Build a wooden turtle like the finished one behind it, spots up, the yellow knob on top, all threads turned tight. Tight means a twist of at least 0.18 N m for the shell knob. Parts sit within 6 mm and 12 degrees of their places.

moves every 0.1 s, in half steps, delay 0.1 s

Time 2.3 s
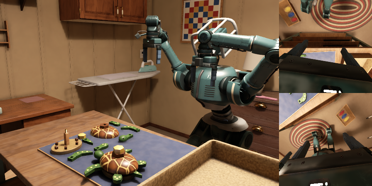C514 R520536576499600500445500584110e537500647 L578554527500600500554500416110e643514490

hold
R500494500 L500494500
R500480500e500482500 L500480500e500482500
R500464500e500464500 L500464500e500464500
R500452500e500454500 L500452500e500454500
R500450500e501456498 L500450500e499454502
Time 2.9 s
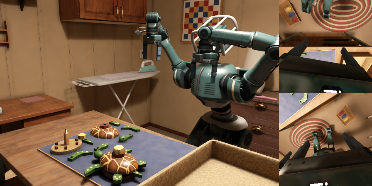C514 R520529576499600500445500584110e537494647 L578547527500600500554500416110e643508491

R500454500e501458498 L500452500e499456502
R500462500e499458502 L500462500e500460500
R500478500e499464504 L500478500e501468496
hold
hold
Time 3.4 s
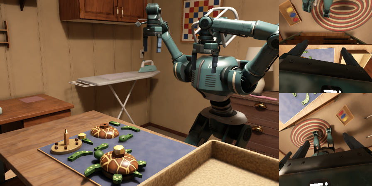C514 R520521576499600500445500584110e537486647 L578539527500600500554500416110e643499491

hold
hold
hold
B501501498
B503503490
B507506480
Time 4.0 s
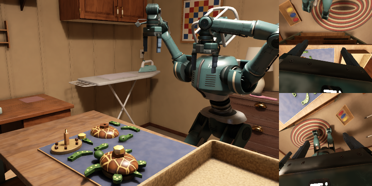C514 R520521577499600500446500584110e537485647 L578539527500600500553500415110e643499490

B511508468
B514511458
B517514449
B520516441
B523518433
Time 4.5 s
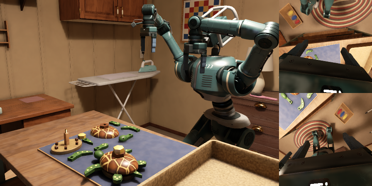C514 R514521584499600500460500592110e542485651 L562539525500600500539500408110e620499478

R498500499 B525519427
B527520423
B528521420
B528522418
B529522417
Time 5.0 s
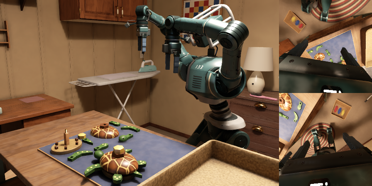C514 R506521597499600500485500599110e549485655 L538539528500600500514500401110e587499469

B528521419
B527520423
B525519427
B523517433
B521516440
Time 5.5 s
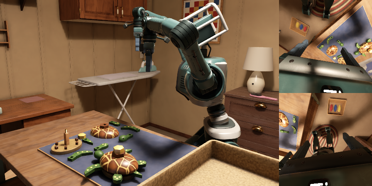C514 R501521615499600500516500599110e562485656 L511539539500600500483500401110e535499469

B518514449
B514512458
B510509467
B507506478
B504503489
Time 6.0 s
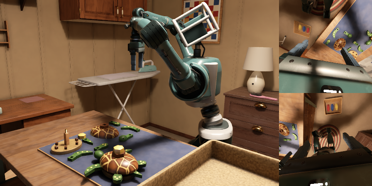C514 R501521623499600500530500595110e567485656 L500539547500600500469500405110e513499474

hold
hold
L502500476501512498460
L504504447501528496460
L503528418501542496460
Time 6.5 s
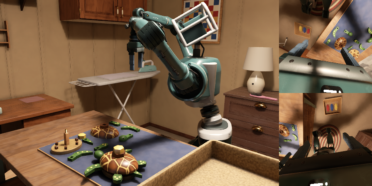C514 R501521624499600500530500595110e567485656 L500539542502600500460501408100e513503470

L505554406501548496460e512578418
L505586421499542496460e512584426
L505608441499532496460e509582442
L504622462499522498461e506576456
L503626474499514498500e505568466
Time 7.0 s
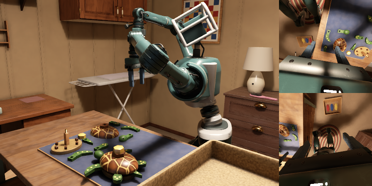C514 R501521624499600500530500595110e567485656 L501559524505600500434503425060e515520454

L505628483500510500500e505562474
L503626488500506500500e503554480
L502618492500504500500
L501604496
L502574499
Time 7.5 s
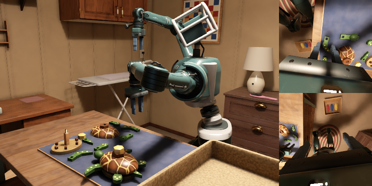C514 R501521624499600500530500595110e567485656 L501592521505600499429503430034e516536448

L502546499
L500520500
hold
hold
hold
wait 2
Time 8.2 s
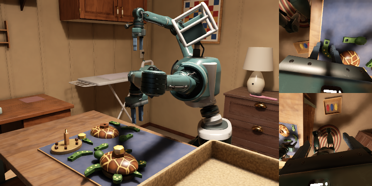C514 R501521624499600500530500595110e567485656 L501601521505600499429503430034e515539448

L498500499
hold
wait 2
L496516501501500502500
L494534500501500504500
L494544500e494520498
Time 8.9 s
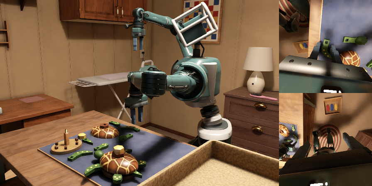C514 R501521624499600500530500595110e567485656 L500603521504600500429502430034e515540448

L498542501e491524502
L498532499
L500522500
L500512500
hold
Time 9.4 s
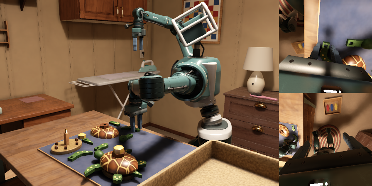C514 R501521624499600500530500595110e567485656 L500612521503600499429502430034e513544448

hold
hold
L500500500500500500466
hold
hold
hold
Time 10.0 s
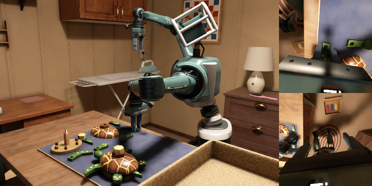C514 R501521624499600500530500595110e567485656 L500612521503600499429502430022e513544448

hold
hold
L498486499500496500500
L496462499500492500500
L485444494500468500500
L467442485500428500500
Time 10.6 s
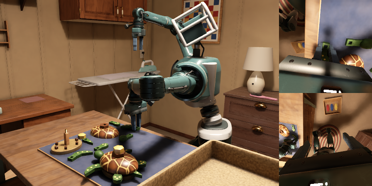C514 R501521624499600500530500595110e567485656 L499607521503600500432502426021e515543447

L452450479500400500500
L450464476500390500500
L450476476498390501500
L450484476498388501500e504496499
L450488476498388499500e502492501
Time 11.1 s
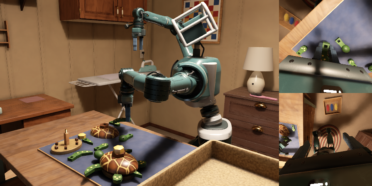C514 R501521624499600500530500595110e567485656 L488597515502600502507502400021e518544445

L450490476500390500500e502498499
L450494476500390500500e500498500
L449496476499388502500e498496501
L449496476498388501500
L450496476498390499500
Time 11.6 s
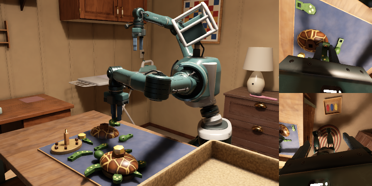C514 R501521624499600500530500595110e567485656 L474594509500600503593501462021e517542446

L451498474500388500500
L451500474499388502500
L451500474499388502500e489488510
L450500476500390500500
L450500476500390500500
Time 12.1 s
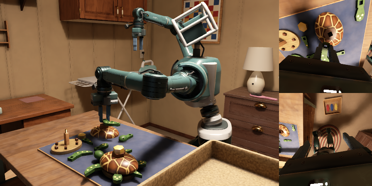C514 R501521624499600500530500595110e567485656 L461594502498600501581501559021e514540448

L451502474499388502500
L451502474498388501500
L450502476499390502500e481488516
L450504476500388500500e478486519
L451504474499388502500e478484521
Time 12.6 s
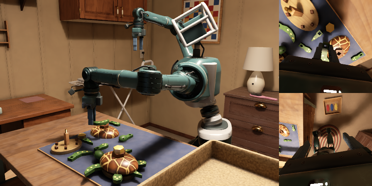C514 R501521624499600500530500595110e567485656 L449594496498600500504500600021e510539451

L453506475499390502500
L451504474499388502500
L453508475500390500500
L451512474499390502500
L454516477499394502500e471494530
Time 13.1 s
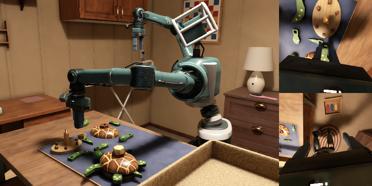C514 R501521624499600500530500595110e567485656 L435596489500600499412500548021e503536458

L458520478499402502500e472504528
L467524483498422501500e478516521
L478526488499450502500e484518512
L489520495499476502500
hold
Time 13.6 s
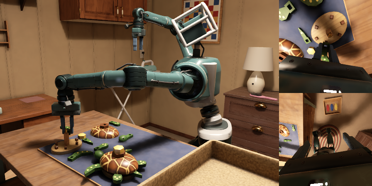C514 R501521624499600500530500595110e567485656 L426602485500600498402500481021e498539463

hold
L500500500500500500500
hold
L502502501
L504506501502500499500
L504510499
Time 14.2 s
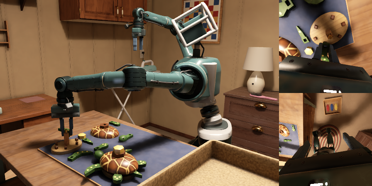C514 R501521624499600500530500595110e567485656 L426603485500600498402500479021e498539463

L502510499
L501510498
L501508498
L502506499
L504504501
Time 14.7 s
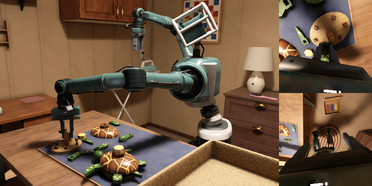C514 R501521624499600500530500595110e567485656 L427605485501600499402500479021e498540462

L503506503
L501506504
L499508504
L498508501
L499510498
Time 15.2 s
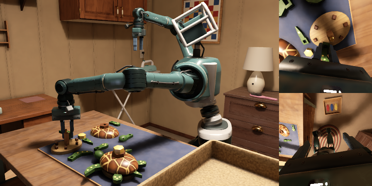C514 R501521624499600500530500595110e567485656 L427606485501600499402501479021e497540463

L501510498
L502510501
L502506501
hold
hold
L500502500500500500513
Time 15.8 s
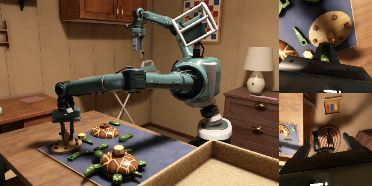C514 R501521624499600500530500595110e567485656 L427607485501600499402500479021e497541463

hold
L500502500
hold
L500488500
L500464500
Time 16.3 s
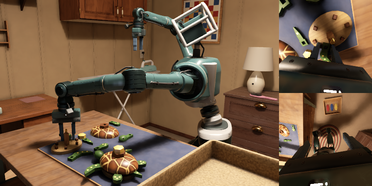C514 R501521624499600500530500595110e567485656 L427608485501600499402500479034e497541463

L502436499502514501500
L512412495502538501500
L519414491500566500500
L525440490500590500500
L528470487500602500500e528492474
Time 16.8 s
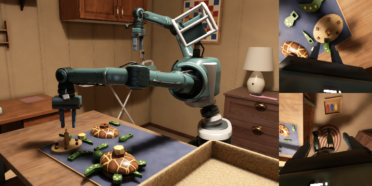C514 R501521624499600500530500595110e567485656 L430590484500600499401500514034e502536459

L530486487501604498500
L530494487501604498500
L530498487500606500500
L530502487500606500500
L530502487500606500500
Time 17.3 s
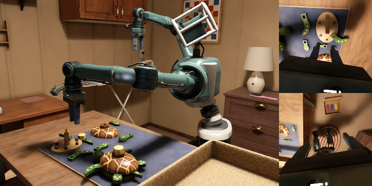C514 R501521624499600500530500595110e567485656 L438587480498600500453499588034e509538452

L530502487501606498500
L532504488501606498500
L532506488500606500500
L531506486500604500500e528512481
L531508486498604499500e525508484
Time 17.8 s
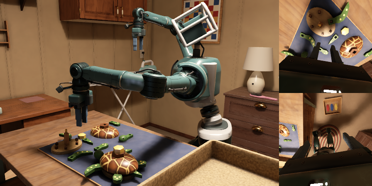C514 R501521624499600500530500595110e567485656 L446588477498600501545499589034e517543446

L530508487498606499500
L530512487501606498500
L530514487501606498500
L531518486500606500500
L530522487500604500500
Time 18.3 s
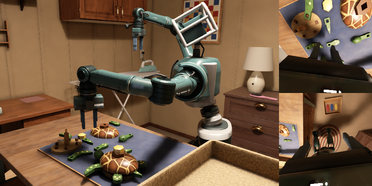C514 R501521624499600500530500595110e567485656 L454591473499600501599500514034e524547442

L530532487500600500500
L528544489500592500500
L521546491500570500500
L512540495498540499500
L504528499500516500500
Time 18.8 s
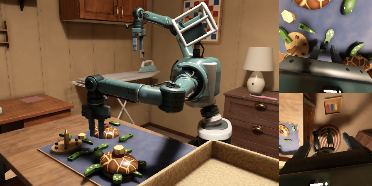C514 R501521624499600500530500595110e567485656 L461600470500600501581501441034e530552439

hold
hold
L500500500500500500500
hold
L501506498
L503520497
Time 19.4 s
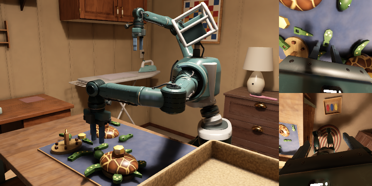C514 R501521624499600500530500595110e567485656 L461603470500600501578501438034e530552439

L503530497498498499500
L502534499
L500528500
L500522500
L500514500
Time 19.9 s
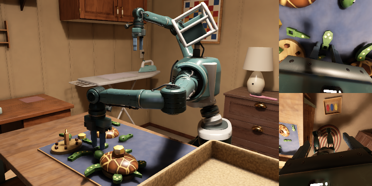C514 R501521624499600500530500595110e567485656 L461611470500600500579500439034e531552439

hold
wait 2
L500498500502500501466
hold
L500500500500500500500
hold
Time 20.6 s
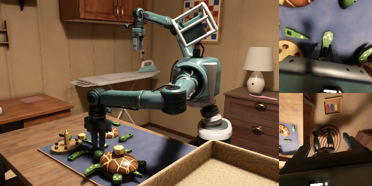C514 R501521624499600500530500595110e567485656 L461611469500600501579501439022e531552439

hold
hold
L500488500
L498464499500498500500
L489432501500486500500
L475404501500466500500
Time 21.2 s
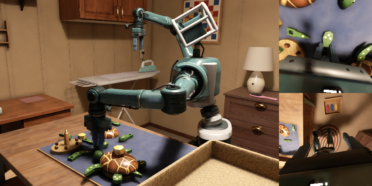C514 R501521624499600500530500595110e567485656 L461606469500600501580501440021e530552439

L456396503500438500500
Re499500502 L439410504498410499500e443454528
L430436506498394499500e437448535
L426456505498390501500e442452538
L426474505500390500500
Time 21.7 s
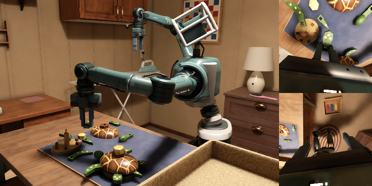C514 R501521624499600500530500595110e567485656 L448584471500600501600500506021e516541447

L424482504499390502500
L426490505499390502500
L426496505499390502500
L428516505499392502500
L430546506498396501500
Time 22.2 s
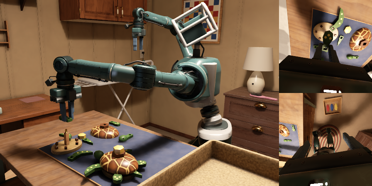C514 R501521624499600500530500595110e567486656 L428581473500600501549499587021e500535461

L446574502498416501500e451516551
L465592501499446502500
L484586500499472502500
L494562498
L498532499
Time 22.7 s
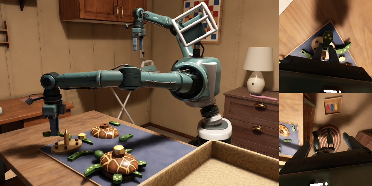C514 R501521624499600500530500595110e567485656 L418601474500600501496499600021e493542469

L500512500500500500500
hold
hold
L502504501500502500500
L502508501502504501500
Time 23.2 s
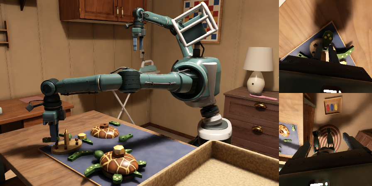C514 R501521624499600500530500595110e567485656 L417603474500600501496499600021e492542469

L502510499502504501500
L502508499
L502506501
L501504502
L501504504
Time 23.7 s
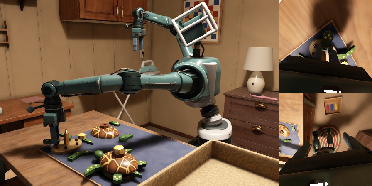C514 R501521624499600500530500595110e567485656 L418605474500600502498498600021e493543468

L499506504
L498506501
L496508499
L499510498
L502512501
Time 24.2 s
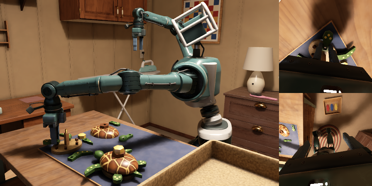C514 R501521624499600500530500595110e567485656 L417606474500600501498499600021e492543469

hold
L502504501
hold
hold
L500500500500500500513
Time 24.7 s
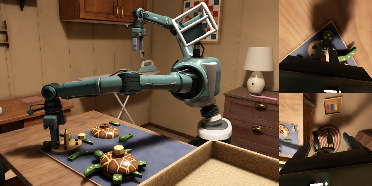C514 R501521624499600500530500595110e567485656 L418607474500600501498499600021e493544468

hold
L500500500
hold
L500488500
L500466500
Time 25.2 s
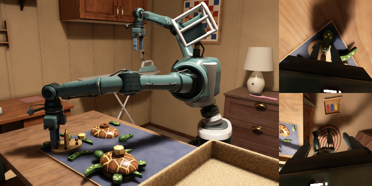C514 R501521624499600500530500595110e567485656 L418608474500600501498499600034e493544468

L505438495500494500500
L514414485500480500500
L532420467500456500500
L554454446500426500500
L569492428501404498500
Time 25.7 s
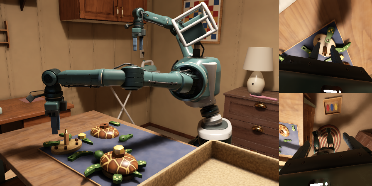C514 R501521624499600500530500595110e567485656 L421591471499600501483498598034e497538464

L575514423501398498500
L566532433500408500500e563522442
L553552448500426500500e555520457
L534558468501452498500e533520476
L516548486501478498500
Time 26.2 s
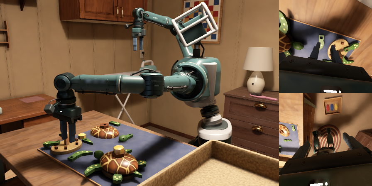C514 R501521624499600500530500595110e567486656 L439598452499600501414499552034e515543447

L503530495
L500512500
L500502500500500500500
hold
hold
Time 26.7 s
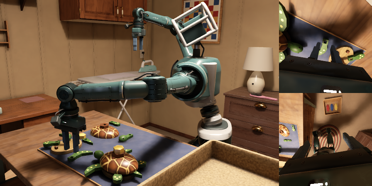C514 R501521624499600500530500595110e567485656 L440603451500600501412499547034e515544447

L501512502
L501526502500498500500
L502534501
L502532501
L502526501
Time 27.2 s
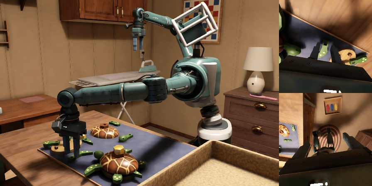C514 R501521624499600500530500595110e567485656 L440609451500600501411499546034e515545447

L500518500
hold
L500502500
hold
hold
L500500500500500500466
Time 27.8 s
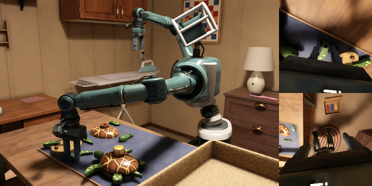C514 R501521624499600500530500595110e567485656 L440611451500600501411499546034e515546447

hold
hold
hold
L500496500
L500478500500502500500
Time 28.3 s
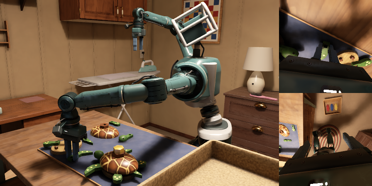C514 R501521624499600500530500595110e567485656 L440611451500600501411499546021e515546447

L498456506500510500500
L497442532500540500500
L498442560500572500500
L499458574500594500500
L498478578500600500500e487484511
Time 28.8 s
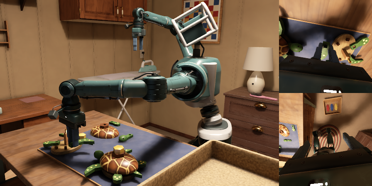C514 R501521624499600500530500595110e567485656 L440599461500600501441499581021e515544447

L499500574500594500500
L497514565502582501500
L499526541502554501500
L499528518502526501500
L501518504
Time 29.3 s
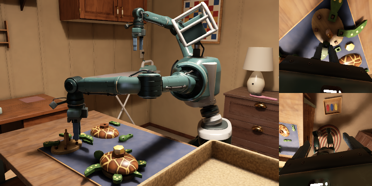C514 R501521624499600500530500595110e567485656 L440602475499600501497499600021e511542450

hold
L500500500500500500500
L500500500
hold
L500506500500498500500
L501510498500496500500
L503510497
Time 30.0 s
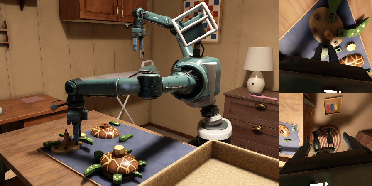C514 R501521624499600500530500595110e567485656 L440603475499600501497499600021e511543450

L503508497
L502506499
L501504502
L501504504
L499506504
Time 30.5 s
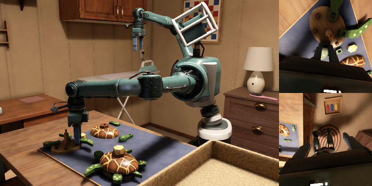C514 R501521624499600500530500595110e567485656 L440605475499600501496499600021e512543449

L498506501
L497506497
L501508498
L502512501
hold
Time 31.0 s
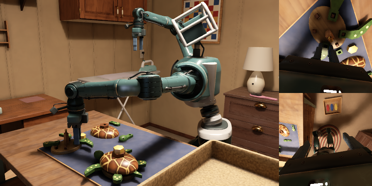C514 R501521624499600500530500595110e567485656 L440606475499600501496499600021e511543450

hold
hold
L500502500500500500513
hold
hold
hold
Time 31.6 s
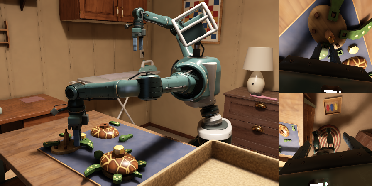C514 R501521624499600500530500595110e567485656 L440608475499600501496499600033e511544450

L500488500
L500466500
L503438511500502500500
L511416530500508500500
L520420555500516500500e499478504
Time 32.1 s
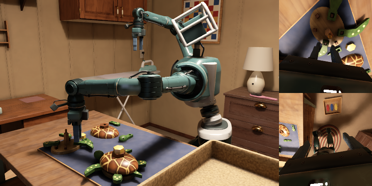C514 R501521624499600500530500595110e567485656 L440601476499600501496499600034e512543449

L533444584500524500500e496476507
L541472602500530500500e489482511
L543492609501532498500e483484516
L543502609501532498500e475480524
L543504611500532500500
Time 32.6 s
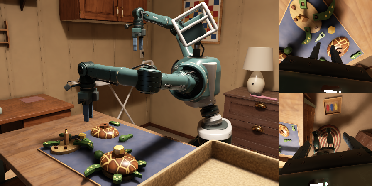C514 R501521624499600500530500595110e567485656 L449588497499600501518499598034e510538451

L543506609500530500500
L545512609502530499500
L543518609502532499500
L542524607500532500500
L538532597500528500500e457486559
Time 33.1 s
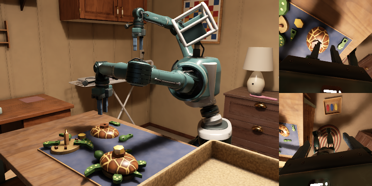C514 R501521624499600500530500595110e567485656 L460591526500600501545499589034e500533461

L533544584502524501500e462492556
L526548559502518501500
L513540530
L504526509500502500500
L500512500
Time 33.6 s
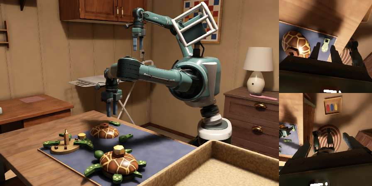C514 R501521624499600500530500595110e567485656 L468602545500600501561500579034e491533474

hold
L500500500
hold
L500506500
L501520502
L501532502501498498500
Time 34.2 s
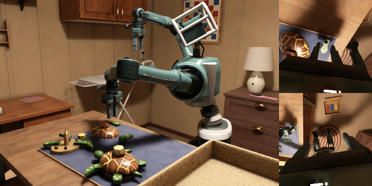C514 R501521624499600500530500595110e567485656 L468603545499600501561500579034e491533474

L502534501
L500530500
L502522501
L500514500
hold
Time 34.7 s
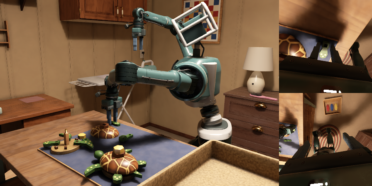C514 R501521624499600500530500595110e567485656 L468611545500600501561499580034e490536475

hold
hold
L500500500500500500466
hold
hold
hold
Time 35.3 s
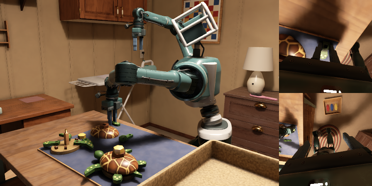C514 R501521624499600500530500595110e567485656 L468612545500600501561499580022e490537475

hold
hold
L500486500
L501464498
L495434488500504500500
L486410474500508500500e526466472
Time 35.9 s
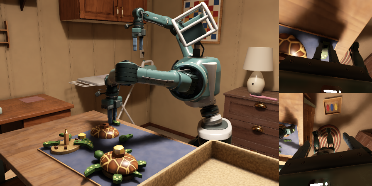C514 R501521624499600500530500595110e567485656 L468607545500600501561499579021e491534473

L476402452500512500500
L467412431500516500500
L457430412500522500500
L454448401498524499500
L452460394498526501500
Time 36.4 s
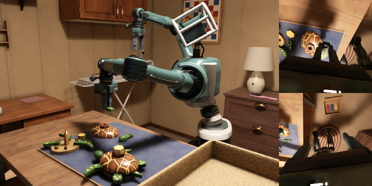C514 R501521624499600500530500595110e567486656 L460585528500600502572499569021e501532461

L451472391498526501500
L449480391498528499500e529512469
L447486388498528499500e523508477
L449490389499528502500e517508482
L449494389499528502500
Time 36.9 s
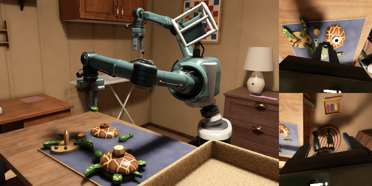C514 R501521624499600500530500595110e567485656 L447578499500600502587499550021e508535454

L449502389498528501500
L449514389498528499500
L453536398498526499500
L459564412498524501500
L470586436498518501500
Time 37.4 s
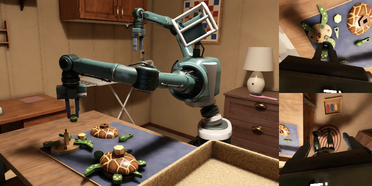C514 R501521624499600500530500595110e567485656 L434583471500600502596499528021e507538454

L482594460499510502500
L491584481499506502500
L496558493
L498532499
hold
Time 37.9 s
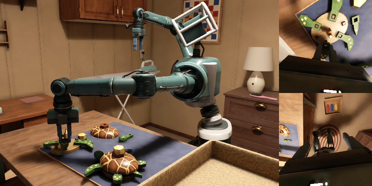C514 R501521624499600500530500595110e567485656 L430602463499600501598500521021e506544454

hold
hold
hold
hold
L502506501501500498500e497494503
L502512501
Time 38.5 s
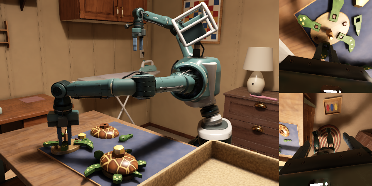C514 R501521624499600500530500595110e567486656 L431603463500600501598500521021e506543454

L500510500
L502508499
L502506501
L501504502
L501504504
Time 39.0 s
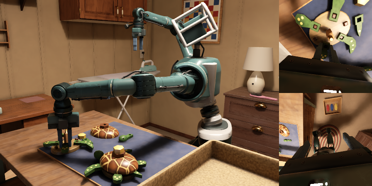C514 R501521624499600500530500595110e567486656 L431605463500600501598500521021e506543454

L498506506
L497506503502500499500
L498508499
L500514500
L500518500
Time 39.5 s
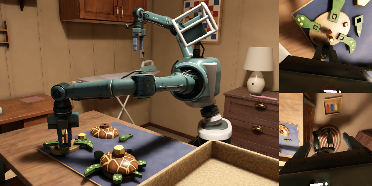C514 R501521624499600500530500595110e567486656 L431605464500600502598500521021e505544454

L502520501
hold
hold
L502506501
L500496500
L500494500
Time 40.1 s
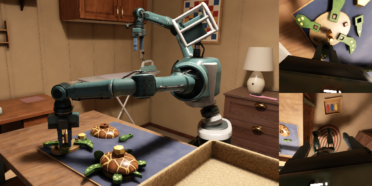C514 R501521624499600500530500595110e567486656 L431605463499600502598500521021e505544454

hold
L499502504
L499506504
L501506502
L504506499
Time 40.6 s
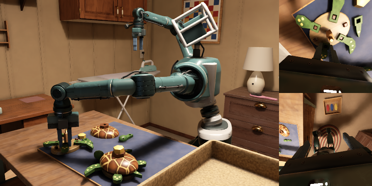C514 R501521624499600500530500595110e567486656 L431605464500600502598499521021e505544454

L503506497500500500500
L502506494
L497508495
L496510499
L498512501
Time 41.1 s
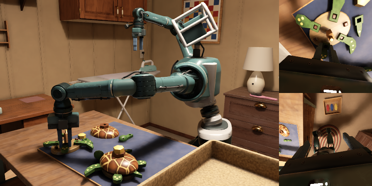C514 R501521624499600500530500595110e567486656 L430606463500600502598500521021e505544454

L501512502
hold
L502502501
hold
hold
L502502501500500500513
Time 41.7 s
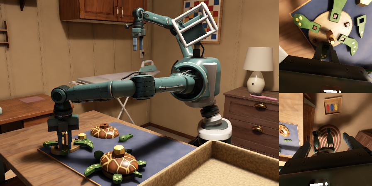C514 R501521624499600500530500595110e567486656 L430608464500600502598500521021e505544454

hold
L500500500
hold
L498488499
L500466500
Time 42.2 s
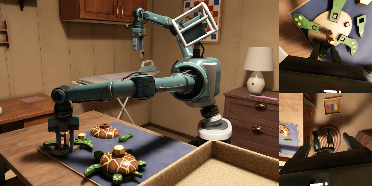C514 R501521624499600500530500595110e567486656 L431608464500600502598500521034e505544454

L501438504500496500500
L505410512500492500500
L518410532500478500500
L538438560500460500500
L551478580498446499500e521494483
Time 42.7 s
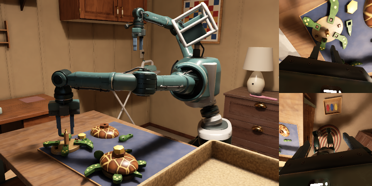C514 R501521624499600500530500595110e567486656 L433589468499600502595500532034e508540452

L554512591501440498500e518498486
L549544581501444498500
L538568560501458498500
L524570535501474498500
L512552516
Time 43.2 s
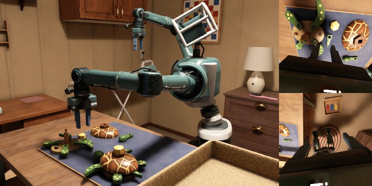C514 R501521624499600500530500595110e567486656 L444595486500600501573500568034e511541450

L505530505502496501500
hold
L500504500
hold
hold
L500504500500502500492
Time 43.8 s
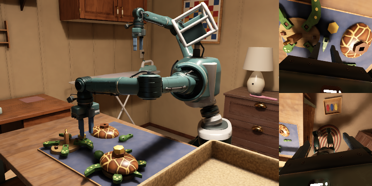C514 R501521624499600500530500595110e567486656 L446603488500600501569499572034e511543450

L501510498
L502518499
L504524499
L504526499
L502528499
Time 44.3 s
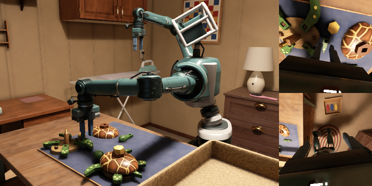C514 R501521624499600500530500595110e567486656 L446606488500600501570499572026e511544449

L500524500
L500518500
L500508500
hold
hold
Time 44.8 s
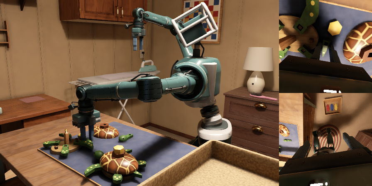C514 R501521624499600500530500595110e567486656 L447612488500600501570499572026e511545449

L500500500500500500474
hold
hold
hold
L498488499
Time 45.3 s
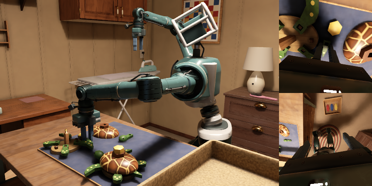C514 R501521624499600500530500595110e567486656 L447612488500600501570499572021e511545449

L498464501
L493430496500508500500
L483402485498524499500e499476504
L467402468498550499500e491468512
L449426451498578499500
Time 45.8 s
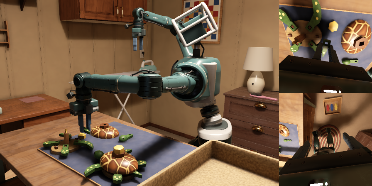C514 R501521624499600500530500595110e567486656 L443593485500600501582500558021e511540450

L438452440500594500500
L434472437500598500500
L434488437498600499500
L438504440498598501500
L439518442499594502500
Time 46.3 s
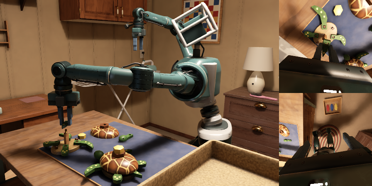C514 R501521624499600500530500595110e567486656 L428586471501600501599500484021e503538457

L451544452499578502500
L467576468498550499500
L484582483498526499500
L493560494
L498530499499502502500
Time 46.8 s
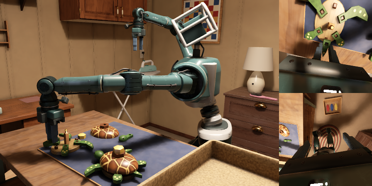C514 R501521624499600500530500595110e567486656 L419601462500600501579500439021e494543466

L500512500
hold
hold
hold
L501502502
L501504504500498500500
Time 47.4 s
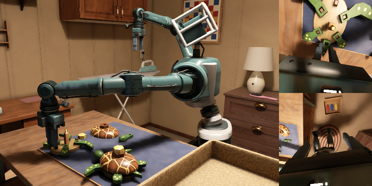C514 R501521624499600500530500595110e567486656 L419603462500600501579501439021e494545466

L501506504
L499508502
L501508498
L501508498
L502506501
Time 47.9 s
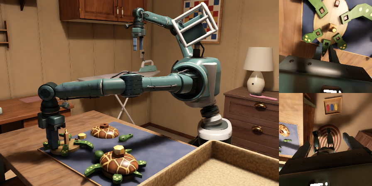C514 R501521624499600500530500595110e567486656 L419605462500600501580501439021e494546466

L503504503
L501504504501500498500
L499506504
L498506501
L498508499
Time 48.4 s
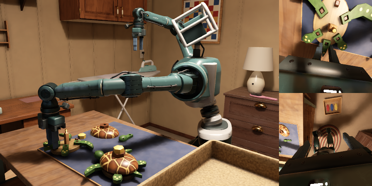C514 R501521624499600500530500595110e567486656 L419605463500600501580501440021e494546466

L498514499
L502514501
L502508501
hold
hold
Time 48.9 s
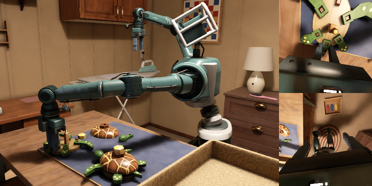C514 R501521624499600500530500595110e567486656 L419608463500600502580501439021e494547466

hold
hold
L500502500500500500513
hold
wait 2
L500486500
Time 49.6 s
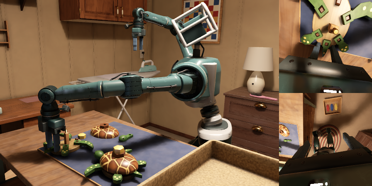C514 R501521624499600500530500595110e567486656 L419608463500600502580501439034e494547466

L500466500
L509438505e513464489
L520412512500498500500e522456479
L541408524
L566426539
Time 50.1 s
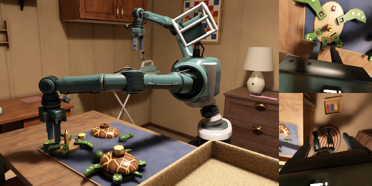C514 R501521624499600500530500595110e567486656 L421596464500600502580501440034e496541464

L586454548
L597478555502498501500
L600494558
L602502559
L604506559
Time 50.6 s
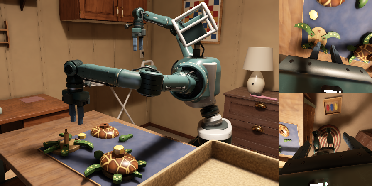C514 R501521624499600500530500595110e567486656 L443584476499600501580501441034e513541448

L604508559502498499500
L605512557
L605518557
L601526556501498498500
L599534556
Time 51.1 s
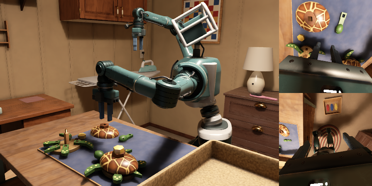C514 R501521624499600500530500595110e567486656 L473588492499600501581501441034e528549440

L590544551
L574558541
L551558526
L525546513
L509528506
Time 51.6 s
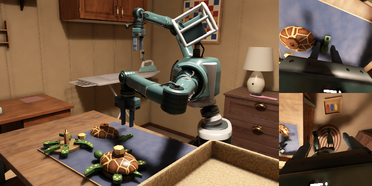C514 R501521624499600500530500595110e567486656 L490599501499600500582501442034e532552438

hold
L500502500
hold
hold
L501514498
L502526499
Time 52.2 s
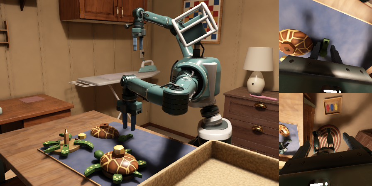C514 R501521624499600500530500595110e567486656 L491603502500600501582501442034e533553438

L502534499
L501532498
L501526498
L500518500502500501500
hold
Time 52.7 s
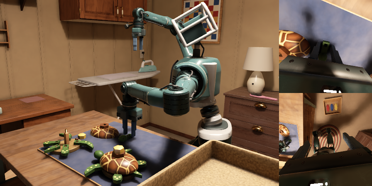C514 R501521624499600500530500595110e567486656 L492611501500600501582501442034e533553438

hold
hold
L500500500500500500466
hold
hold
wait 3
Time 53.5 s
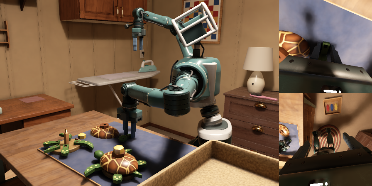C514 R501521624499600500530500595110e567486656 L491611502500600501582501442026e534553438

hold
hold
L500488500500498500500
L496464499500494500500
L481446495500470500500
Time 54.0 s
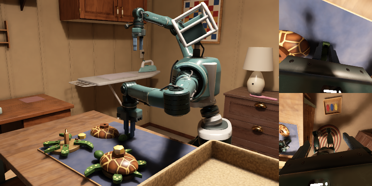C514 R501521624499600500530500595110e567486656 L491608501500600502583501444021e534553438

L456440486498432499500
L439448481499404498500
L433464480498394499500
L433476480500392500500
L435484480500392500500
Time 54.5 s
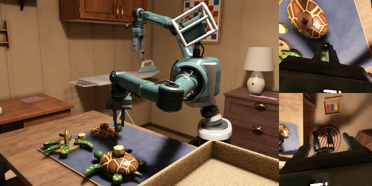C514 R501521624499600500530500595110e567486656 L477596497500600501598500521021e527550440

L435490480498392499500
L433492480498392499500
L433494480500392500500e471482517
L433496478500392500500e470480519
L433498478498392501500
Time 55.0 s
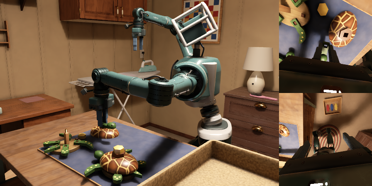C514 R501520624499600500530500595110e567485656 L461594493501600501546498589021e520547444

L433498480498392499500
L435500480500392500500
L435506480500392500500
L437516481499396502500
L443532482499406502500e466494526
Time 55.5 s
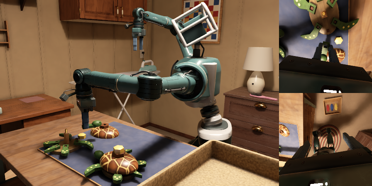C514 R501521624499600500530500595110e567486656 L444595487501600502452499588021e511544450

L460538487500432500500e476494520
L481536493500466500500e487500511
L494526498e498508501
L501514498
hold
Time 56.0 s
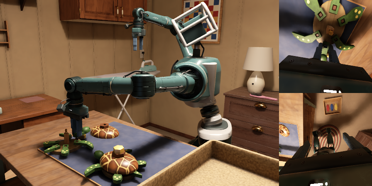C514 R501521624499600500530500595110e567485656 L437603485500600502421499561021e506544454

hold
hold
L501504498498500501500
L502510499
L503512497498500501500
L503508497
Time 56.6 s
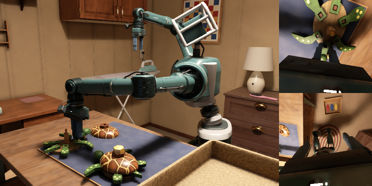C514 R501521624499600500530500595110e567485656 L437605485499600501421499561021e506544453

L502506501
L503506503
L503506505
L499504504
L496502501
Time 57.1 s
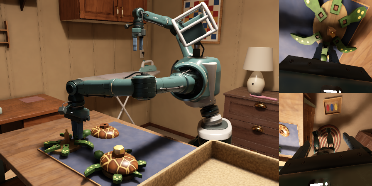C514 R501521624499600500530500595110e567485656 L437606485499600500421499561021e506544453

L497504497
L499508498
L502512499
hold
L502504501
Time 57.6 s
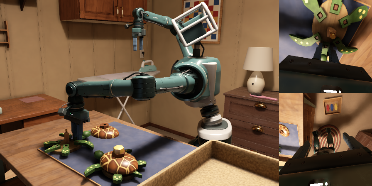C514 R501521624499600500530500595110e567485656 L437607485499600500421499561021e506545454

hold
hold
L500500500
hold
hold
hold
L500500500500500500513
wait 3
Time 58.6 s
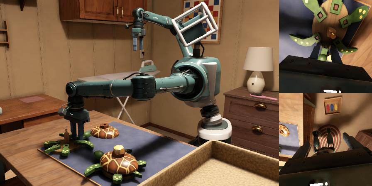C514 R501521624499600500530500595110e567485656 L437607485499600500421499561034e506545454

L500494500
L499476502
L503452505500502500500
L512428516500506500500
L527424532500510500500
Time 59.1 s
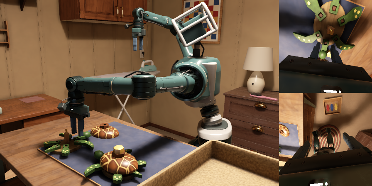C514 R501521624499600500530500595110e567485656 L438598486499600500422499563034e507543453

L546444554500516500500
L562474570501522498500
L570494577501526498500
L570504577501526498500
L566512572501524498500e500496500
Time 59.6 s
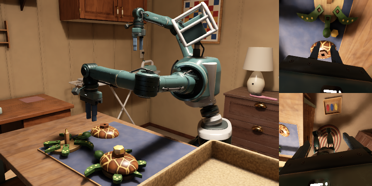C514 R501521624499600500530500595110e567485656 L452590502499600500434499575034e509542452

L554516560502520499500e497494503
L535518540502512499500
L518516519501506498500
L506508508
L501502502
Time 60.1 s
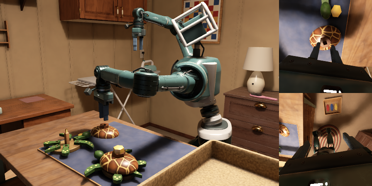C514 R501521624499600500530500595110e567485656 L462594513500600500444500583034e508541452

hold
hold
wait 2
L501500498
hold
hold
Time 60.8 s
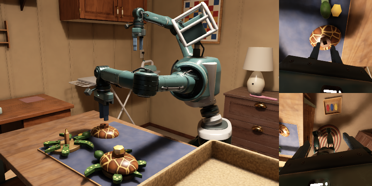C514 R501521624499600500530500595110e567485656 L462594513500600501444500583034e508541452

hold
L500506500500500500518
L500512500
L502518499
L502522499
L501526498501498502500
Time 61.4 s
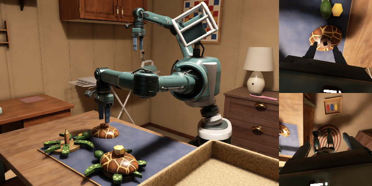C514 R501521624499600500530500595110e567485656 L462598512500600501444500583052e508542452

L500526500
L502524501500500500500
L500518500
L500510500
hold
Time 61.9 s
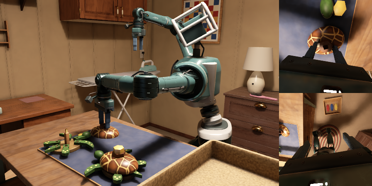C514 R501521624499600500530500595110e567485656 L462603512500600501444499583052e508544452

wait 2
L500500500500500500460
L500500500500500500460
L500500500500500500460
L500500500500500500460
L500500500500500500490
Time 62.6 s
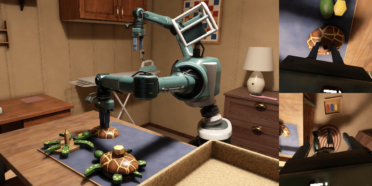C514 R501521624499600500530500595110e567485656 L462603512500600501444499583040e508544452

L500500500500500500490
L500486500500500500490
L498464499
L490434491500514500500
L476410475500534500500
L458408456500560500500
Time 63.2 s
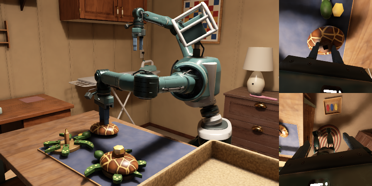C514 R501521624499600500530500595110e567485656 L461594511500600501450499587039e509542452

L444426439500582500500e501480502
L436448429498596501500
L433466424498602501500
L435480425498602501500
L435490427500600500500
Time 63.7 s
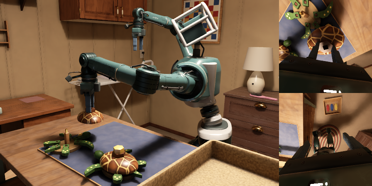C514 R501521624499600500530500595110e567485656 L447579496500600501517499599039e508539453

L437496427498598501500
L440502430498594501500
L444508437498586501500e477492523
L460514456500560500500
L478516475499536502500
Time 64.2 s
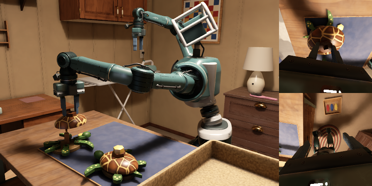C514 R501521624499600500530500595110e567485656 L431578477500600501588499547039e502538458

L492512492499516502500
hold
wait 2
L500500500
L500510500500502500500
L502518501
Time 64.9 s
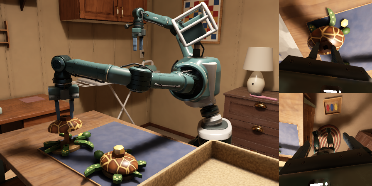C514 R501521624499600500530500595110e567485656 L429580475499600501593500538039e502538458

L502524501
L502524501
L500522500
L500520500
L500524500
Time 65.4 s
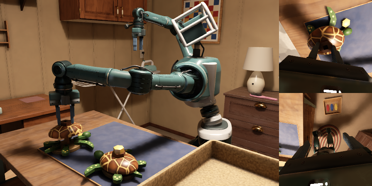C514 R501521624499600500530500595110e567485656 L429586475499600501593500537039e502540457

L500532500
L500530500
L500526500
L500520500
L500514500
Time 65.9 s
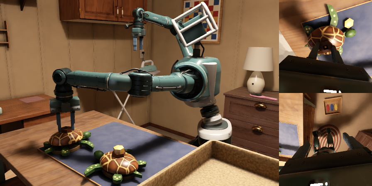C514 R501521624499600500530500595110e567485656 L429593475499600501593500537039e503543457

L500510500
L500508500
hold
hold
L500502500500502500513
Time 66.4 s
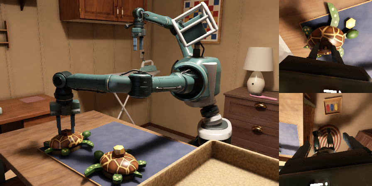C514 R501521624499600500530500595110e567485656 L429596475499600502593500537039e503543457

hold
L500502500500500500500
hold
L500496500
L500478500
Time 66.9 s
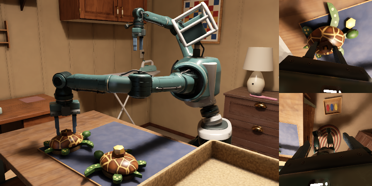C514 R501521624499600500530500595110e567485656 L429596475500600502593500537052e503543457

L501456504
L505434520500492500500
L512426540500484500500
L521454568500472500500
L530494589500464500500e497492503
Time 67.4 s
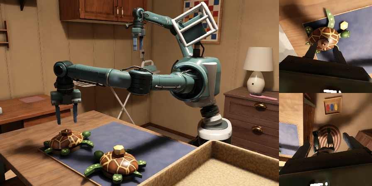C514 R501521624499600500530500595110e567485656 L431582481499600502590500544052e502539458

L529534591500464500500e497498503
L526558580500468500500
L518576555500478500500
L513580530501488498500
L505564512
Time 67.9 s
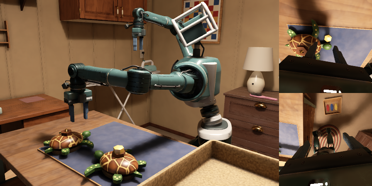C514 R501521624499600500530500595110e567485656 L437592499499600501576500565052e501541458

L501540502502498501500
L500518500
hold
hold
hold
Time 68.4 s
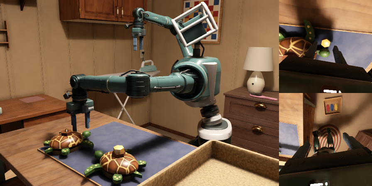C514 R501521624499600500530500595110e567485656 L437602501500600501574499567052e501544458

L500504500500500500494
L500510500
L502516501500498500500
L504522501
L502526499
L501526498
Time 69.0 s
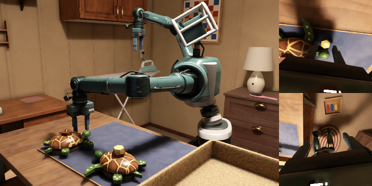C514 R501521624499600500530500595110e567485656 L438606501500600501573499568046e501545458

L500522500
L500518500
L500510500
hold
hold
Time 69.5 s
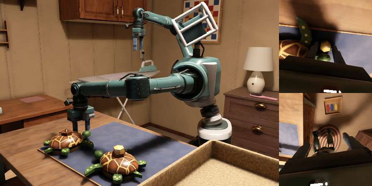C514 R501521624499600500530500595110e567485656 L438611500500600501573499568046e501546458

hold
L500500500
L500500500500500500460
L500500500500500500460
L500500500500500500460
L500500500500500500463
hold
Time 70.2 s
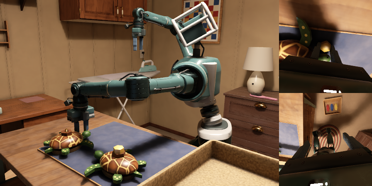C514 R501521624499600500530500595110e567485656 L438611501500600501573499568031e501546458

hold
L500488500
L500466500
L498434499500498500500
L498404499498494499500
L495396495500472500500e501464504
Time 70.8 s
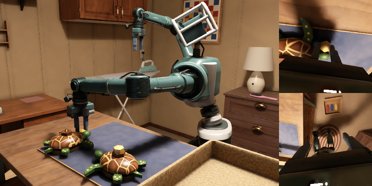C514 R501521624499600500530500595110e567485656 L438604500500600501573499568030e501545458

L491410487500438500500
L487434478500412500500
L486464475501402498500
L486484475500396500500
L485496477500396500500
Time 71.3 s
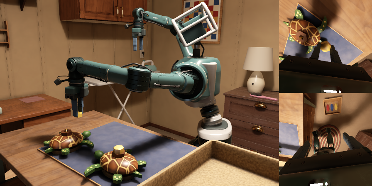C514 R501521624499600500530500595110e567485656 L436583497500600501524499597030e501538459

L486500475500396500500e499494502
L486502475500398500500e497494503
L486500475500398500500e497494503
L486500475500398500500
L485502477500398500500
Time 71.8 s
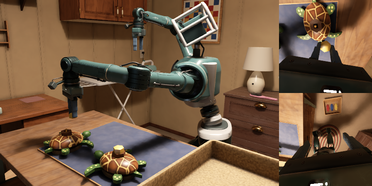C514 R501521624499600500530500595110e567485656 L432583490500600501436499577030e501537460

L485504477498398499500
L486502475498396499500
L486502475499396502500
L486504475499398502500
L488506476500398500500e497494505
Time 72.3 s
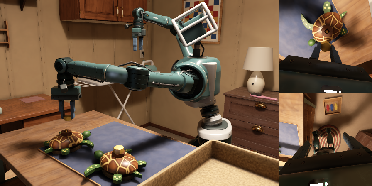C514 R501521624499600500530500595110e567485656 L428583484500600501400500494030e500537461

L487508478500402500500
L487508478499408502500
L490512483499428502500
L494514490500452500500
L497512495500476500500
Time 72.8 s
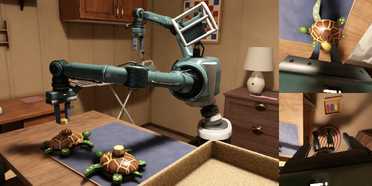C514 R501521624499600500530500595110e567485656 L425586478499600501437500422030e499537462

hold
L501500498500498500500
hold
hold
L510502494
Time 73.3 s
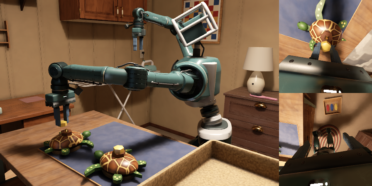C514 R501521624499600500530500595110e567485656 L425587478500600501446500416030e498538462

L520504489
L523506485502500501500
L520508489
L512510495
L504510499
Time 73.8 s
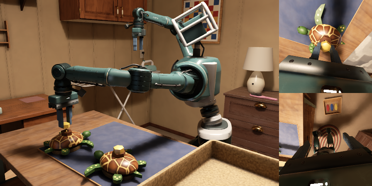C514 R501521624499600500530500595110e567485656 L429588475499600501446501416030e502539458

L500512500
L501514498
hold
hold
hold
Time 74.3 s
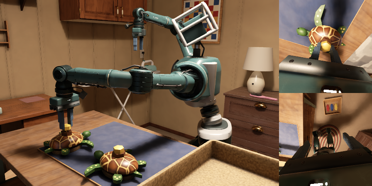C514 R501521624499600500530500595110e567485656 L429590475499600501446501416030e503540457

L500502500
L500496500
L501494498
L499496498
L499502498
L500506500
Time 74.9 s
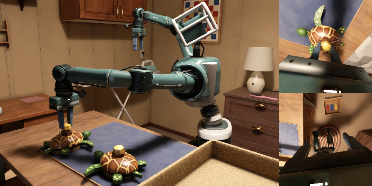C514 R501521624499600500530500595110e567485656 L429589475499600501446501416030e503540457

hold
L502502501
L499502502
L498504501
L498504499
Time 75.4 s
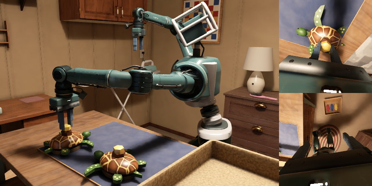C514 R501521624499600500530500595110e567485656 L429590475499600501446501416030e503540457

L500504500
L500504500
hold
hold
L500502500500524500500
L500502500500550500500
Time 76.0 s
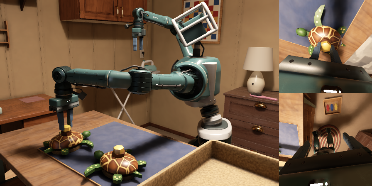C514 R501521624499600500530500595110e567485656 L429591475500600501446501416030e502540457

L502502501500580500500
L502502501500604500500e502498499
L502502501500616500500
L500502500500618500500
L500502500500618500500
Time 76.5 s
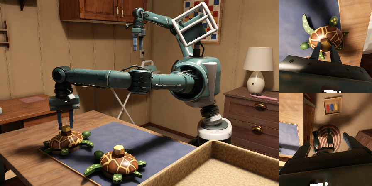C514 R501521624499600500530500595110e567485656 L429591475500600501401500485030e502540457

L500502500500618500500
L502502499500618500500
L502502499500618500500e498496499
L502502499500618500500
L500502500498618499500
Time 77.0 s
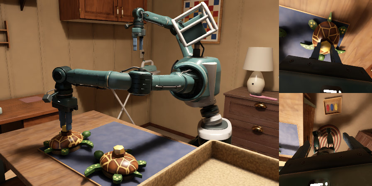C514 R501521624499600500530500595110e567485656 L429591475499600501431499572030e503541457

L501502498499618498500
L501502498499620498500
L502502499498620499500
L501502498498618499500
L501502498498618499500e498496501
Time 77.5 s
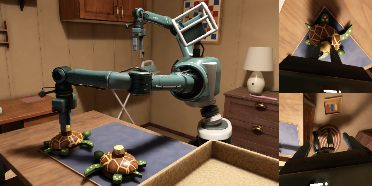C514 R501521624499600500530500595110e567485656 L429591475499600501531499595030e503541457

L500502500498616499500
L500502500498618499500
L500502500498618499500
L500502500498618499500
L500502500498620499500
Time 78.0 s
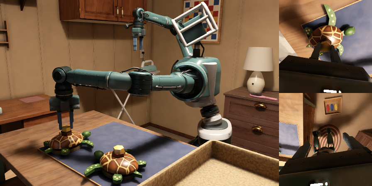C514 R501521624499600500530500595110e567485656 L429591475500600501598500520030e503542457

L500502500498620499500
L500502500500618500500e500496500
L500502500500618500500
L500502500498612501500
L498502499498586499500
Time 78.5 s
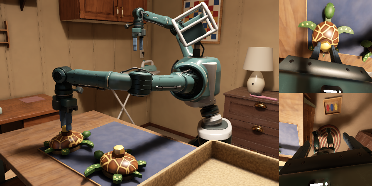C514 R501521624499600500530500595110e567485656 L429591475500600501556501417030e503542457

L498502499500558500500
L500502500500542500500
L500502500500540500500
L500502500500540500500
L500502500500536500500
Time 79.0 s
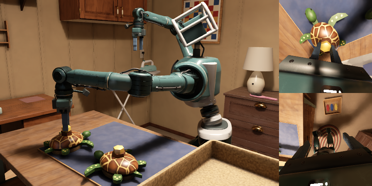C514 R501521624499600500530500595110e567485656 L429591475500600501509501400030e503542457

L500502500500522500500
hold
hold
L498500499500476500514
L498498499500450500500
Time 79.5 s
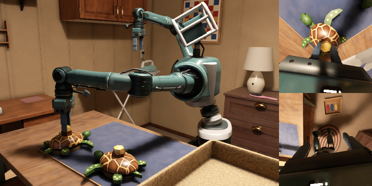C514 R501521624499600500530500595110e567485656 L429591475500600501497501400030e502543457

L500498500500420500500e502490501
L500498500500396500500
L500498500500386500500
L500500500500384500500
L500502500499384502500
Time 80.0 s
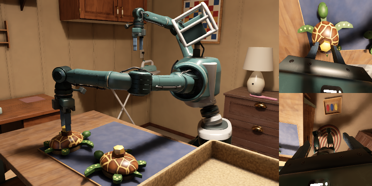C514 R501521624499600500530500595110e567486656 L429591475500600501564501423044e502541457

L500500500499384502500
L500500500500384500500
L500500500500384500500
L500500500500384500500e502494501
L500500500499386502500
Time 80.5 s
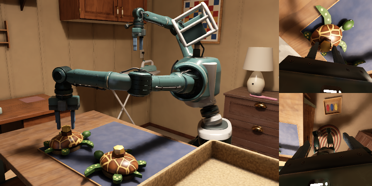C514 R501521624499600500530500595110e567485656 L429591475500600500596500527044e502542457

L500500500499386502500
L500500500502384501500
L500500500502384501500
L500500500500384500500e499494502
L500500500500384500500
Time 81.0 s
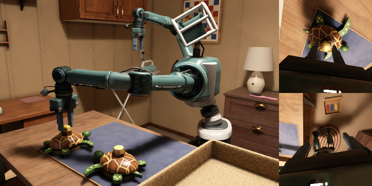C514 R501521624499600500530500595110e567485656 L429591475500600501525499597044e502541457

L500500500499384502500
L500500500500384500500
L500500500500384500500
L500500500500384500500
L500500500500386500500e502492501
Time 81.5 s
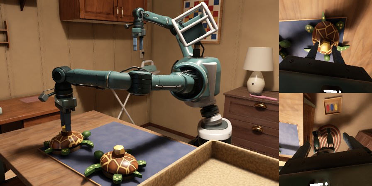C514 R501521624499600500530500595110e567485656 L429591475500600501436499577044e502541457

L500500500500386500500
L499500502500384500500
L500500500500384500500
L500500500500392500500
L500500500500430500500
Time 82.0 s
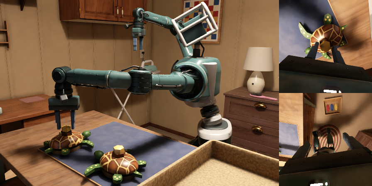C514 R501521624499600500530500595110e567485656 L429591475500600501404500474044e502540457

hold
L500500500500496500500
hold
L500500500500504500460
L500500500500524500460
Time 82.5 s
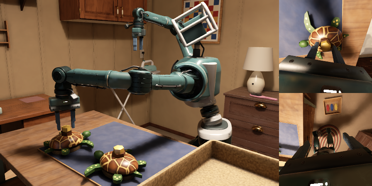C514 R501521624499600500530500595110e567485656 L429591475500600501411501455044e502540457

L502502501500548500460
L502502501500578500464
L500502500500602500500e500496500
L500502500500614500500
L500502500500616500500
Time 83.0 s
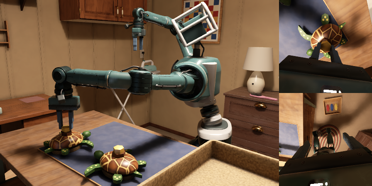C514 R501521624499600500530500595110e567485656 L429591475500600501403499525031e503540457

L500502500500616500500
L500502500500616500500
L500502500500616500500
L500502500500616500500
L500502500500616500500e498496501
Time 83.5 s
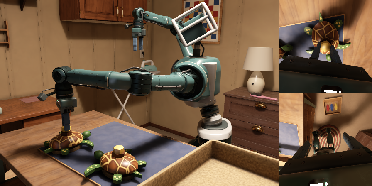C514 R501521624499600500530500595110e567485656 L429591475500600501464499593031e502541457

L500502500500616500500
L500502500500616500500
L500502500500616500500
L500502500500616500500
L500502500500616500500
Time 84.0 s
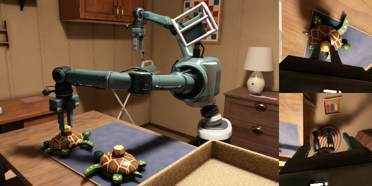C514 R501521624499600500530500595110e567485656 L429591475500600501570499571031e502542457

L500502500500616500500
L500502500500616500500e500496500
L500502500498616499500
L500502500498612499500
L500502500500584500500
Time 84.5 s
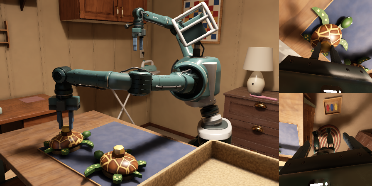C514 R501521624499600500530500595110e567485656 L429591475500600501597500475031e502542457

L500502500500556500500
L500502500500542500500
L500502500500540500500
L500502500500538500500
L500502500500542500500
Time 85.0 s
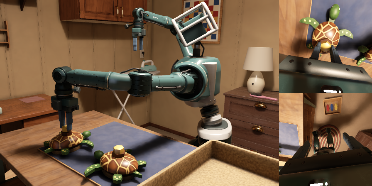C514 R501521624499600500530500595110e567485656 L429591475500600501580501440031e502542457

L500502500500568500500
L500502500500598500500
L500502500500612500500e500496500
L500502500500608500500
L500502500500570500500
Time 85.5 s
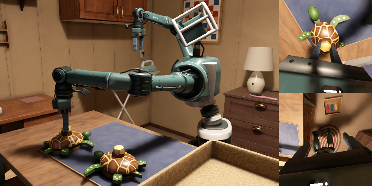C514 R501521624499600500530500595110e567485656 L429591475500600501517501401031e502542457

L500502500500528500500
hold
hold
L500500500500476500514
L500498500500448500500
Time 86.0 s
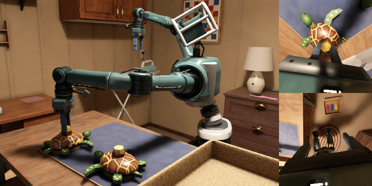C514 R501521624499600500530500595110e567485656 L429591475500600501496501400031e503542457

L500498500500418500500
L500500500500398500500
L500500500500388500500
L500500500500384500500e502494501
L500498500500384500500
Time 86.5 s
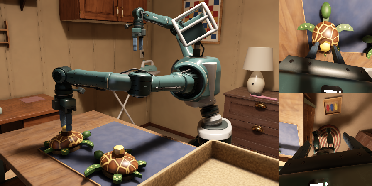C514 R501521624499600500530500595110e567485656 L429591475500600501578501438045e502542457

L500498500500384500500
L500500500500384500500
L500502500500384500500
L500500500500384500500
L500500500499384502500e502492499
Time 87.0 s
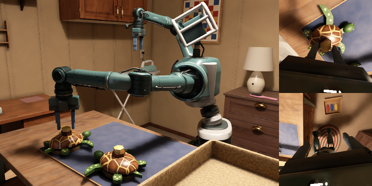C514 R501521624499600500530500595110e567485656 L429591475500600501596499527045e502542457

L500500500499384502500
L500500500500384500500
L500500500500384500500
L500500500500384500500
L500500500500384500500
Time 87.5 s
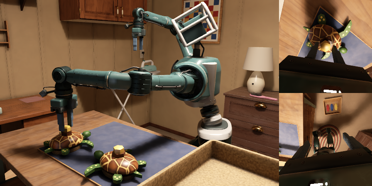C514 R501521624499600500530500595110e567485656 L429591475500600501514499599045e502541457

L500500500500384500500
L500500500500384500500e502490501
L500500500500384500500
L500500500499384502500
L500500500500384500500
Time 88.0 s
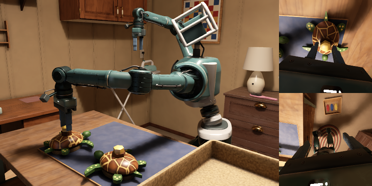C514 R501521624499600500530500595110e567485656 L429591475500600501421499562045e503540457

L500500500500384500500
L500500500500386500500
L500500500500386500500
L500500500500392500500
L500500500500430500500
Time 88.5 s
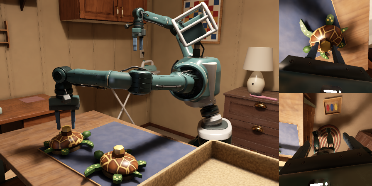C514 R501521624499600500530500595110e567485656 L429591475500600501406500465045e503541457

L500500500500472500500
hold
hold
L500502500500524500460e498496501
L500504500500550500460
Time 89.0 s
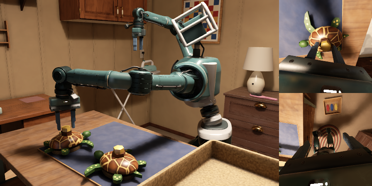C514 R501521624499600500530500595110e567485656 L429591475500600501409500459039e503540457

L500502500500580500461
L500502500500602500500
L499502502500614500500
L502502501500616500500e502496499
L502502501500616500500
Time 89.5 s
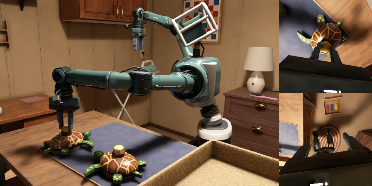C514 R501521624499600500530500595110e567485656 L429591475500600501406499535031e503541457

L502502501498616499500
L502502501499616498500
L502502501501616498500
L500502500500616500500
L500502500498616499500
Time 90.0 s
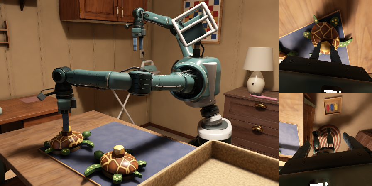C514 R501521624499600500530500595110e567485656 L429591475500600502484498599030e503541457

L500502500498616499500
L500502500500616500500e498496501
L500502500500616500500
L500502500498616499500
L500502500500616500500
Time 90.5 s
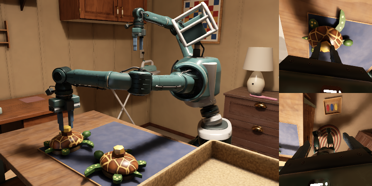C514 R501521624499600500530500595110e567485656 L429592475500600501583499555030e502541457

L501502498500612500500
L499502498499586502500
L499502498499556502500
L498502499500540500500
L498502499500538500500
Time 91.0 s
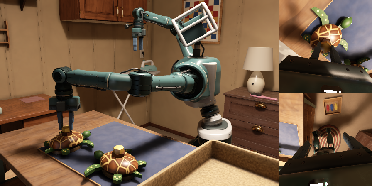C514 R501521624499600500530500595110e567485656 L429592475500600502600500492030e502542457

L498502499499538502500
L498502499499544502500
L498502499500570500500e502494501
L498502499499598502500
L498502499499612502500
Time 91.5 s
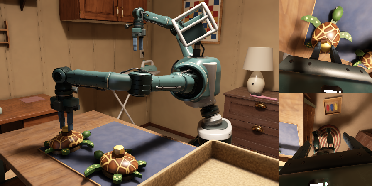C514 R501521624499600500530500595110e567485656 L429592475500600501584501445030e502542457

L498502499500614500500
L498502499500616500500
L498502499500608500500
L498502499500570500500
hold
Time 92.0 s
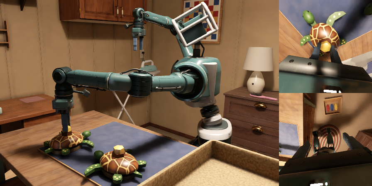C514 R501521624499600500530500595110e567485656 L429592475500600501501501400030e502543457

hold
L498502501500500500500
L498502501500496500514
L498500501500476500500
L498500499500452500500e502492501
L500498500499420502500
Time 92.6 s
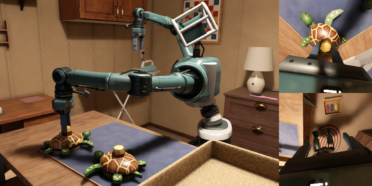C514 R501521624499600500530500595110e567485656 L429592475500600501502501400042e502543457

L500498500499398502500
L500500500500386500500
L500500500502384501500
L500500500502384501500
L500500500500384500500e502494501
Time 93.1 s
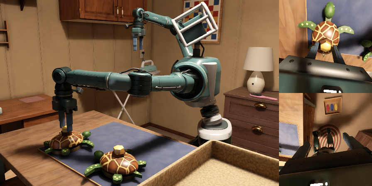C514 R501521624499600500530500595110e567485656 L429592475500600501585501447044e503542457

L500500500500384500500
L499498502500384500500
L500500500500386500500
L500500500500386500500
L500500500500384500500
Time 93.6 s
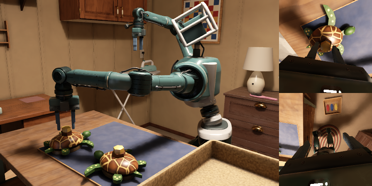C514 R501521624499600500530500595110e567485656 L429592475500600501589500546044e502542457

L500500500500384500500e502492501
L500500500500384500500
L500500500499384502500
L500502500500384500500
L500500500500384500500
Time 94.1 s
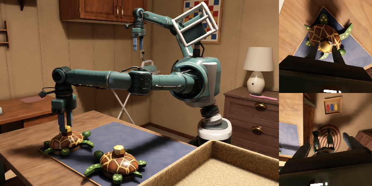C514 R501521624499600500530500595110e567485656 L429592475500600501504499600044e503541457

L500500500500384500500
L500500500500384500500
L501500498500384500500e498494501
L500500500500384500500
L500500500500386500500
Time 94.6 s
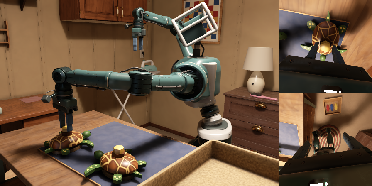C514 R501521624499600500530500595110e567485656 L429592475500600501421499561044e502541457

L502500501500384500500
L500500500500384500500
L500500500500392500500e502492501
L500500500500430500500
hold
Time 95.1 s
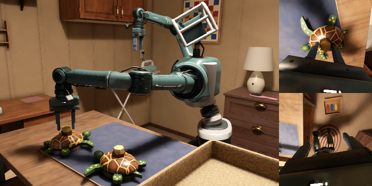C514 R501521624499600500530500595110e567485656 L429592475500600501407500464044e503540457

L500500500500496500500
hold
L500500500500504500460
L500502500500524500460
L500502500500548500460
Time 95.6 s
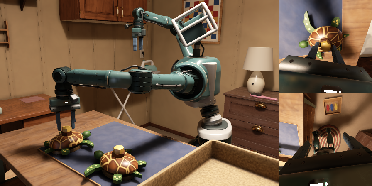C514 R501521624499600500530500595110e567485656 L429592475500600501409500460034e503540457

L500502500500578500466
L500500500500602500500
L500500500500614500500
L500500500500616500500
L500500500500616500500
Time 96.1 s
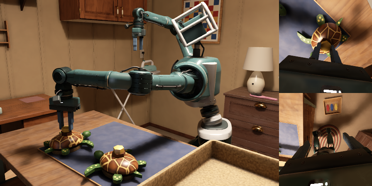C514 R501521624499600500530500595110e567485656 L429592475500600501407499536031e503541457

L500500500500616500500
L500500500500616500500e498496501
L498500499500616500500
L498500499500616500500
L500502500500616500500
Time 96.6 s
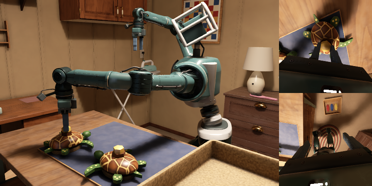C514 R501521624499600500530500595110e567485656 L429592475500600502484498599031e503541457

L500502500500616500500
L500502500498616499500
L500502500498616499500e502496501
L500502500500616500500
L502502501500616500500
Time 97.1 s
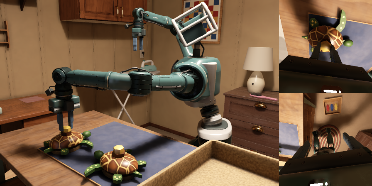C514 R501521624499600500530500595110e567485656 L429592475500600501577499563031e502542457

L502502501498610499500
L502502501500586500500
L500502500500558500500
L500502500500542500500
L501502502500538500500
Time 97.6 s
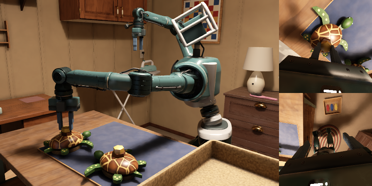C514 R501521624499600500530500595110e567485656 L429592475500600501599500488031e502542457

L502502501500538500500
L502502501500544500500
L500502500500568500500
L500502500498596499500e502496501
L502502501498612499500
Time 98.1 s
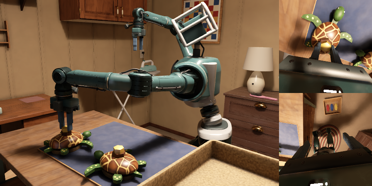C514 R501521624499600500530500595110e567485656 L429592475500600501578501438031e502542457

L502502499500616500500
L502502499500616500500
L502502499500608500500
L501502498500570500500
L501502498
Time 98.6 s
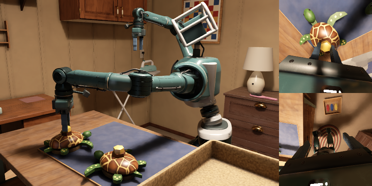C514 R501521624499600500530500595110e567485656 L429592475499600502498502400031e503543457

L501502498498504499500
hold
L501502498500498500514
L501500498500478500500
L500498500500454500500
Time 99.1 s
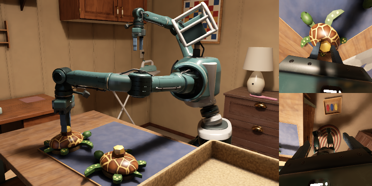C514 R501521624499600500530500595110e567485656 L429592475500600501501501400044e503543457

L500496500500424500500e502490501
L500498500500400500500
L500500500500388500500
L500502500500384500500
L500500500500384500500
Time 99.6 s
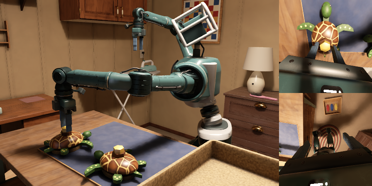C514 R501521624499600500530500595110e567486656 L429592475500600501577501437045e502542457

L500500500500384500500
L500500500500384500500
L500500500499384502500e505494497
L500500500499384502500
L500500500500384500500
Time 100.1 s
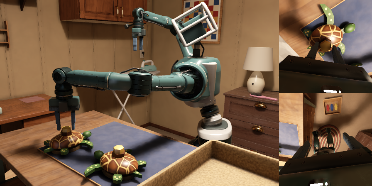C514 R501521624499600500530500595110e567485656 L429592475499600501594500535045e503541457

L500500500500384500500
L500500500500386500500
L500500500500384500500
L500500500500384500500e499494502
L500500500499384502500
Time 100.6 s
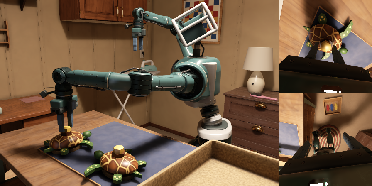C514 R501521624499600500530500595110e567485656 L429592475500600501517499599045e502541457

L500500500499384502500
L500500500500384500500
L500500500500384500500
L500500500500384500500e502492501
L500500500500384500500
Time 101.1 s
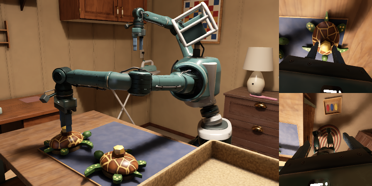C514 R501521624499600500530500595110e567485656 L429592475500600501423499564045e503541457

L500498500500384500500
L500500500500384500500
L500500500500384500500
L500500500500388500500
L500502500500426500500
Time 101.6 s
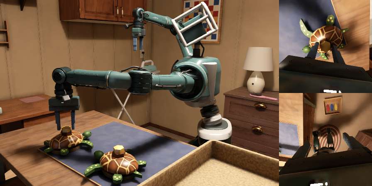C514 R501521624499600500530500595110e567485656 L429592475500600501406500466045e502541457

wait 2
L500500500500500500500
hold
L500498500500500500460
L500498500500500500460
L499498502500500500460
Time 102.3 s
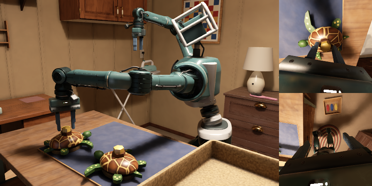C514 R501521624499600500530500595110e567485656 L429592475500600501411501454040e502541457

L499500502500500500464
hold
L500504500
L500510500
L500516500
L499518502
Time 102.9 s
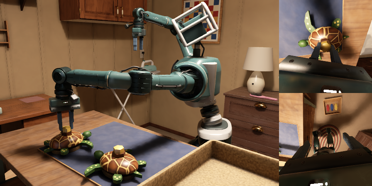C514 R501521624499600500530500595110e567485656 L429592475500600501411501454030e502541457

L499520502
L500520500500502500500
L500520500500514500500
L500520500500532500500
L500520500501558498500
L500520500501582498500
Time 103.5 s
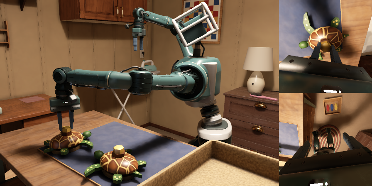C514 R501521624499600500530500595110e567485656 L429592475499600501405499468030e502541457

L499520502501596498500
L500520500501598498500
L502520501501598498500
L502520501499596498500
L502520501499598498500
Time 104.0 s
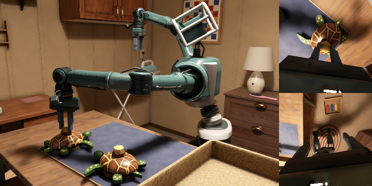C514 R501521624499600500530500595110e567485656 L429592475499600501409498541030e502542457

L502520501499598498500
L502520501499598498500
L502520501499598498500
L502520501499598498500
L502520499499598498500
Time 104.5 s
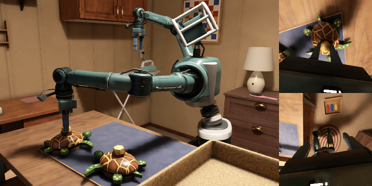C514 R501521624499600500530500595110e567485656 L429592475499600501472498596030e502543457

L502520499499598498500
L502520499499598498500
L502522499499598498500
L502522499499596498500
L502522499499594498500
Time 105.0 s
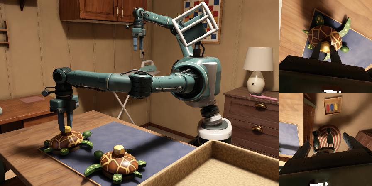C514 R501520624499600500530500595110e567485656 L429592475499600502563499578030e502544457

L502520499499586498500
L501522496499576498500
L501522496497570497500
L501522496497568497500
L501520496499568498500
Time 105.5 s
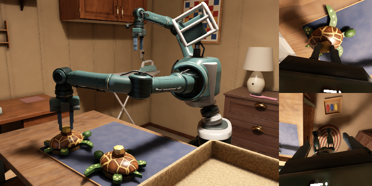C514 R502521624499600500530500595110e567485656 L429592475499600502598501518030e502545457

L501520496499568498500
L501522498499570498500
L501522498498566499500
L499522498498550499500
L499522496499534498500
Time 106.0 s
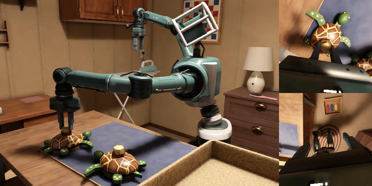C514 R502520624499600500530500595110e567485656 L429592475499600501594501466031e502545457

L499522496499528498500
L499522498499526498500
L496504499500492500500
hold
hold
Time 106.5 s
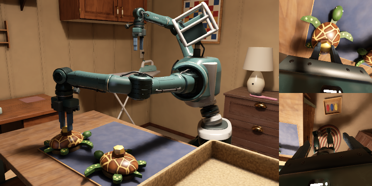C514 R501521624499600500530500595110e567485656 L429592475499600501587501450030e502545457

L501504498
hold
L501504498500500500539
hold
hold
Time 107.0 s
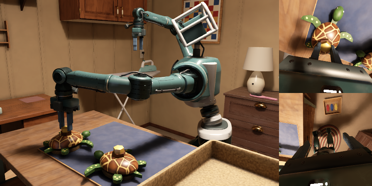C514 R501521624499600500530500595110e567485656 L429592475499600501589501454036e502545457

hold
hold
hold
hold
hold
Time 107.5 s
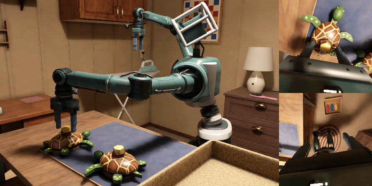C514 R501521624499600500530500595110e567485656 L429593475499600501589501454069e502545457

L500492500
L500472500
L501450502
L507430504499500502500
L517422505498500506500
L531424508497500512500
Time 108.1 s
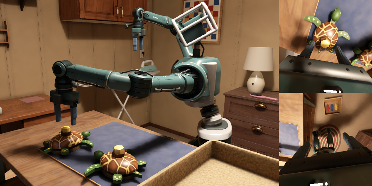C514 R501521624499600500530500595110e567485656 L429583476499600501589502454069e502543457

L542438513496500515500
L548456515495500517500
L542472513496500515500
L530484510497500510500
L517492505498500506500
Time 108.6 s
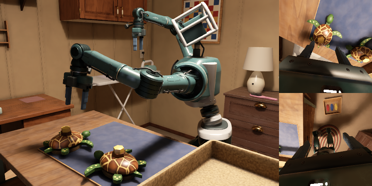C514 R501521624499600500530500595110e567485656 L440569478485599497588512453069e511542450

hold
L502500501
hold
hold
hold
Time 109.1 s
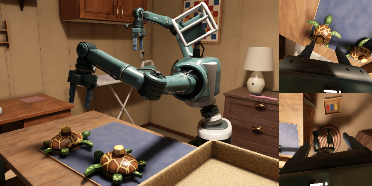C514 R501521624499600500530500595110e567485656 L442567479482598497587514453069e513542448

hold
hold
hold
hold
hold
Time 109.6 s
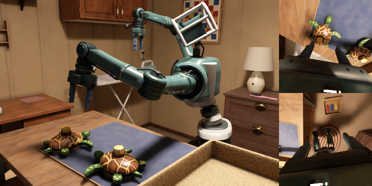C514 R501521624499600500530500595110e567485656 L442567479483598497587514453069e513542448

done
